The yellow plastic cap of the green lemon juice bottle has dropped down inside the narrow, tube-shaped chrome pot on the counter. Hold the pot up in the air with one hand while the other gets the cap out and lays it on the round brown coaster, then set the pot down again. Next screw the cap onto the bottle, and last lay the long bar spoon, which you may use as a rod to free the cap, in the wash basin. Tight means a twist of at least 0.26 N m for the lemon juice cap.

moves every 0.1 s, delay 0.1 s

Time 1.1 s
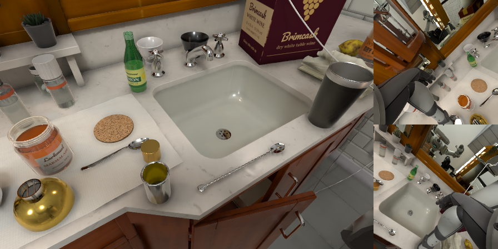C545 R560512324500600500455500589081t513490603i518589604m503590605r489590602l476588586e627501257 L444496299500600500545500411081t513510603i518411604m503411605r489410602l476412586e400487231

hold
Lm500501500
Li498500500m500516499r500509501l500502501
R500500500 Li497500500m500537488r500536496l502520506
Li496500500m501547468r502554473l505545497
Li497500500m502536463r502544457l506552473
Lm501516473r502521462l504533460
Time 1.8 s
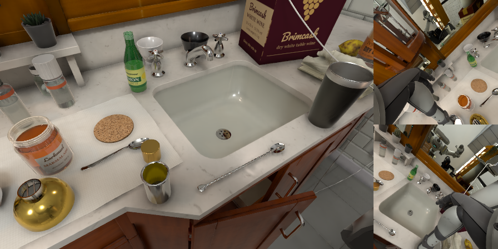C545 R560512324500600500455500589081t513490603i518589604m503590605r489590602l476588586e626501257 L444496299500600500545500411063t513510603i514411604m504459577r491463578l481457583e400487231

Li499500500m501504488l501511468
Lm500501494l500500487
Lm500500496r500500496l500499496
Lm500500497r500499496
Ri501500500r500491501l500498501 Lr500500498
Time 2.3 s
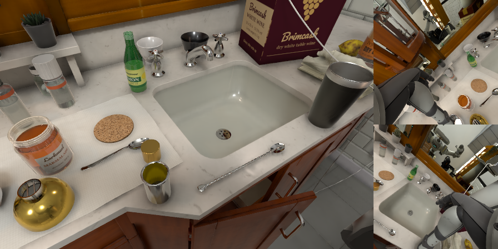C545 R560512324500600500455500589081t513490603i518589604m503590605r489590602l476588586e626501257 L444496299500600500545500411061t513511603i513411604m505463563r491467557l482467551e400487231

Rm501500500r500464495l502480506 Lr500500499
Ri502500500m502500500r502446473l505455497
Rr502456456l506448473
Rl503467461
Rl502489470
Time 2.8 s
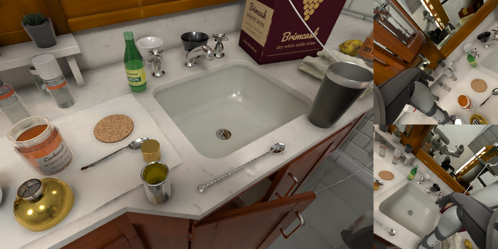C545 R560512324500600500455500589081t513490603i520589604m505590605r491533564l482532565e626501257 L444496299500600500545500411061t513511603i513411604m505463562r491467556l482467550e400487231

Rl500500486
Ri500499501r500501495l501501495
R494506499497499503500t500503501i500494501m500496500r500501496
R485516497493497507500t500507501i500492501m500493500
R475527495490494512500t500510501i500491500m500490500
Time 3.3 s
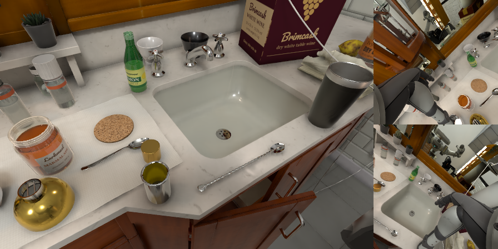C545 R557515323495600495453502588079t513492604i520581607m505586605r491534556l482533550e627503259 L444496299500600500545500411061t513511603i513411604m505463562r491467556l482467550e400487231

R468534493486493516500t500506501i500499499m500498500
R464538492484492518500t500513502i500497499m500493500r500500499l500500499
R463540491484492518500t500501500i500505499m500498500r501500500
R462540491484492518500t500501499i500501499m500495500r501500500
R462540492484492518500i500498500m500498500r500500501
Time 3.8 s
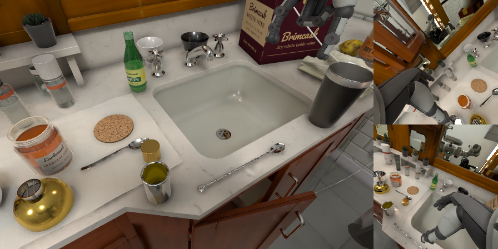C545 R537535317467588465439509579065t513502605i520580606m505578605r492534555l482533550e628514270 L444496299500600500545500411061t513511603i513411604m505463562r491467556l482467550e400487231

R462541492484491518500t500500499i500496500r499500500l500500501
R462541492484492518500t500518500i500491501m500490499r499500499l500500499
R462540491484492518500t500501500i500499500m501500500r500500499l500500501
R462541491484492518500m500502500
R462541492484492518500l500500501
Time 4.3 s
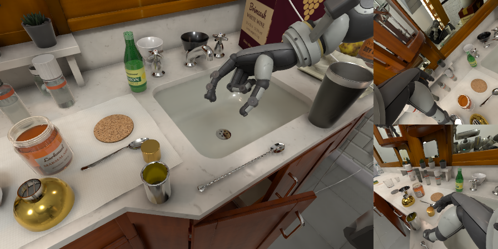C545 R515556312450558436424507565056t513506605i520575606m506575605r492534555l482533550e623528285 L444496299500600500545500411061t513511603i513411604m505463562r491467556l482467550e400487231

R462541492484492518500r500500501
R466537492486493516500t500498500
R473529493489495513500
R482518496493497508500
R491509498497499504500
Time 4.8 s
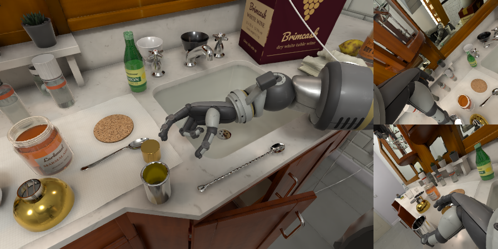C545 R499573307447527419416501555062t513502604i520576606m505577605r492534556l482533550e612550298 L444496299500600500545500411061t513511603i513411604m505463562r491467556l482467550e400487231

R497504499499499502500
hold
hold
R500499501
hold
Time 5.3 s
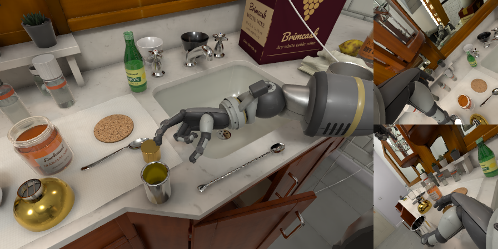C545 R498574307448526419416500554062t513502604i520576606m505577605r492534556l482533550e611552298 L444496299500600500545500411061t513511603i513411604m505463562r491467556l482467550e400487231

R500500500
R498503497
R495506492
R492509487
R489511484i500501500
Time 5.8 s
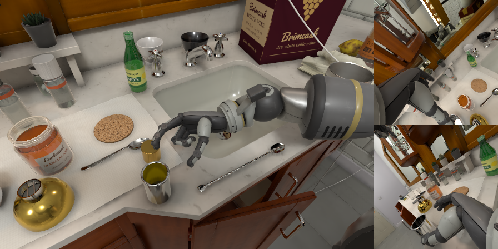C545 R496576304448526419416500554062t513502604i520576606m505577605r492534556l482533550e610553298 L444496299500600500545500411061t513511603i513411604m505463562r491467556l482467550e400487231

R489511483t500504500i500498500m500496500
R489509484t500507500i500494500m500493500
R491507487t500510500i500491500m500490500
R493505489t500511500i500490500m500489500
R496503494t500511500i500490500m500489500
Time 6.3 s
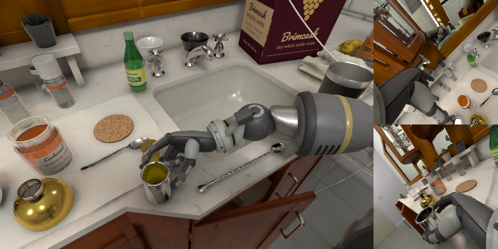C545 R491580296448526419416500554044t513511605i520568606m505567605r492534556l482533550e608557299 L444496299500600500545500411061t513511603i513411604m505463562r491467556l482467550e400487231

Rt500510500i500489500m500488500
R500500499t500499500i500499500m500499500
Rt500510498i500497499m500497498r500500498l500500499
R500500500t501520496i499494498m500494497l501500498
Rt501524494i499490497m500490496r500500497
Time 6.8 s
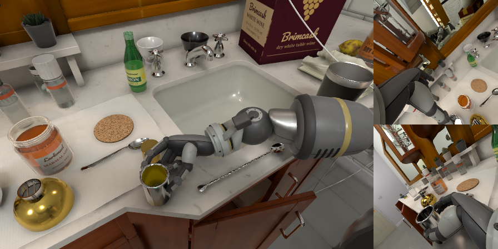C545 R491581296448526419416500554038t513513605i520564606m505564605r492534555l482533550e608558299 L444496299500600500545500411061t513511603i513411604m505463562r491467556l482467550e400487231

Rt501522495i499489498l501500498
Rt501523495i499487498m499487497r500500498l500500498
Rr500500498l500500498
Rr500500498l500500498
R500498500 L501502500500501499500t500498501i500502501
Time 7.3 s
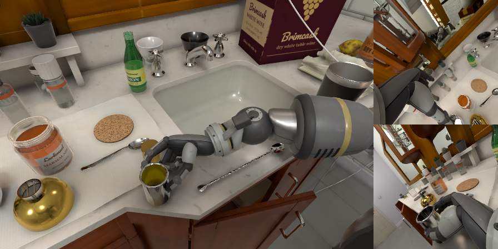C545 R491581296448526419416500554037t513513605i520563606m505563605r492533551l482533547e608558299 L444496299500600500545500411061t513511603i513411604m505463562r491467556l482467550e400487231

R500491500t502524494r500500498l500500498 L504511501500505495500t500495501i500505501
R500483500500501499500 L507522502499510490500t500492500i500508500
R499478500498501496500 L510533503499514486500t500490496i500510495
R499477500496501492500r500501498l500501498 L514538504499517483500t500490494i500510491
R498482500493502486500e498477510 L515541504499519482500i500510488
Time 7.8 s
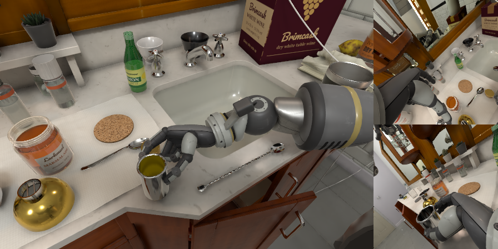C545 R491572296448527419417506555037t513514605i520564606m505563606r492534549l482534544e608552301 L449509301519598497526492404041t512497602i513425600m505463562r491467556l482467550e393499231

R497489500490503480500 L515541504499519481500i500509491e483541497
R497493500488504476500 L515542504499519481500t496506494i500503495e486540497
R497494500487504475500m500488496r499501499l500501499 L515542504499519482500t499505491i500503499
R497494501487505475500 L515542505499518482500t499500488i500503500
R496494501488505474500 L515542505499518481500t499495491
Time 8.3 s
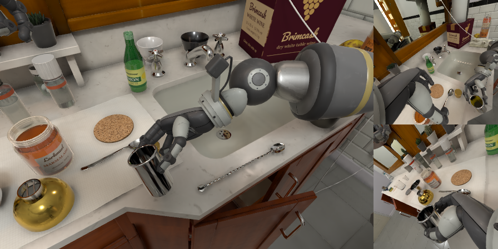C545 R489567295455530416433550554037t513514605i520564606m505563605r491535547l482535543e604543307 L458531302548586483487488402034t513495597i513433592m505463562r491467556l482467550e386522231

R496494500488504474500 L516542505499519481500
R496494500488504475500 L516542505499519482500t500497497
R497495501487504475500 L516542505499518482500t500496499e508543509
R497494500487504475500 L516540503499516484500t500498500i500502499e510540509
R497494499488504475500 L518535499500512488500t500493499i501507498m500500498r500499498l500500498e510533507
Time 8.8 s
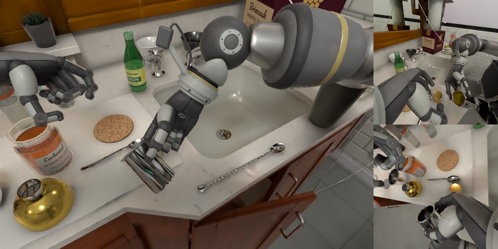C545 R488564296463530412470586542037t513514605i520564606m505563605r491535547l481535542e591539317 L468553304565566462452496412026t513488591i513435592m505463562r491467556l482467550e389546236

R497495500489504476500 L518529495500508492500t501498500i500501500m501500500r500499500l501500500
R497495500490503481500 L515520493i500498501m500500501
R498497499493502486500 L512513493m500500501r500500501l500500501
R499499500496501492500 L507507495t500501500i500498500
R499499500498501496500
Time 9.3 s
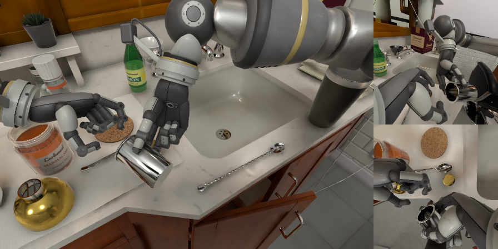C545 R487562295468527409501596528037t513514605i520564606m505563605r491535547l481535542e580535322 L475563301566562457446500416024t514486591i514436592m505463562r492466556l482467550e391554236

hold
R500500500 L500500500
hold
hold
R500499502499500498500 L503501498
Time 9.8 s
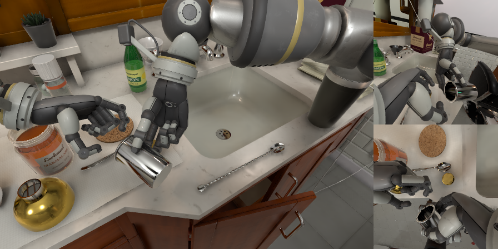C545 R486562295468527409502596528037t513514605i520564606m505563605r491535547l481535542e580535322 L475563301566562457446500416024t513486591i514436591m505463562r492466556l482467550e391554236

R500498503497500496500e495495502 L505503497
R499498502496500495500 L507505496
R499498501496500495500 L508506495
R499499501497500494500 L509506494
R499499501497500494500 L508506494
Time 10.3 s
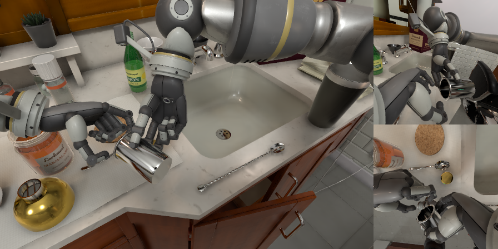C545 R486561296470524408511597522037t513514605i520564606m505563605r491535547l481535542e576534324 L479566299566562457446500416024t513486591i514436591m505463562r492466556l482467550e391555236

R498499501496500494500 L506504495
R498499500495500493500 L505503497
R498498501495500492500
R498498501494500492500
R498498502494500490500 L500500500
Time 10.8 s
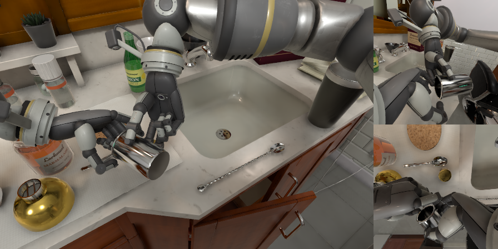C545 R485560297473520406524596513037t513514605i520564606m505563605r491535547l481535542e571533325 L481567297566562457446500416024t513486591i514436591m505463562r492466556l482467550e392556236

R498499502493500489500
R497499502492500489500
R497499501492500489500
R498498501493500489500
R498499501494500490500
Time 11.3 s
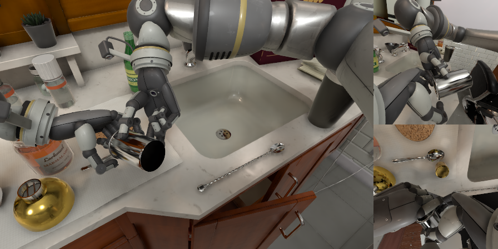C545 R484559298476512404543590500037t513514605i520564606m505563605r491535547l481535542e563534327 L481567297566562457446500416024t513486591i514436591m505463562r492466556l482467550e392556236

R498499501495500492500
R498500501496500494500
hold
R500500500499500499500
hold
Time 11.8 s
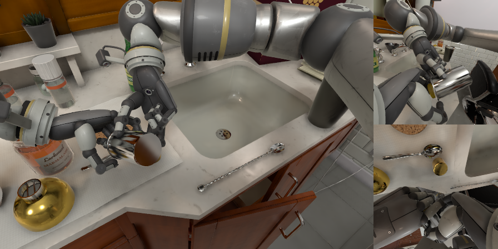C545 R483559298477508403552586495037t513514605i520564606m505563605r491535547l481535542e560534327 L481567297566562457446500416024t513486591i514436591m505463562r492466556l482467550e392556236

hold
hold
L499499501
L497497503t500499500i500502500
L497496504t500495500i500505500
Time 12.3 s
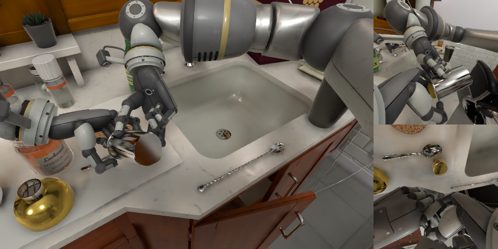C545 R484559298477508403552586495037t513514605i520564606m505563605r491535547l481535542e560534327 L480566298566562457446500416024t513486591i514436591m505463562r492466556l482467550e392556236

L497496504t501492500i501508500
Lt501489500i501510500
Lt500502500i500504500
Rt504523494r500501500 Lt500502499i500500499m500500498r500500498l501500498
Lt501501498m500500497
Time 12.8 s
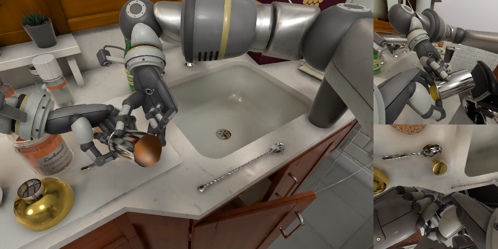C545 R484559298477508403552586495037t513514604i520563606m505563605r491535547l481535542e560534327 L479565299566562458446500416017t513483591i514444592m505463562r492466556l482467550e392556236

Lt501496499i500502499r500500497
Li500502500m500500497l500500498
Lr500500498l500500498
Lr500499498
hold
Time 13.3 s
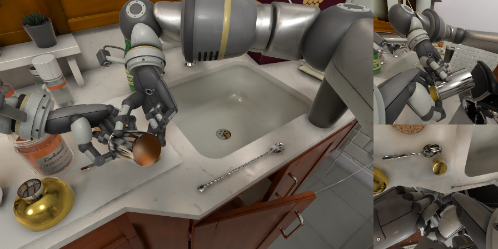C545 R484559298477508403552586495037t514514604i520564606m505563605r491536547l481535542e560534327 L479566299566562458446500416015t513481591i514444591m505463558r492466552l482467547e392556236

Rt501523494 Li500502499
L498501502m500500499r500500499l500499499
L495503504i500503499
L489503507m500500499r500500499
L484503510t500499499i500502499
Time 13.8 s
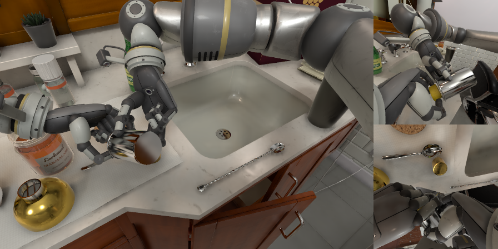C545 R484559298477508403552586495037t514514604i520564606m505563605r491536547l481535542e560534327 L477566300566562458446500416014t514480591i514444591m505463557r492465551l482466546e392556236

L483502514502500504500
R500500500501500501500 L484501516506501509500e499487507
R501500500503499506500 L488500517510501516500
R502501500506499512500e512497498 L491501518513500521500
R503502500509498518500 L494501518515500522500
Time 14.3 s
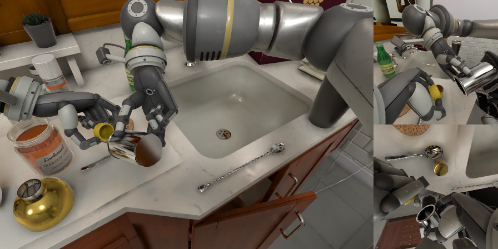C545 R484559298477511403544590500037t514514604i520564606m505563605r491536547l481535542e562534327 L469568309551579467445500416014t514480590i514444591m505463557r492465550l482466546e392549240

R504502499511498522500 L494501517515500522500
R503502499511498524500 L494502517515500523500
R503502500511498524500 L494502518515499523500
R504502499512498524500 L495502517515500522500
R504502499512498524500 L495503517514500522500
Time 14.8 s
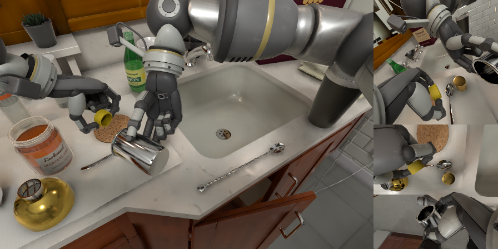C545 R486561298474520406501598521037t514514604i520564606m505563605r491536547l481535542e576536324 L464570320513599492445500416014t514480590i514444591m505463557r492465550l482466546e394539246

R504502499512498524500 L494503517514500523500e507484512
R504503499511499524500 L494503517515500523500e507485511
R504502499511499524500 L494504517515500522500e508490512
R504502499512498524500 L494505517515500522500e509493512
R504503499512498523500 L494505518515500523500
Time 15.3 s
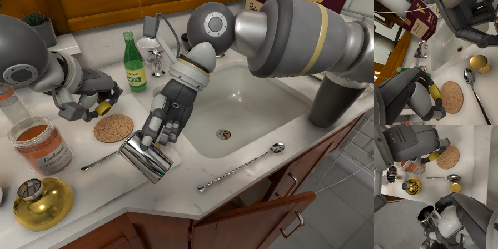C545 R487563297466527410459582540037t514514604i520564606m505563605r491536547l481535542e591540317 L460572330471594519445500416014t514480590i514444591m505463557r492465550l482466546e398533253

R504503499511498523500 L494504518515500523500
R505503499511498524500 L494506517514500522500
R504503499512498524500t500523495 L494509515513500520500
R504503498512498524500e520504483 L496514511510500514500
R504503498511498524500e517504484 L497519507506500509500
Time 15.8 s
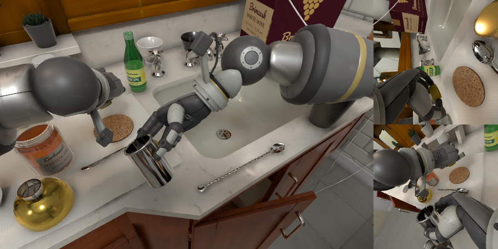C545 R489564297456529415428545553037t512513604i520563606m505563605r491536547l481535542e603544307 L456575339440570539445500416014t514480590i514444591m505463557r492465550l482466546e404534259

R504503499511497524500 L498520504503500505500
R504503500511498524500 L500517501
R503503500510499520500t503524494 L500511500
R502502499508499515500 L500505500
R501501500505499509500
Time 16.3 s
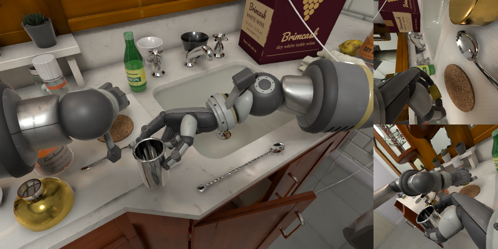C545 R491566297448526419417505555037t512513604i520563606m505563605r491536547l481535542e609549301 L455582340437567540445500416014t514480590i514444591m505463557r492465550l482466546e405539260

R501501500502499504500
hold
hold
hold
L500503499
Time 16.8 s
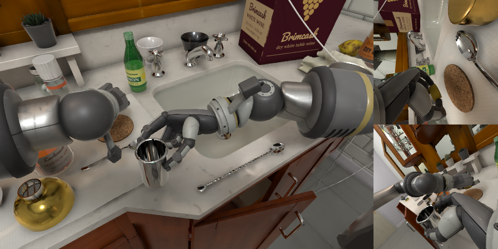C545 R491566297448526419416501554037t513513604i520563606m505563605r491536547l481535542e609550300 L455583340437567540445500416014t514480590i514444591m505463557r492465550l482466546e405539260

L500505499
L499508499e500501500
L499509499
L499510499
L499510499
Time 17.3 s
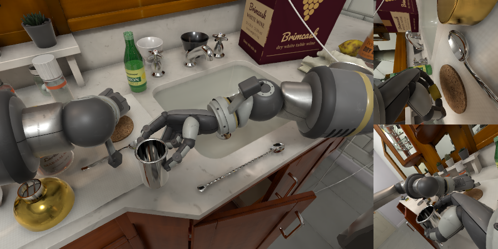C545 R491566297448526419416501554037t513513604i520563606m505563605r491536547l481535542e609550300 L455587339437567540446500416014t514480590i514444591m505463557r492465550l482466546e405541259

L499508500
L500505500t499500500
Li500501500
Lt500501500i500499500
hold
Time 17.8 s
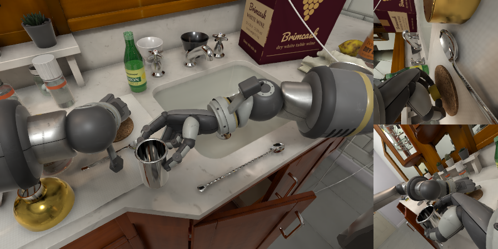C545 R491566297448526419416501554037t513513604i520563606m505563605r491536547l481535542e609550300 L455589339437567540446500416015t513481591i514443591m505463557r492465550l482466546e405542259

Li500499500
Lt500501500i500499500
Lt500504500i500497500
Rt503524495 Lt499507500i499493500m500500502r500500501l500500501
L500501500t500505500i499493500m500500504r500501502
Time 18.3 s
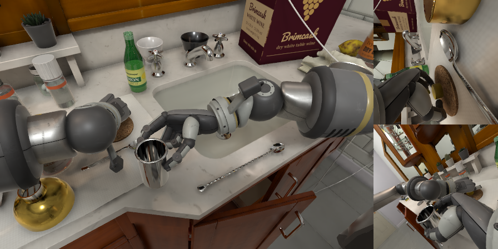C545 R491566297448526419416501554037t513513604i520563606m505563605r491536547l481535542e609550300 L455589339437567540445500416021t513485591i514439591m505463557r492465551l482466546e405542259

Lm500500504r500501503
Lm500500503l500500501
Lm500500502r500500502l500500501
Lr500500502l500500501
Ll501501503
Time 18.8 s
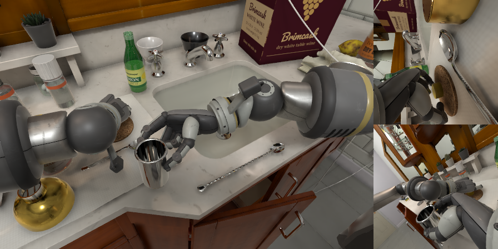C545 R491566297448526419416501554037t513513605i520563606m505563605r491536547l481535542e609550300 L455589339437567540445500416026t514487591i513435591m505463562r492466554l482466548e405543259

hold
R500501500 L500498500r500500501l500500501
R500507500 L500493500l500500501
R500514500 L498487500
R500521500 L494480499
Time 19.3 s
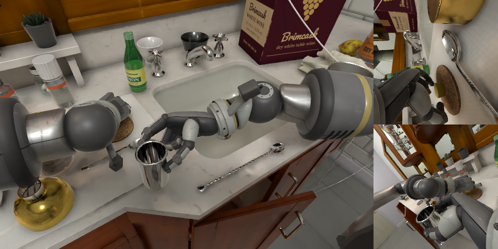C545 R491569297448526419416501554037t513513605i520563606m505563605r491536547l481535542e609552300 L455586339437567541445500416026t514487591i513435591m505463562r492466556l482467550e405541259

R500525500 L489474497e490482492
R500524500 L480470493501502500500e483478484
R500519499 L472467489501503501500
R499512499 L466466486501503501500
R500506500 L465465486501503501500
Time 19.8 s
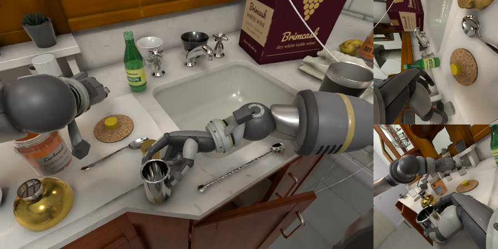C545 R491580296448526419416501554037t513513605i520563606m505563605r491536547l481535542e608557299 L443570335438566544443500418026t514487591i513435591m505463562r492466556l482467550e395530248

L464466485501503501500
Rt501519496i499491498m500491497 L465467486502503501500e481481463
Rt500506499i500497499m500497499 L471473488501502501500
Rt500499500i500501500m500501500 L478479491501501501500
L487487495500501501500
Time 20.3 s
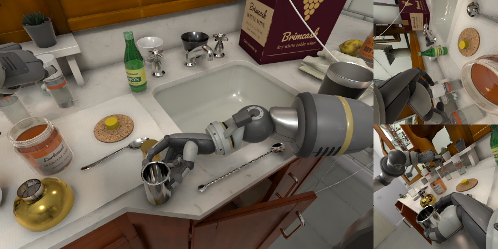C545 R491580296448526419416501554040t513512604i520564605m505564605r491536547l481535542e608557299 L427554328439563548439501421026t514487591i513435591m505463562r492466556l482467550e386522231

Ri500501500m500501500 L494494498
Rt501500500i500501500m500501500 L498498500500500500500
Rt501498500i500503500m500503500
Rt500494500i500506500m500506500r500500501l500499502
R500500500t500492500i500509500m500509500r500499503
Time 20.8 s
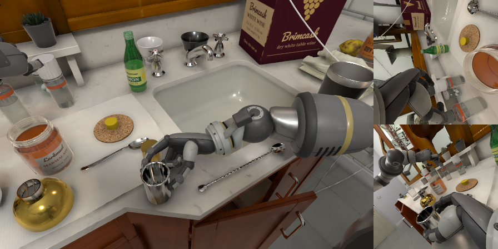C545 R491580296448526419416501554046t513509605i520568606m505567605r491536547l481535543e608557299 L425552327439563548439501421026t514487591i513435591m505463562r492466556l482467550e386521229

Rt499493500i500508500m500508500r500497504l501498505
Rt500497500r500499505l501499503
Lt500501502i500498503m500500502
Rm500501500r500500503l500500501 Lt500505509i500492510m499498515r500501508l500501502
Rr500500502l500500501 Lt500514513i502483513m498483534r499494530l501501517
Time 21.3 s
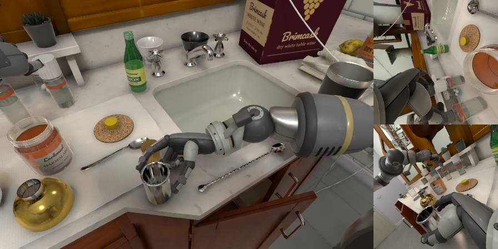C545 R491580296448526419416501554060t513503605i520575606m505575605r491534553l482533547e608557299 L425552327439563548439501421029t514489594i513431595m505464566r492467557l482467551e386521229

Rr500500502l500500501 Lt501520510i503483509m498462539r497467545l498486536
Rl500500501 Lt501517504i504487503m499454527r498451538l494456536
Rr500500501l500500501 Lt499509500i503494500m500467511r499455517l492448519
Rl500500501 Lt498504500i502497500m500480501r500474502l494460500
Rl500500501 Lm500490499r500485498l500484495
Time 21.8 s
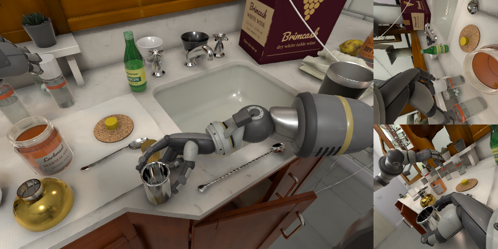C545 R491580296448526419416501554060t513503605i520575606m505575605r491534555l482533549e608557299 L425552327439563548439501421081t513509603i517411604m503416606r490418604l475419589e386521229

Ll501493497
Rl501500501 Ll501496498
Lt500501500r500499499
R501496502
R504491506i500501500
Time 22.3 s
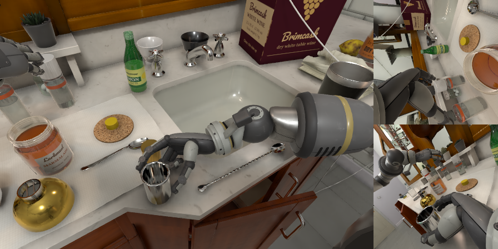C545 R491579297448526419416501554060t513503605i520575606m505575605r491534555l482533550e608557299 L425552327439563548439501421081t512511603i518411604m503410605r489410602l476412586e386521229

R506484510501500500500t499503500i500497500m500496500
R506479513502500499500t499505500i500496500m500495500
R499476516507500495500m500495500e498481508
R489475518514501490500t500504500i500496500m500495500
R482475519519501487500t500504500i500496500
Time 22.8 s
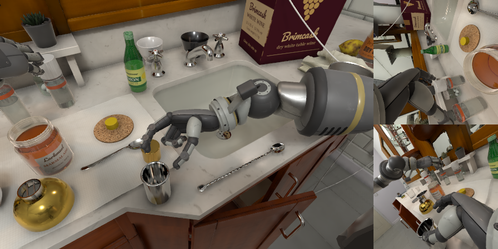C545 R491569305450539423416501555051t512507605i520571606m505570605r491534555l482533550e607549303 L425552328439563548439501421081t512511603i518411604m503410605r489410602l476412586e386522229

R478479520520501486500t500501500i500500499m500499500
R476486523521502485500t501507499i500497499m500496499r500500499
R475494524521503485500t500501500i500498500m500499500r500500501 L500500500
R474501524522502485500t500504500i500497501m500498500r501500500
R473506525522502485500t500499500i500500501m500502500r500500501
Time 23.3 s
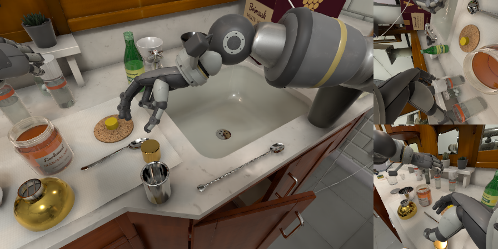C545 R479565317464577447418502557043t513512604i520567605m505566605r492534556l482533550e591543316 L425553328439563548439501421081t512511603i518411604m503410605r489410602l476412586e386522229

R472508525521502485500t500499500m500501500e458489522
R472509524521502485500e457487520
R472509524522502485500
R472509524522501485500
R474511522520501487500
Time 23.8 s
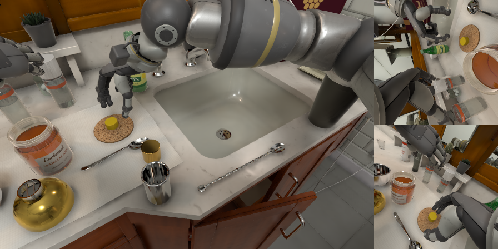C545 R464570331489598483420501560044t513511604i520568606m505567605r492534556l482533550e567537326 L425552327439563548439501421081t512511603i518411604m503410605r489410602l476412586e386522229

R478515518517501489500
R486517512511501493500
R494517506505501497500
R499514501
R500508500500500500500
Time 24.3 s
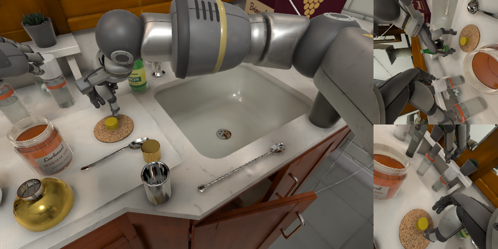C545 R458578337500600500421500562044t513511604i520568606m505567605r492534556l482533550e556538327 L425552327439563548439501421081t512511603i518411604m503410605r489410602l476412586e386522229

hold
hold
R501501500
R500506499e500499500
R499512499
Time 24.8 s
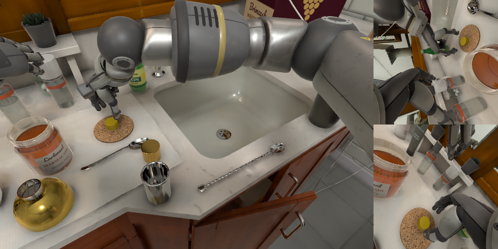C545 R458580337500600500421500562044t513511604i520568606m505567605r492534556l482533550e556538327 L425552327439563548439501421081t512511603i518411604m503410605r489410602l476412586e386522229

R499515499
R500517499t500502500i500498499m500498500
R500514500t500505500i500495499m500495500
R499509500t500509500i500492500m500492500
R500504500t500511500i500490500m500490500
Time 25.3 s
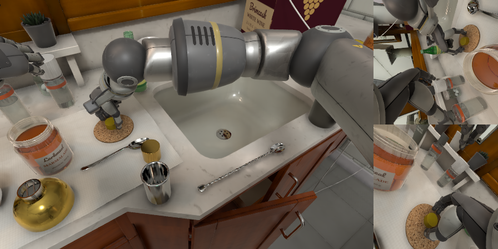C545 R458587337500600500421500562035t513515604i520563605m505563605r492534556l482533550e556542327 L425552327439563548439501421081t512511603i518411604m503410605r489410602l476412586e386522229

Rt500511500i500489500m500489500
R500500500i500492500
Rt501506498i499497499m500498499r500500499
Rt502515495i499495498m500496497r500500497l500500498
Rt502521493i498492497m499493496
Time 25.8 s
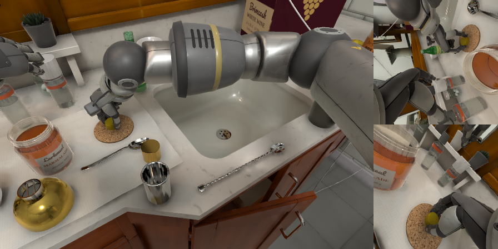C545 R458587337500600500421500562023t513521604i520557605m505556605r492534555l482533549e556542327 L425552327439563548439501421081t512511603i518411604m503410605r489410602l476412586e386522229

hold
Rt501519494i498488497m500490497r500500498l501500498
Rr500500498
Rr500500498l501500498
R500499500 Lt500497501i500502500m500502500r500503500l501501501
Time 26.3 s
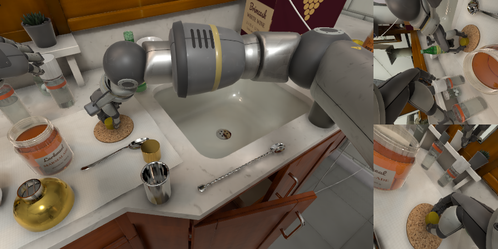C545 R458587337500600500421500562021t513522604i520557606m505556605r492534552l483533546e556542327 L425552327439563548439501421081t512511603i518411604m503410605r489410602l476412586e386522229

R500492500r500500498l500500498 Lt500493501i500505501m500506500r500506500l501503502
R500484500 Li500505501
R501476504500498500500 Lt500497501m500501501r500504500l500503502
R502470509500496500500t501520493m499490496r500501498l500501498 L502500501t500495501i500505500m500502500
R504465517500493500500e505480500 L510502507t500499500i500501500m500502500l500502501
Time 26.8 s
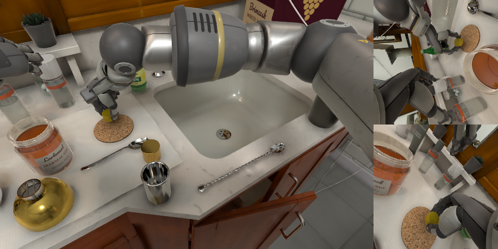C545 R458577339500600500419500559021t513522604i520557606m505556605r492534549l482534544e557538327 L425552328439563548439501421075t512504605i518418606m503415606r490417602l477416588e386522229

R506464524500490499500 L521504514
R507462528500488500500 L532506520t500502499
R506462529500488500500r500501499l500501500 L538508525
R506461530500488500500 L541508527t500501500e526501542
R506461529500487500500 L541508527501501501500e528500540
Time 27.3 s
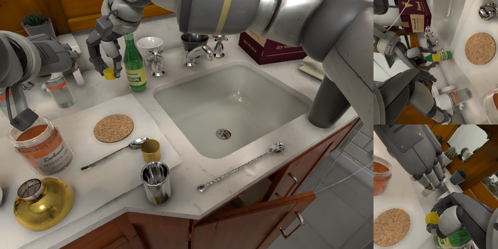C545 R461557354500600500409500541021t513523604i520557606m504556605r492535548l482535543e558529327 L442556339439563548439501421074t513504604i518417605m503417605r490417602l477417588e395523248

R507464530500486500500 L540510526502503502500e528504535
R507470532500485500500 L538514527502506502500e527510531
R507481536501481500500 L534517527504509503500e523513525
R508492539501477499500 L531519526505512505500e520515520
R507499537501478499500 L530521526506514506500e520517517
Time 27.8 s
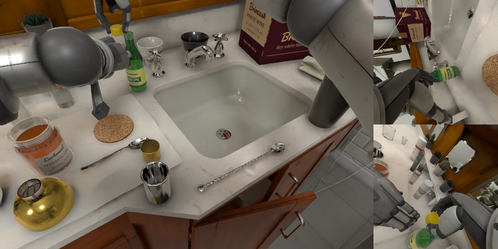C545 R465544372500600500400500510021t513523604i520557606m504556605r492535547l482535543e547524327 L462563354443557559429501430074t513504605i518417605m503417605r490417602l477417588e409528263

R506501530500481500500 L531521526507515506500e520517516
R505502521500487500500 L527519522506513505500
R503503513501493500500 L521516518504510504500
R502501506501497500500 L512510512503507503500
L507504505
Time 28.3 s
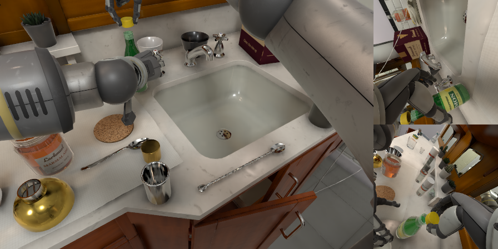C545 R467545382499600500401499488021t513523604i520557606m504556605r492535547l482535543e532520325 L475572365452546575416500446074t513504605i518417605m503417605r490417602l477417588e418535270

L502501502501501500500
R500501501
hold
hold
L497502504t500499500i500501500m500501500r500502500l500499500
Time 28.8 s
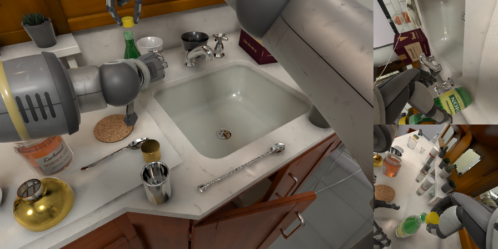C545 R467545382500600500401500488021t513523604i520557606m504556605r492535547l482535543e531520325 L475573366453545575415500447074t513504605i518417605m503417605r490417602l477417588e418536270

Rt501519494r499501499 L494506510r500503500l500502501
L491509515t500488501i500506501m500503500
R500501500500499500500 L489508518t500499500i500501500m500501500l500501500
R500500500 L489506518t500494500i500503500m500502500l500501500
L490504516t501484500i500509500m500506500r500505500l500504502
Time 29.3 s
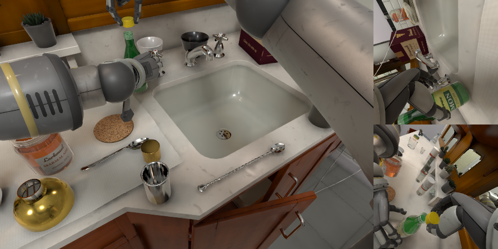C545 R467545382500600500401500487021t512523604i520557606m504556605r491536547l482535543e531520325 L470576374453545575415500447066t513499605i518421606m503419605r490420602l477421590e420538271

L492503513t500500499i500501499m500503500r500504500l500502501
L494501509t500501499i500502499m500505500r500506500l500504501e504496503
L497501505t500507499i500502500m500506500r500507500l500507501
Li500508500m500510500r500510500l500509500
Li500510500m500511500r500511500l500510500
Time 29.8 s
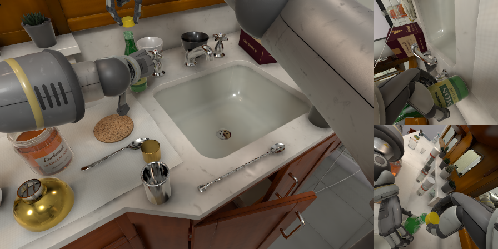C545 R467545382500600500401500487021t512523604i520557606m504556605r491536547l482535543e531520325 L468577378453546575415500447056t513496604i518428605m503429605r490430602l477430592e422537273

Li500505500m500505500r500505500l500504500
Li500505500m500505500r500498500l500504500
R500500500 Li500505500m500505500l500505500
Lm500505500l500504500
Lt500489500m500502499r500501500
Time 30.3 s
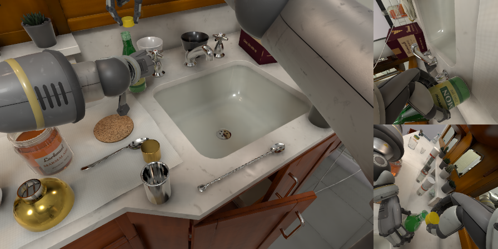C545 R467545382500600500401500487021t512523604i520557606m504556605r491536547l482535543e531520325 L468577378453545575415500447049t513498604i518436605m503437606r490431602l477439592e422537273

Lt501471497i500510498m500504498r500503500
Lt503457490i499518495m500508497r500505500
Lt503457489i499521494m500511497r500505499l500502500
Lt503458488i499524493m500515496r500505499l500503500
L500501500t503459487i500526492m501516495r500505499l500504500
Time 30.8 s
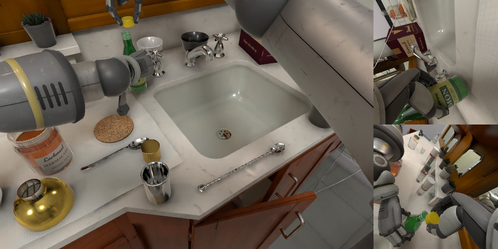C545 R467545382500600500401500487021t512523604i520557606m504556605r491536547l482535543e531520325 L468577378453545575415500447043t513492605i517436605m503436605r489436602l477438592e422537273

L500502500
Lm501515496l501504500
hold
Rt500519494i499488496
hold
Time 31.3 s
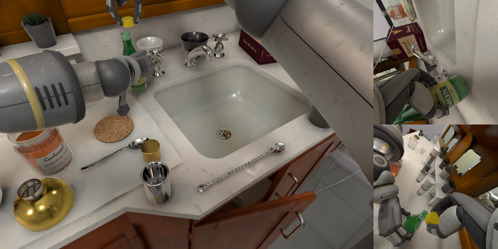C545 R467545382500600500401500487021t512523604i520556605m504556605r491536547l482535543e531520325 L468577378453545576415500447043t513492605i517437605m503437605r489437601l477439592e422538273

hold
R498501498500500499500
R497502495
R496504493501500499500
R496505492501500498500
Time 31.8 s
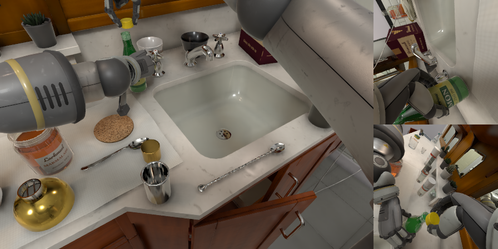C545 R466546380501600501401501487021t510522604i520555605m505556605r491536547l482535543e533522326 L468577378453545576415500447043t513493605i517437605m503437605r489437601l477439592e422538273

R496505493t503520494i498490497
R498506496 L499502500
R500508499
R500508500
R499507501 Lt502457487i500524493m501514496r500503500
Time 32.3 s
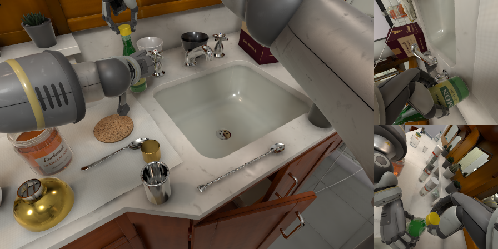C545 R465548378502600501401502487021t511522604i520555605m505555605r491536547l482535543e535524326 L468577378453545576415500447043t513493605i517437605m503437605r489437601l477440592e422538273

R500508501t504520494
R500508501
R500508501
hold
Rm501493498
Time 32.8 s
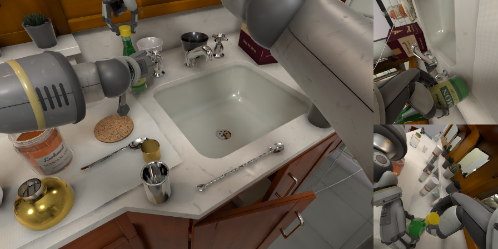C545 R465549378501600501401502487021t512521605i520555605m504555604r491536547l482535543e536525327 L468577378453545576415500447043t513493605i518437605m504437605r489437602l477440592e422538273

hold
hold
R499503502
R498499501 Li499523493r501504500l502504499
hold
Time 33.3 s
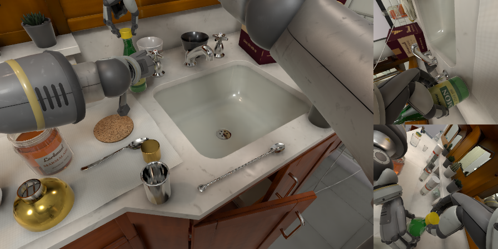C545 R465550378502600501401503487021t512521604i520555605m506555605r491536547l482535543e535525326 L468577378453545576415500447043t512493605i518437605m504437605r489437602l477439592e422538273

R498499501
R498500501
hold
hold
R501501500 Lr500505499l501503500
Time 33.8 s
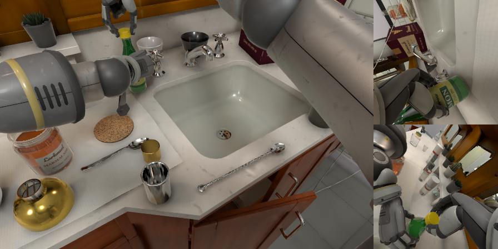C545 R465550378503600501401503487021t512522604i520556605m506555605r491536547l482535543e534524326 L468577378453545576415500447043t513493605i517437605m504438605r490438602l477440592e422538273

R501502499
R501503499
R501503500
hold
hold
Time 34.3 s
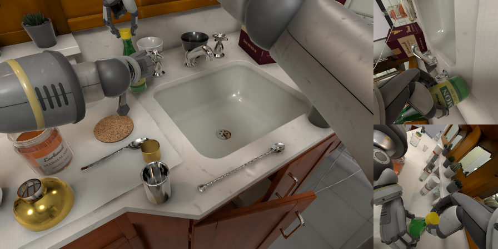C545 R465550378502600501401502487021t512522604i520556605m506555605r491536547l482535543e535525326 L468577378453545576415500447043t513493605i517437605m504438605r490438602l477439592e422538273

hold
R500502501500512500500
R500502501500525501500e530503504
R501502501501537501500
R500502500501544501500
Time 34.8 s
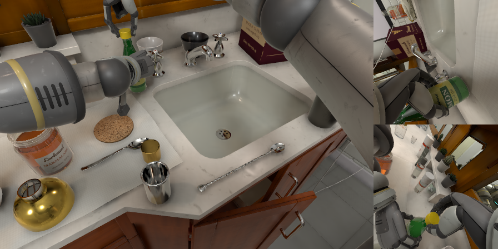C545 R465550378502600501402502520021t512522604i520556605m506555605r491536547l482535543e545525328 L468577378453545576415500447043t512493605i517437605m504438605r490438602l477439592e422538273

R500502499501547501500
R500502500501547501500
R500502501501548501500e498486498
R499502500501548501500
R499502500501548501500t503521493
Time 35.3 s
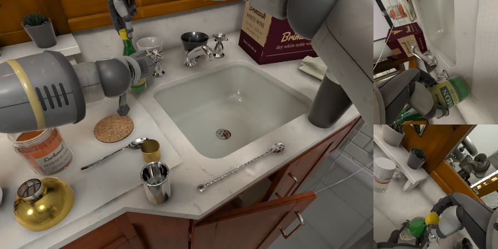C545 R465551378502600501453500588021t512522604i520556605m506555605r491536547l482535543e548520327 L468577378453545576415500447043t513493605i517437605m504438605r490438602l477439592e422538273

R500502501501548501500e470490497
R500502501500548501500
R500502500500546500500
R500502500501540500500
R500502500501531500500t502515496i499492498m499493498
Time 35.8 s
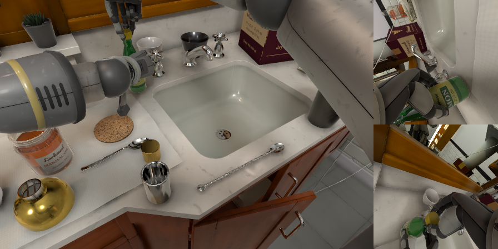C545 R465551378502600501534498594021t513522604i520556605m506556605r491536547l482535543e530517324 L468577378453545576415500447043t512493605i517437605m504438605r490438602l477439592e422538273

R500502501500518500500t501505499i500497499m500498499
Rt500499500i500501500m501500500
Rm501501500
Rm500501500
Rt500499500i500501500m500501500
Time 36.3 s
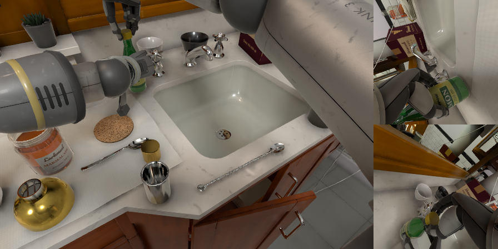C545 R465551378502600501549498587025t513520604i520558605m506557605r491536547l482535543e525517323 L468577378453545576415500447043t512493605i517437605m504438605r490438602l477439592e422538273

Rt500497500i500503500m500503500
R500501500t500494500i499507500m500507500r500499502l500499502
Rr500499503e501496500
Rt500497500i500503500r501497504l501498504
R500500501500498500500r500499505l500499503
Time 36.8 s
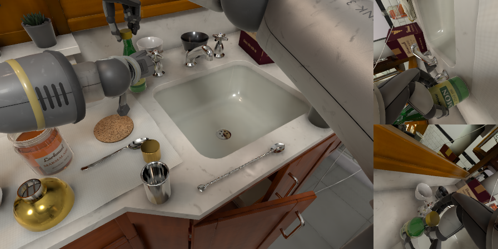C545 R466551378502600501549498587037t513515604i520564605m506564605r491534550l482534545e525516323 L468577378453545576415500447043t512493605i517437605m504438605r490438602l477439592e422538273

R500500501500486500500l500500503
R500500500500472500500l500500502
R500500500499459499500r500500502
R500500501498450499500l500500501e543504507
R500500501498445499500r500500502
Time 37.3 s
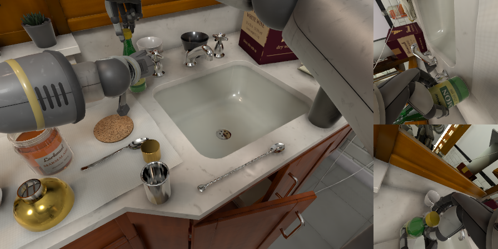C545 R465551378503600501493499600037t513514604i520564605m506564605r491534554l482533549e541518326 L468577378453545576415500447043t512493605i517437605m504438605r490438602l477439592e422538273

R500500500499445500500
R500501500499448500500l501500501e523512502
R500500501499451500500
R500499501499452499500
R500502500499451499500l500499500
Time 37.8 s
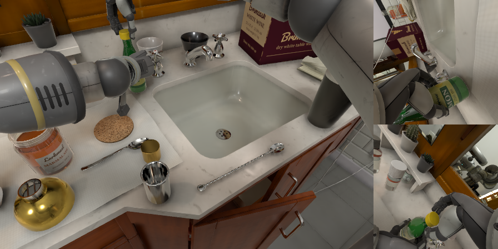C545 R465551378502600501414501552037t513514604i520564605m506564605r491534556l482534550e550524328 L468577378453545576415500447043t512493605i517437605m504438605r490438602l477439592e422538273

R499501500499454499500
R500500501500462500500
R499500500500472500500
R500501500500484500500
R500500500500493499500
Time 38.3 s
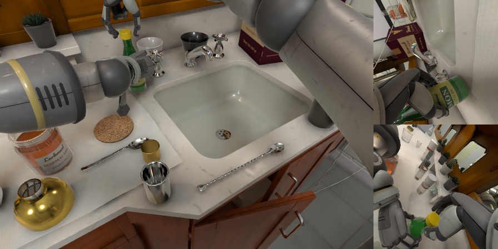C545 R465551378501600501400501493037t513514604i520564605m506564605r491534556l482533550e538526327 L468577378453545576415500447043t512493605i517437605m504438605r490438602l477439592e422538273

hold
hold
R500501501500500500500
Lt504457486m500513496
hold
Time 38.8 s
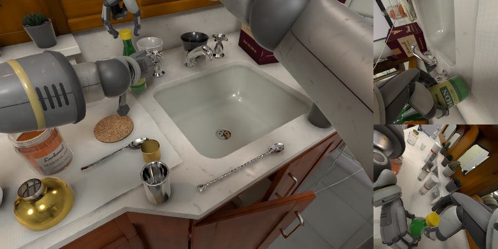C545 R465551378502600501400502491037t513514604i520564605m506564605r491534556l482533550e537526327 L468577378453545576415500447043t512493605i517437605m503438605r490438602l477439592e422538273

hold
hold
R500501501
hold
hold
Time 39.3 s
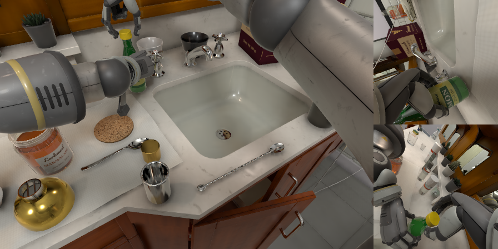C545 R465551378502600501400502491037t513514604i520564605m506564605r491534556l482533550e537526327 L468577378453545576415500447043t513493605i517437605m503438605r490438602l477439592e422538273

hold
Rt500503500i500497500m499497500
Rt500507500i500493500m499494500
R500501501t500510500i500490500m500491500
Rt500511500i500489500m500490500
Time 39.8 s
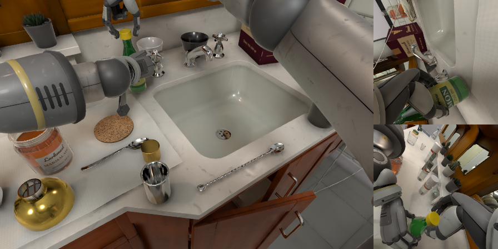C545 R465551378502600501400502491026t513520604i520558606m505559605r491534556l482533550e537526327 L468577378453545576415500447043t513493605i517437605m503437605r490438602l477439592e422538273

Rt500501500i500499500m500499500
Rt501508497i499497498m500499498r500500499
Rt502517494i498494497m500495497r500500497l501500498
Rt502521493i498490497m500492497
Rt502518494i498489497
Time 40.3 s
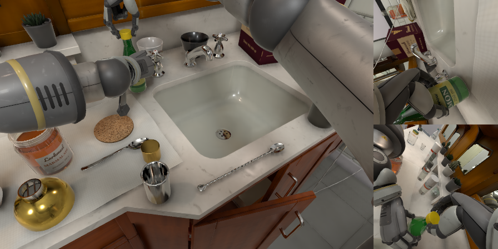C545 R465551379502600501400502491022t513523604i520557605m505558605r491534553l482533548e537526327 L468577378453545575415500447043t513493605i517437605m503438605r490438602l477439592e422538273

Rt502519494i498487497m499489497r500500498l501500498
R499500500500506500500r500500498
R499500500501519500500m500490497r500500498l500500498e523499503
R501500501501532500500t501520493r500500498l500500498
R501500501501541501500
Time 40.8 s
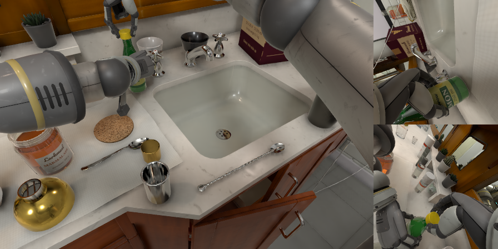C545 R466551378503600501402502517021t513523604i520556606m505556605r492534551l482533546e545525328 L468577378453545576415500447043t512493605i517437605m503437605r490438602l477439592e422538273

R500500500501545501500r500500498l500501498
R499500500501547501500
R499501500500548501500
R499500500500551501500r500501499l500501499e486493499
R499500500501554501500
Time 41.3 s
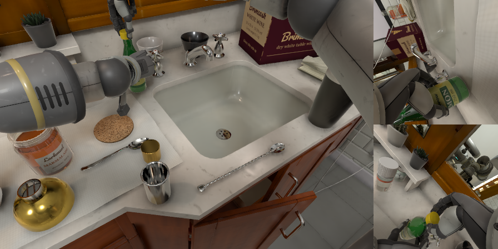C545 R465551378503600501450501587021t513523604i520556606m505556605r492534549l482534544e548521327 L468577378453545575415500447043t512493605i517437605m503438605r490438602l477439592e422538273

R499500501502556501500
R500500501501556501500e457488492
R500500501501550501500r500501499l500501500
R500500500501540500500t501518494i499490497m500492497
R500500500501525500500t500509498i499495499m500496499
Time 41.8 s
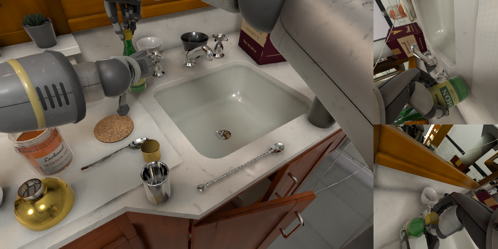C545 R465551379502600501540498591021t513522604i520556606m505556605r492535548l482535543e527518324 L468577378453545575415500447043t512493605i517437605m503437605r490438602l477439592e422538273

Rt501500500i499500500m499500500r500499501l500499500
R501500501500502500500t500499500i500501500m500501500
Ri500501500
Rt500500499i500501500m500501500
R499500500t500499500i500502500m500502500
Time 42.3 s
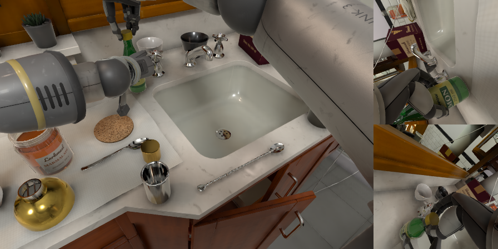C545 R465551379502600501549498587026t513519604i520558606m505558605r492534549l481534543e525518323 L468577378453545576415500447043t512493605i517437605m503437605r490438602l477439592e422538273

Rt500496500i500506500m500506500r500500501l501500501
Rt500495500m500505500r500500503l500500501
R500501500t500497500l501499504
R500501500500499500500l500499503
R500501501500490500500r500500502e512496504
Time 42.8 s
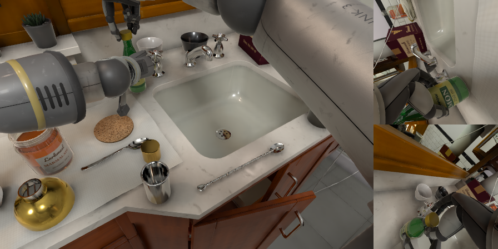C545 R465551379502600501548498588036t513515604i520564606m505563605r492534551l482533546e525518323 L468577378453545575415500447043t512493605i517437605m503438605r490438602l477439592e422538273

R500500501499477500500l500500501
R501500501499463500500r500500502l500500501
R500500500499451500500l500500501
R500500500499446499500r500500502l500500501e543507506
R500501500499445499500r500500502l501500503
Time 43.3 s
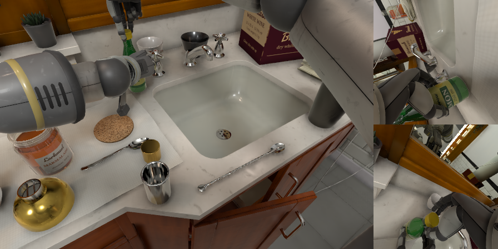C545 R465551378502600501478499598036t513515604i520564606m505563605r492534554l482533548e543519327 L468577378453545575415500447043t512493605i517437605m503438605r490438602l477439592e422538273

R500500500499447500500
R500501501498450500500l500500501
R500501501499451499500e502510501
R500501500499451499500
R500500500499453499500
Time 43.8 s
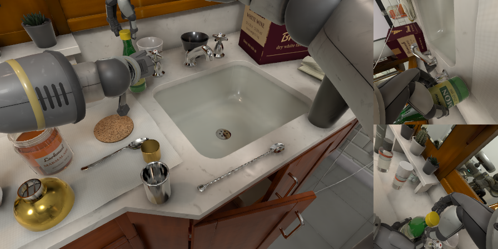C545 R465551378502600501408502540036t513515604i520564606m505563605r492534555l482533550e549525328 L467577378452545575415500447043t513493605i517437605m503438605r490438602l477439592e422538273

R500501501499460500500
R499501500500468500500
R500500500500480500500
R500500500500491500500
hold
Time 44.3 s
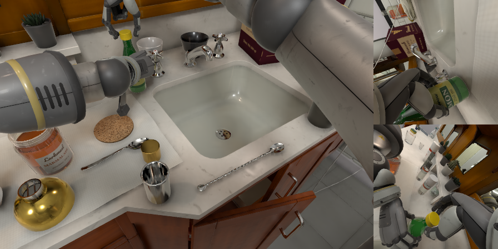C545 R465551378501600500400501492036t513515604i520564606m505563605r492534555l482533550e538526327 L468577378453545575415500447043t513493605i517437605m503438605r490438602l477439592e422538273

R500501501501499499500
hold
R499500500
Rt500502500i500497500m500498500
Rt500505500i500493500m500494500
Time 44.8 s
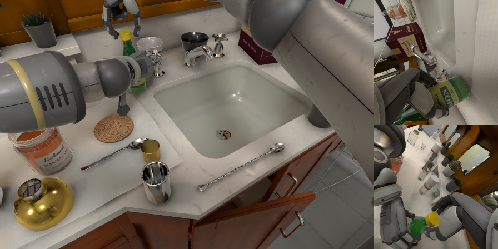C545 R465551378502600501400502491035t513515604i520563606m505563605r492534555l482533550e537526327 L467577378453545575415500447043t513493605i517437605m503438605r490438602l477439592e422538273

Rt500509500i500490500m500491500
Rt500511500i500493499m500489500
Rt500509500i500498499m500497500
Rt501508498i499494498m500496498r500500499
Rt501517494i498489497m500492495r500500497l501500498
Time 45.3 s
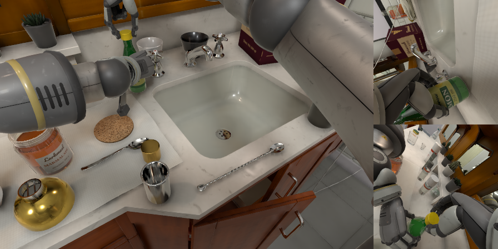C545 R465551378502600501400502491023t513521605i520557605m505557606r492534555l482533550e537526327 L468577378453545575415500447043t513493605i517437605m503438605r490438602l477439592e422538273

R500501501t502523491i498485496m500487494
Rm500489495
Rt502524491i498485495m499487495r500500498l500500498
R500500500500503500500r500500498
R500500500500514500500r500500498l500500498
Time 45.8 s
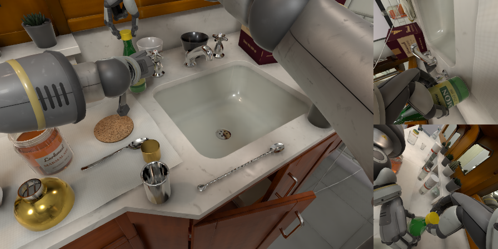C545 R465551378502600501400502493021t513522604i521555605m505555605r492534551l482533547e538526327 L468577378453545575415500447043t512493605i517437605m503438605r490438602l477439592e422538273

R501500501500526500500e528500503
R501500501501537501500m500488495r500500498l500501498
R500500500501544501500
R499500499501544501500
R499500500501542501500r499501498l500501498e505487498
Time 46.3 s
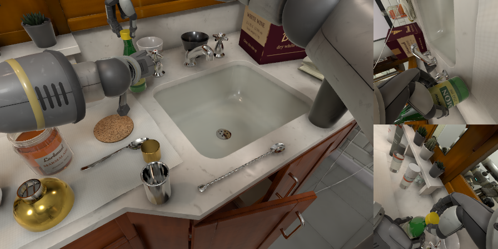C545 R466551378503600501417501556021t513522604i521555605m505555605r492534549l482534544e551524328 L468577378453545575415500447043t512493605i517437605m503437605r490438602l477439592e422538273

R499500501500541501500
R500500500500539501500
R500500500501537501500
R500500500501535501500r500501499e482490498
R499500500500533501500
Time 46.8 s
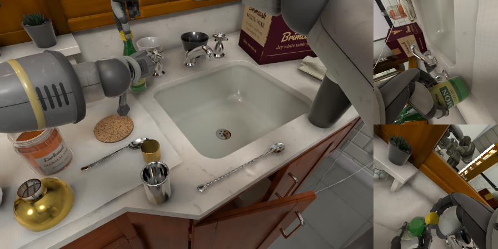C545 R466551378502600501473499596021t513522604i521555605m505555605r491535547l482535543e545518327 L468577378453545575415500447043t512493605i517437605m503437605r490438602l477439592e422538273

R499500501500530500500
R500500501501521500500
R500500500501513500500
R501500500500510500500
R499500500500509500500t504525491i497486496r500501500
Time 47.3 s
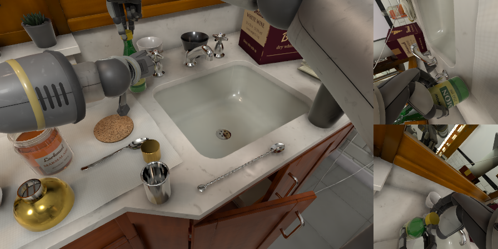C545 R466551378502600501510498600021t512522604i521555605m505555605r491535547l482535543e537517325 L468577378453545576415500447043t512493604i517437605m503437605r490438602l477439592e422538273

R499500500500509500500
R500500500500509500500
R500500500500509500500
R500500500500508500500
R500500500500508500500
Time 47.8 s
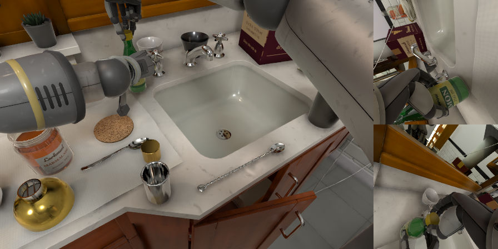C545 R465551378502600501526498597021t510522604i520555606m505556605r492536547l482535543e532517325 L468577378453545576415500447043t512493605i517437605m503438605r490438602l477439592e422538273

R500500500500509500500
R500500500500509500500t507525491e491496497 Li500522494r499505498l501503500
R500500501500508500500
hold
R500500500500502500500
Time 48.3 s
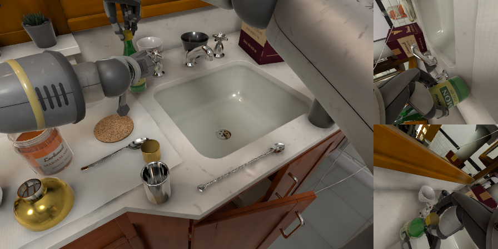C545 R465551378502600501538498592021t511522604i520555606m505556605r492536547l482535543e528516324 L468577378453545576415500447043t512493604i518437605m503437605r488437602l477439592e422538273

hold
Lr500504499
Rt506518495i498490497m500491497
Rt502505499i500497499m500497499
Rt500499500i500501500m500501500
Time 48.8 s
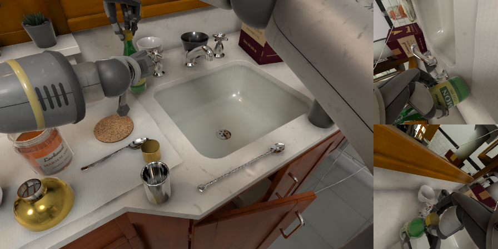C545 R465551378502600501539498592022t510521604i520555606m505556606r492536547l482535543e528516324 L468577378453545576415500447043t512493604i518437605m503437605r488437601l477439592e422538273

hold
Rt501500500i499501500
Rt501500500i500501500m500501500
Rt501497500i500503500m500503500
Rt502494500i500508500m500506500r500500501l500500501
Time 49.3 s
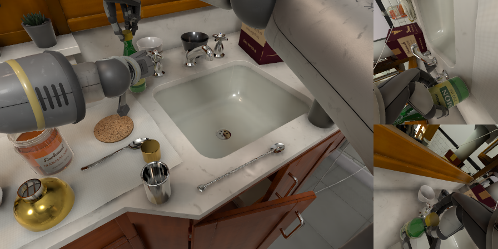C545 R465551378502600501539498592027t510519604i520557606m505559606r492536547l482535543e528516324 L468577378453545576415500447043t512493604i517437605m503437605r488437601l477439592e422538273

Rt502496500i499507499m500504499r500498505l500498505
Rt502499500i500504499r500499504l500499504
R500500501500497500500i500500499r500497504l501498503
R500500501500488500500i500499500r500498503l501499502
R500500501499477500500l501499502
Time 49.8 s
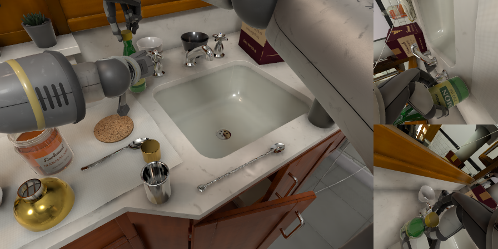C545 R465551378502600501532498595034t512516604i520563605m505563605r492533552l482533547e530516324 L468577378453545576415500447043t512493604i517437605m503437605r488437601l477439592e422538273

R501501501499466500500r500500502l500500502
R501501500499460500500e536504506
R501501500499464500500l500500501
R500500500500473500500t500502500i500498500m500499500r500501502l500500501
R499501501500485500500t500505500i500495500m500495500 Lr501504500l500503500
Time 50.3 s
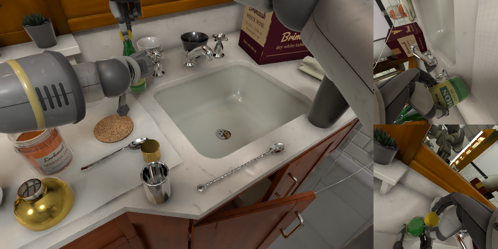C545 R466551379502600501471499596034t513516604i520562605m505563605r492533555l482532549e545519327 L468577378453545575415500447043t512493605i517437605m503437605r488437601l477439592e422538273

R500500501t500508500i500492500m500492500
Rt500510500i500490500m500490500
Rt500503500i500499500m500499500
Rt502517494i499493497m500495497r500500498l501500499
Rt504531487i498487495m500489494l501500498
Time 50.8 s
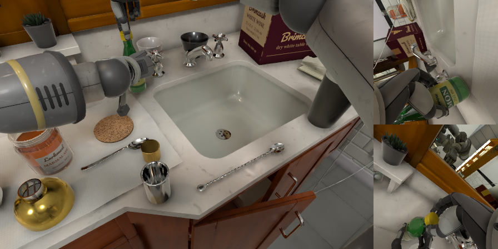C545 R466551379501600501467499594023t513522605i520557605m505557605r492534556l482533550e546519327 L468577378453545575415500447043t512493604i518437605m503437605r489437602l476439592e422538273

Rt504534484i498483494m499485493r500500497
Rt504534484i497480493m499483493l501500498
Rr500500498l501500498
R500500501500502500500i496479493m500483493r500500498
R500500500500510500500t505534483i497480493r500500498l500500498
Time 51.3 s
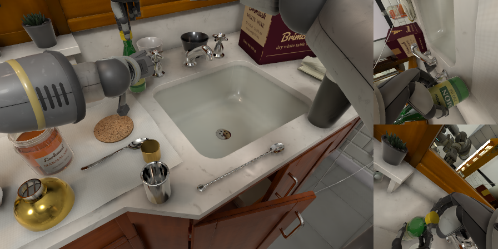C545 R466551379501600501468499595020t512524604i520556605m504555604r492534552l483533547e546519327 L468577378453545576415500447043t512493604i518437605m503437605r489437602l476439592e422538273

R500500500500517500500
R499500500500520500500r500500498l500500498e485494498
R500500501500521500500
R500500500500521500500t510534483m501483492r500500498l500501498
R500500500500521500500
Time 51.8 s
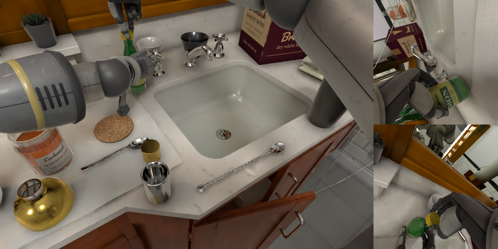C545 R466551378501600501503499600019t506524603i521555605m504556605r492534549l482533544e539517326 L468577378453545576415500447043t512493604i518437605m503437605r489437602l476439592e422538273

R500500500501520500500t514534483r500501498
R500500500500518500500
R500500500500511500500t518534483m499482491l500501500
hold
Rt521534482m498481491r499501499
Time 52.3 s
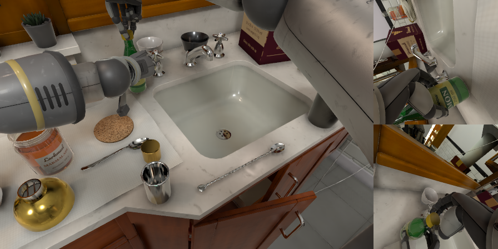C545 R466551379501600501527498596017t503525603i522553605m506556605r492534548l482534543e532517325 L468577378453545576415500448043t511493604i518437605m503437605r489437602l476439592e422538273

hold
Rt517526490i497488495m499486494r500501500
Rt504508498i499496499m501495498r501500500
Rt498500500i500501500m501500500r501499500 Lt506457487r500505499l501504499
Rm501500500r500499500
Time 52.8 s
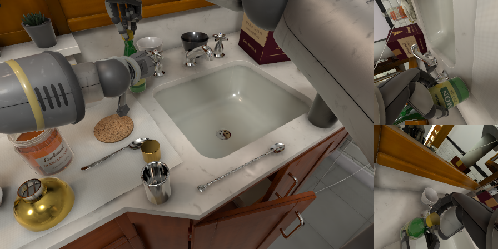C545 R466551378501600501527498596020t502523603i522553605m505557605r492535547l482535543e532517325 L468577378453545576415500448043t511493604i518437605m503437605r489437602l477439592e422538273

Rt501500500i500502500m501501500
hold
Rt501498499i500504500m501504500
Rt505492500i499508500m500507500r500500502l500499502
Rt509490501i499512500m500508500r500499503l500499503
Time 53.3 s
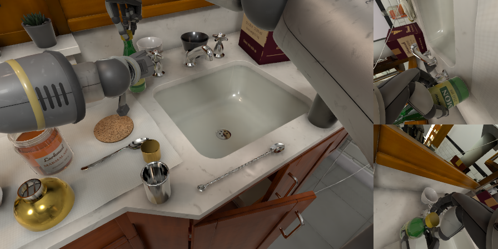C545 R466551379502600501527498596028t503520603i522558605m506561605r492534548l482534544e532517325 L468577378453545576415500447043t512493605i518437605m503438605r489437602l477439591e422538273

Rt508493501i498507500m499505500r499501504
Rt505498501i499502500m499501500r500500505l500499504
Rt503500501m499499500
Rr500499503l501499503
Rm500499500r500500502
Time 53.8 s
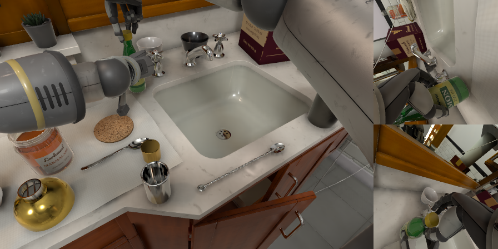C545 R466551378502600501527498596039t512513604i520565605m505565605r492534554l482533549e532517325 L467577378453545575415500447043t512493605i518437605m503438605r489437602l477439591e422538273

Rt501501500
Ri499500500
hold
L500500500500500500500
hold
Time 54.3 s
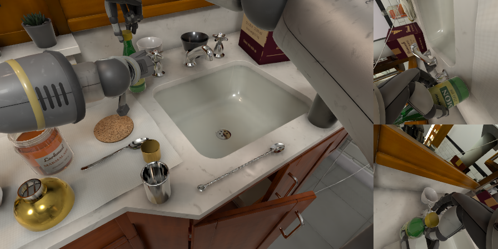C545 R466551378502600501527498596038t513514604i520565605m505565605r492534555l483532550e532517325 L467577378452545575415500447043t513493605i518437605m503438605r489438602l477439591e422538273

hold
hold
hold
hold
hold
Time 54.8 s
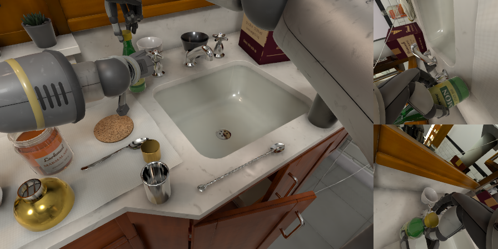C545 R466551378501600501527498596038t513514604i520565605m505565605r492534555l483532550e532517325 L467577378452545575415500447043t513493605i518437605m503438605r489438602l477440591e422537273

hold
R500494500t500499500i500501500m500501500 Lt504461489i499520494m501511497
R500487500t500496500i500504500m500504500 Lt502481498i500509498m500505499r500502500l500501500
R502480498 Lt500501500i501500500m499500500r500499500l500499500
R506478495 Li501499500m500499500
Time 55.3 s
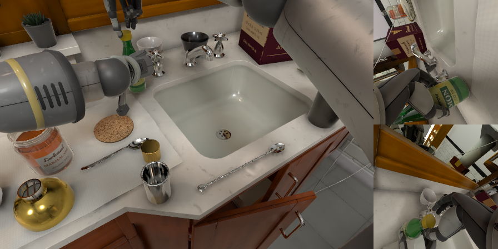C545 R466546378501600501527498596044t512511604i520568605m505568605r492534555l483532550e532515324 L468577378452545575415500447045t513495605i518437605m503437606r489437602l477439591e422537273

R510482492 Lr500499500l500499500
R511488490 Lt500499500i500499500m500499500r500499500l500499500
R508494493 Lt501500500i500499500m500498500r500498500l500498500
Lt500502500i500495500m500495500r500494500l500494500
Li500491500m500491500r500492500l501489500
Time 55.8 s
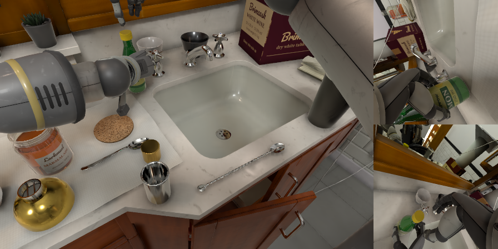C545 R470540375501600501527498596046t512510604i520568605m505569605r492534555l483532550e537512325 L468577378453545575415500447051t513497604i518433605m503434606r489434602l476436591e422538273

Lt500503500i500489500m500490500r500490500l501489500
R500500500 L500499500t500504500i500490500m500490500r500489500l501490499
Lt500506500i500490500m501490500r501489500l500492498
Rt500498500i500502501m500498499 Lt500507500i500492500m501491500r501491500l499491496
Rt500493501i498509502m499486493 Lt500504500
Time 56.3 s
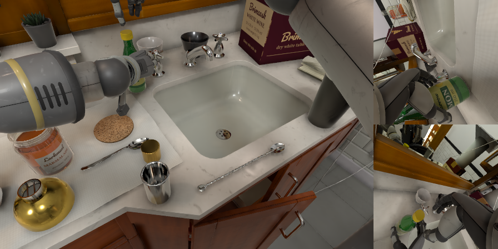C545 R470540375501600501527498596046t512510604i520569605m505568605r492534555l483532550e537512324 L467577378453545575415500447075t513504605i518416606m503418606r490418602l477420590e422538273

Rt500486500i495515500m499473479 Lr500497500
Rt500482499i494516498m500472466
Rt500486498i495511497m501483466
Ri498506498m500494478
Ri499502499m501499492
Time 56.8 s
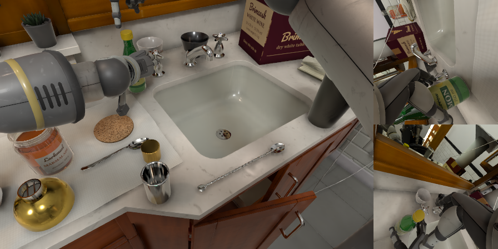C545 R470540375501600501527498596059t512491604i513588604m505537565r492534555l483532550e537512324 L467577378453545575415500447078t513506604i518415606m504415606r490415602l477418589e422538273

Rm500500497
hold
Rm500500499
hold
hold
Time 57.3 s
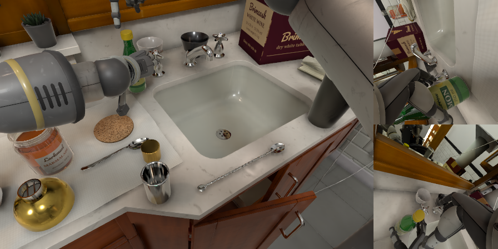C545 R470540375502600501527499596060t512490603i513589604m505537562r492534555l483532550e537512324 L467577378453545575415500447078t513506604i518415606m504415606r490415602l477418589e422538273

hold
hold
hold
hold
hold
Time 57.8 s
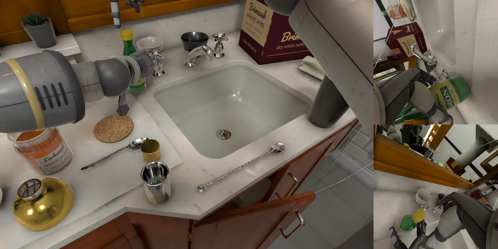C545 R470540375502600501527499596060t512490603i513589604m505537562r492534555l483532550e537512324 L467577378453545575415500447078t513506604i518415606m504415606r490415602l477418589e422538273

hold
R513501496t500507501i499491499 L504500493t500501500m500499500r500499500l500496498
R528503491t501510498i500487495 L509498486
R540507484500496500500t500513493i500486491e548502503 L512495478
R543511478499491500500t500512489i500489489 L509492472
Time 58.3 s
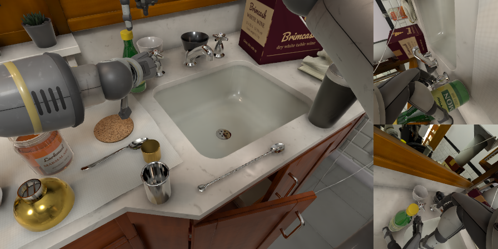C545 R480542371502600501525498597043t513500602i513575599m505537562r492534555l483532550e549513326 L471576372453545576415500447079t513507604i518415606m504415606r490414602l477415587e420538271

R541518471499485500500t500511488i501491492 L500487467
R537524467499479500500t501510493i501491496 L492483464
R534526465499476500500t501510496i501490499e561516488 L487482461e471485479
R533526463499475500500t501510499i501490500e559515482 L487481461
R533526463499475500500t501510499i501495500e556517478 L488484468
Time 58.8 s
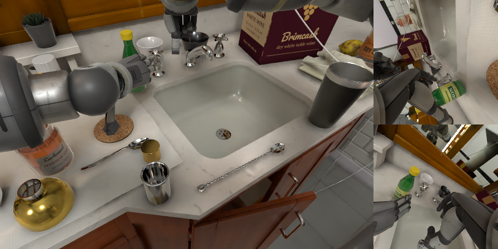C545 R501554353501600501488499599019t514516591i514559592m505537562r492534555l483532550e582521321 L467568353453545576415500447080t513507604i518415606m504415606r490414602l477415587e406532261

R533526465499475500500t500504500i500499500e554517473 L491488476
R527523472499479500500t500501499i501495498m500500499r500500499 L495495486
R520516478499485501500t499494500i500498500m500499500r499500500 L498496494
R512509487499491500500t500498500m500500501
R506505495500496500500t500503500m500500501r500500501
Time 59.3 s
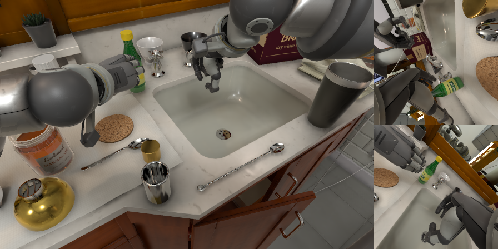C545 R513564340500600500456500590015t514518590i515555591m505536562r491534555l482532550e603528309 L464564345453545575415500447080t513507604i518415606m504415606r490414602l477415587e402529257

Rt501507499i501494498m500500499r501500500
Rt501514495i502487493m500500497r500500498l500500498
Rt500501500i500501500m500501500r500500501l500501500
Rm500500501r500500501
Rl500500501
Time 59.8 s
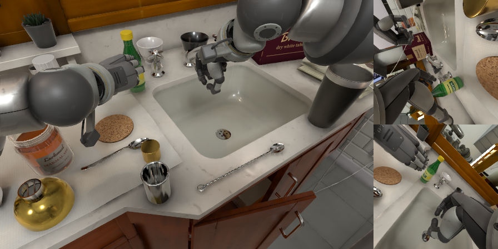C545 R514565339500600500455500589007t514526589i515552590m505537562r492534555l482533549e604528308 L464564346453545575415500447080t513507604i518415606m504415606r490414602l477415587e402529257

R500501500 L500497500e499505498
Re500495499 L500493499e500509496
R500501500499500500500e499492497 L500490499501500500500e502508493
R500501500e499490496 L500487499e504504491
R500502500e499488495 L501485499e506500490
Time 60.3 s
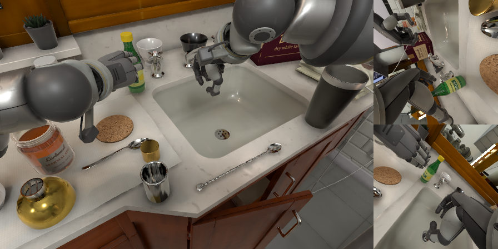C545 R512568342500600500455500589010t514523590i515556591m505536562r492534556l482533550e602528310 L463563348452544576415500447080t513507604i518415606m504415606r490414602l477415587e401535257

R500503500e499487494 L500485499e508496489
Re498485493 L500483500e509492488
Re498483493 L500481500e511490487
Re497482492 L501480500e512488487
Re496482492 L500480500e512486487
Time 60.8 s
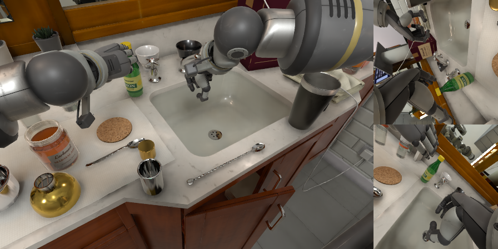C545 R508579352500600500455500589010t514523590i515556591m505536562r492534556l482533550e597531315 L459563357452544576415500447080t513507604i518415606m504415606r490414602l477415587e402541260

Re496482492 L500480500500500501500e512485487
Re496482492 L500480500e512485488
R500500500e495483493 L500481500500500500500e512485488
Re495484493 L500483500e512485489
Re495484493 L500484500e512485489
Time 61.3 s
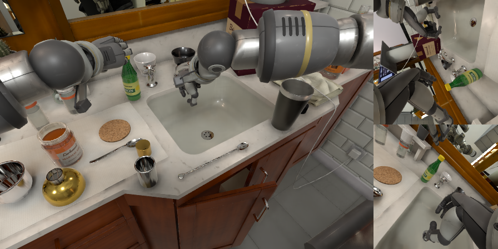C545 R502591362500600500455500589010t514523590i515556591m505536562r492534556l482533550e589533322 L453564368452544576415500447080t513507604i518415606m504415606r490414602l477415587e403545264

R500500500e495485493 L500486501e512487491
Re496487495 L500488501e510490493
R500499500e497490496 L499491501499500499500e508494494
Re498493496 L499493501e506497495
R500498500 L500494501e505500497
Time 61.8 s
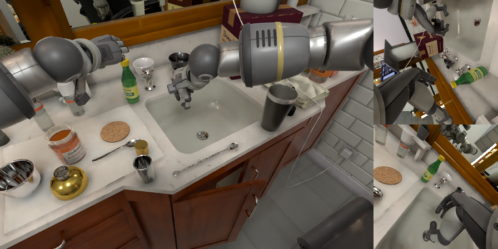C545 R499600369500600500455500589010t514523590i515556591m505536562r492534556l482533550e583535325 L450566375453545576415500447080t513507604i518415606m504415606r490414602l477415587e405548267

L500498500e504504498
Le502505499
L499500500
L500500500
hold
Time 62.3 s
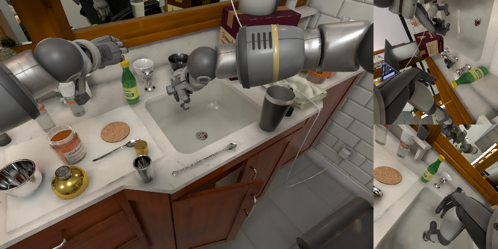C545 R499601369500600500455500589010t514523590i515556591m505536562r492534556l482533550e583535326 L449567376453545576415500447080t513507604i518415606m504415606r490414602l477415587e405551267

hold
R507505490501499500500
R515511479
R523517469500499500500
R527520463500498500500
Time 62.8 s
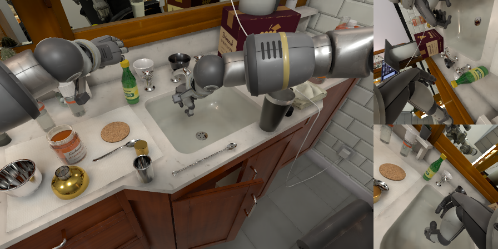C545 R504605361500600500454500589010t514523590i515556591m505536562r492534556l482533550e589538322 L449567376453545576415500447080t513507604i518415606m504415606r490414602l477415587e405551267

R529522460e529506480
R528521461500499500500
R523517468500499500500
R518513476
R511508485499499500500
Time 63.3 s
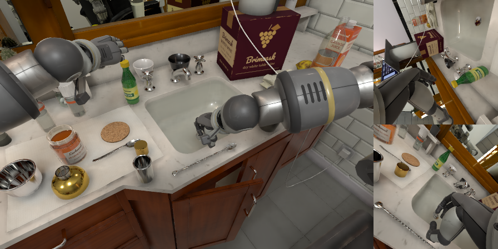C545 R518615343500600501452499588010t514523590i515556591m505536562r492534556l482533550e602541313 L449567376453545576415500447080t513507604i518415606m504415606r490414602l477415587e405551267

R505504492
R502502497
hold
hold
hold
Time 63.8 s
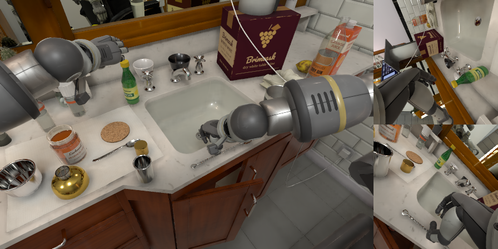C545 R519616341500600500451500587010t514523590i515556591m505536562r492534556l482533550e604541311 L449567376453545576415500447080t513507604i518415606m504415606r490414602l477415587e405551267

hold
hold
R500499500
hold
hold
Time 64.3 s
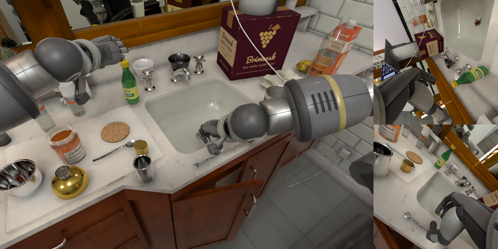C545 R519616341500600500451500587010t514523590i515556591m505536562r492534556l482533550e604541311 L449567376453545576415500447080t513507604i518415606m504415606r490414602l477415587e406551267

hold
R506503503
R514507506t501505499i501496499m500500499r500500499
R521510508t501501500i500499500m500501500r499500500
R524512510t500503499i500497499m500501500
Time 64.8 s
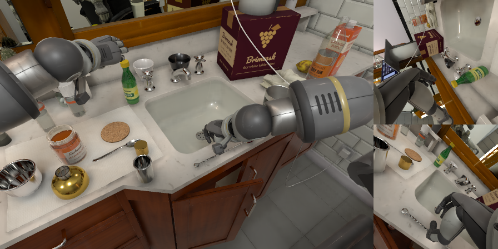C545 R524618343500600500451500587007t515525590i515553591m505537562r492534555l482533550e607541308 L449567376453545576415500447080t513507604i518415606m504415606r490414602l477415587e405551267

R525514510t501509497i501492497m500500498r500500498l500501498
R524514510t500499500i500500501m500500501r501500500l500500501
R516513507t500498502l500500501
R507512503r500500501
R501510501t500498501
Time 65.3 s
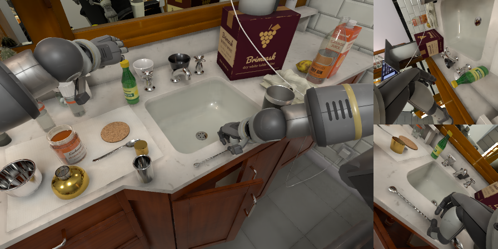C545 R534626347500600500451500587006t515526590i515553592m505537563r492534555l482533550e610541304 L449567376453545576415500447080t513507604i518415606m504415606r490414602l477415587e405551267

R500507500
hold
hold
R500500500
hold
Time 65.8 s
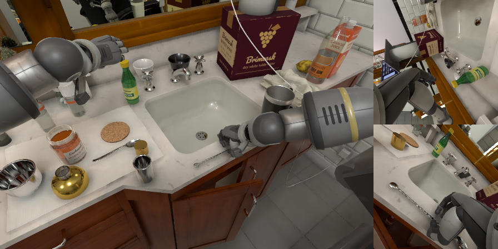C545 R534627347500600500451500587007t515525590i515553592m505537563r492534555l482533550e610542305 L449567376453545576415500447080t513507604i518415606m504415606r490414602l477415587e406551267

hold
hold
hold
hold
R500501500t500504500i500496500
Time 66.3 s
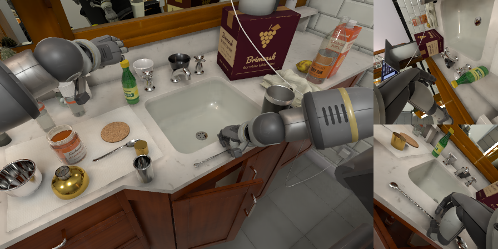C545 R534627347500600500451500587007t515525590i515553592m505537563r492534555l482533550e610542305 L449567376453545576415500447080t513507604i518415606m504415606r490414602l477415587e405551267

Rt500505500i500495500
R500500500
Rt500503500i501495500
Ri501495500
Rt500502500i501495500
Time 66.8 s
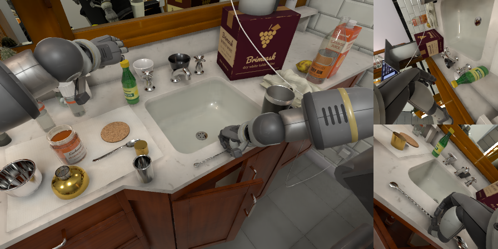C545 R534628347500600500451500587000t515531590i516547592m505537563r492534555l482533550e610542305 L449567376453545576415500447080t513507604i518415606m504415606r490414602l477415587e405551267

Rt500503500i501496499
Rt500504500i500497499
Rt500504500
R500501500t500501499i500498499m500500499
Rt501502498i501496498m500500497r500500498l501500498
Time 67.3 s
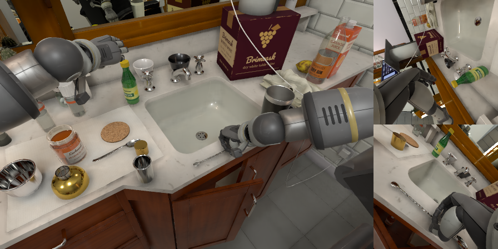C545 R534627347500600500451500587000t515533591i516543591m505537563r492534555l482533550e610542305 L449567376453545576415500447080t513507604i518415606m504415606r490414602l477415587e405551267

hold
Rt500504498i500496498m500500497r500500497
Rt500503499i500498499m500500499r500500499
Rt500499499i499504500m500500501r500500501
Rt500494500i499510501m500500503l500500501
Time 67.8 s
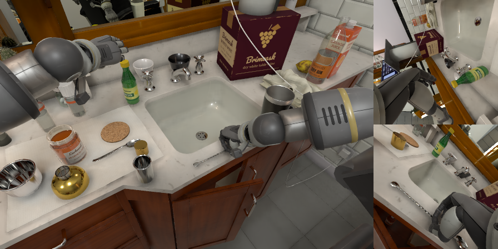C545 R534628347500600500451500587000t515533590i516542591m505537560r492534553l483533548e610542305 L449567376453545576415500447080t513507604i518415606m504415606r490414602l477415587e405551267

Rt500493501i499511501r500500502
Rt500494501i499508501l500500501
Rl500500501
hold
hold
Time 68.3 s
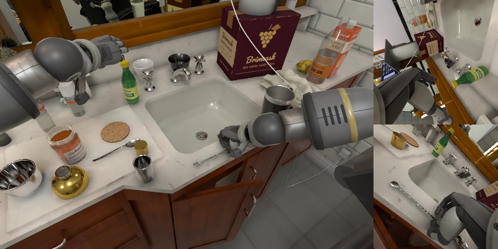C545 R534628347500600500451500587007t515526591i515553592m505537562r492534555l482533550e610542305 L449567376453545576415500447080t513507604i518415606m504415606r490414602l477415587e405551267

R500501500
R500502500
R500503501
R500503501
R500502500
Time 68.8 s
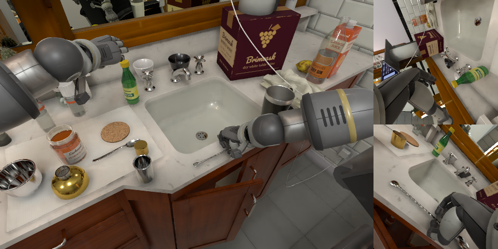C545 R534629348500600500451500587007t515526591i515553592m505537562r492534555l482533550e609543305 L449567376453545576415500447080t513507604i518415606m504415606r490414602l477415587e405551267

hold
hold
Rt500503500i500498500
Rt500506500i501495500
hold
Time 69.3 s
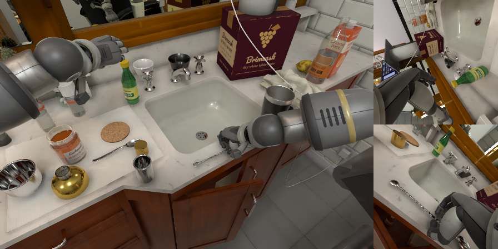C545 R534629348500600500451500587004t515528591i515551592m505537562r492534555l482533550e609543305 L449567376453545576415500447080t513507604i518415606m504415606r490414602l477415587e406551267

Ri501495500
Rt500502500i500495500
Rt500502500i500495500
Rt500498500i500497500
R500501500t500501499i500499499
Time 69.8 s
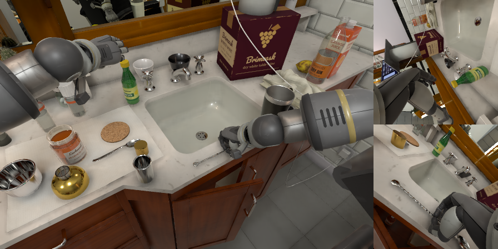C545 R534629348500600500451500587000t515531591i516545592m505537562r492534555l482533550e609543305 L449567376453545576415500447080t513507604i518415606m504415606r490414602l477415587e406551267

Rt501504497i501497497m500500498r500500498l500500498
Rt501507496i501495497m500500497
Rr500500497l501500498
Rm500500497l501501498
Rr500500498
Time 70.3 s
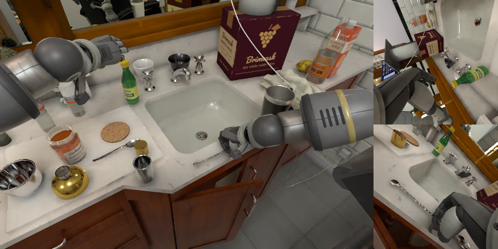C545 R534629347500600500451500587000t515532589i516545591m506537559r492534552l483533548e609543305 L449567376453545576415500447080t513507604i518415606m504415606r490414602l477415587e405551267

Rt500506498i501495497m500500497r500500498l500500498
Rr500500498l500500498
hold
Ri501494497m500500498r500500498l500500498
hold
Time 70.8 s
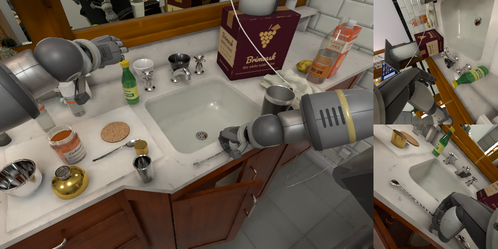C545 R534629347500600500451500587000t515533590i516545591m506537556r492534550l482534545e609543305 L449567376453545576415500447080t513507604i518415606m504415606r490414602l477415587e405551267

R500501500
Rm500500498r500501499l500501499
hold
hold
R501498500
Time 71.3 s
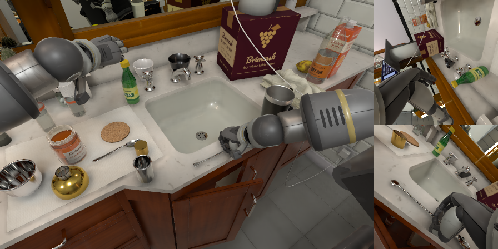C545 R534629348500600500451500587000t515533590i516545591m506537553r492534548l482534543e609543305 L449567376453545576415500447080t513507604i518415606m504415606r490414602l477415587e405551267

R500494500m500501499r499501499l500501499
R498485503
R496478508
R493478521499502499500
R490484534497504498500
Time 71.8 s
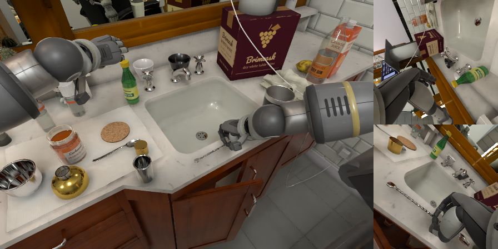C545 R533621352500600500452501588000t514533590i516545592m506538552r491535547l482535543e609541306 L449567376453545576415500447080t513507604i518415606m504415606r490414602l477415587e405551267

R488492545495506498500
R488498552494507498500
R488500555494508497500e463498531
R489502554494508497500e460498530
R489507549494507497500e460503526
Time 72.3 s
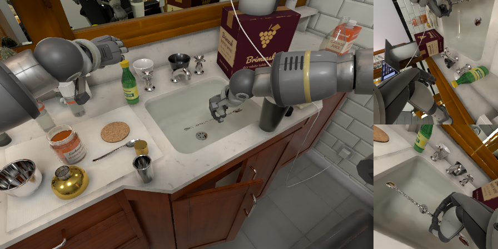C545 R526619379504599488464512593000t514533590i516545592m506538552r491535547l482535543e592540320 L449567376453545576415500447080t513507604i518415606m504415606r490414602l477415587e405551267

R491516541495506498500e461509521
R494526530497504499500e466513515
R497535519498503499500
R499546510
R499552504
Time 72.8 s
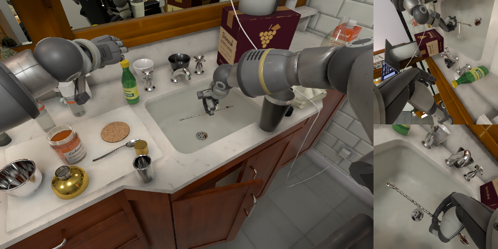C545 R523635393506598481471519594000t514533590i516545592m506538552r491535547l482535543e574549328 L449567376453545576415500447080t513507604i518415606m504415606r490414602l477415587e405551267

R501555500
R501553500
R500547500
R500540500e474527495
R500529500
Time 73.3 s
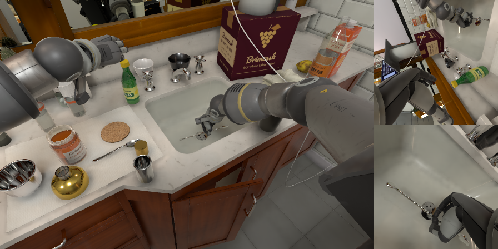C545 R523662393506598482471519594000t514533590i516545592m506538552r491535547l482535543e561566326 L449567376453545576415500447080t513507604i518415606m504415606r490414602l477415587e405551267

R500519500
R500512500
R501508500
R500504501
hold
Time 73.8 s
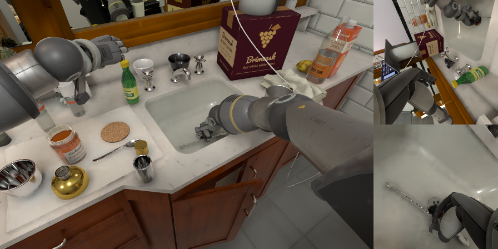C545 R523668393506598482471519594000t514533590i516545592m506538552r491535547l482535543e556572324 L449567376453545576415500447080t513507604i518415606m504415606r490414602l477415587e405551267

Rt501505498i501494495r500501500
hold
hold
R500500500
R500501500t501503499i501495497
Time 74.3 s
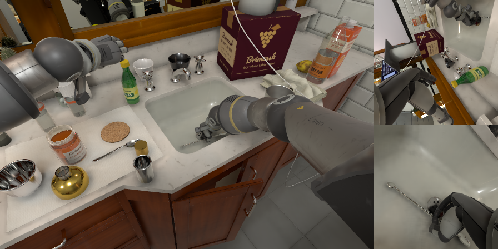C545 R523668393506598482471519594000t514533590i516545591m506538552r491536547l482535543e555572324 L449567376453545576415500447080t513507604i518415606m504415606r490414602l477415587e406551267

Rt500501500i500498499
Rt500499500i500501500
hold
Rt500499500i500501500
Ri500502500
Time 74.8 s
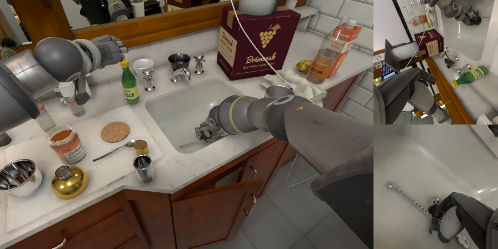C545 R523669393506598482471519594000t514531590i516545591m506538552r491536547l482535543e555572324 L449567376453545576415500447080t513507604i518415606m504415606r490414602l477415587e405551267

Rt500497499i499504500
Rt500493500i498509501m500499503r500499502l500499502
Rt500494500i498510501m500499505r500498503l500499503
Rt500497500i498510501r500497504l501498505
R500500500t500499500i498508501m500500505r500499505l500499503
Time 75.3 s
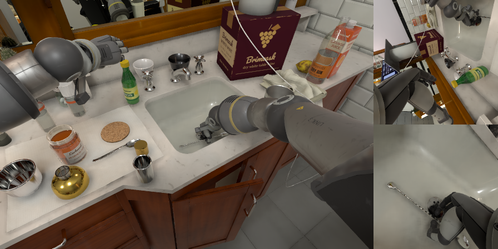C545 R523668393506598482471519594008t514525590i515553590m506537556r492534550l482534546e555572324 L449567376453545576415500447080t513507604i518415606m504415606r490414602l477415587e405551267

R500496500t500496500i498510501m500500505l500500503
R500489500t499492502i498513501r500501503l500500502
R501479500t499490502i498511500m500500503r500500502
R501470500t498489501i499506500
R500461500t499493499i500501500r500500501l500500501
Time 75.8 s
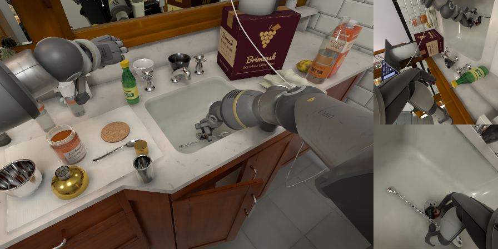C545 R523660393506598482471519594025t513515592i513568591m506537562r492534555l482533549e562565326 L449567376453545576415500447080t513507604i518415606m504415606r490414602l477415587e405551267

R500454500e524466506
R500451500e523465505
R500450499
R500451499
R500452501
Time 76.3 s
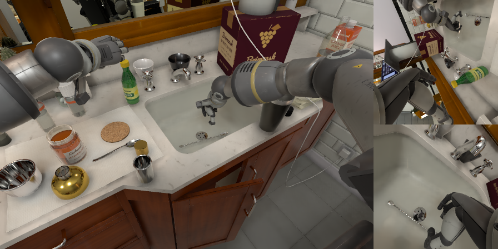C545 R523634393506598482471519594029t513511590i513568591m506537562r492534555l482533550e575548328 L449567376453545576415500447080t513507604i518415606m504415606r490414602l477415587e406551267

R500460500
R500470500
R500482500
R500492500
R500497500
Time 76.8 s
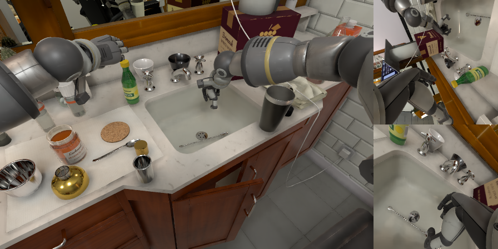C545 R523620393506598482471519594029t513511590i513568591m506537562r492534555l482533550e580542327 L449567376453545576415500447080t513507604i518415606m504415606r490414602l477415587e405551267

hold
hold
hold
hold
hold
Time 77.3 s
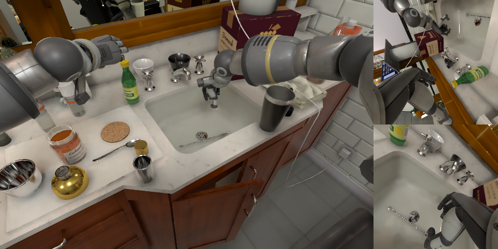C545 R523620393506598482471519594029t513511590i513568591m506537562r492534555l482533550e580542327 L449567376453545576415500447080t513507604i518415606m504415606r490414602l477415587e405551267

hold
hold
hold
hold
hold
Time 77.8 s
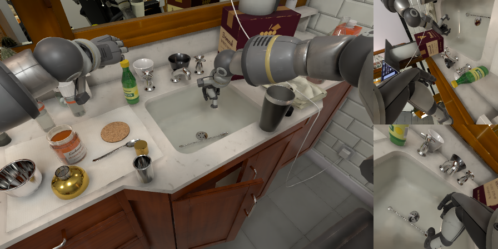C545 R523620393506598482471519594029t513511590i513568591m506537562r492534555l482533550e580542327 L449567376453545576415500447080t513507604i518415606m504415606r490414602l477415587e405551267

hold
hold
hold
hold
hold
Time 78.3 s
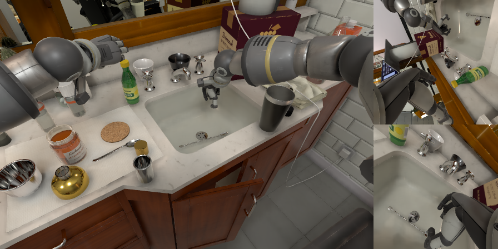C545 R523620393506598482471519594029t513511590i513568591m506537562r492534555l482533550e580542327 L449567376453545576415500447080t513507604i518415606m504415606r490414602l477415587e405551267

done
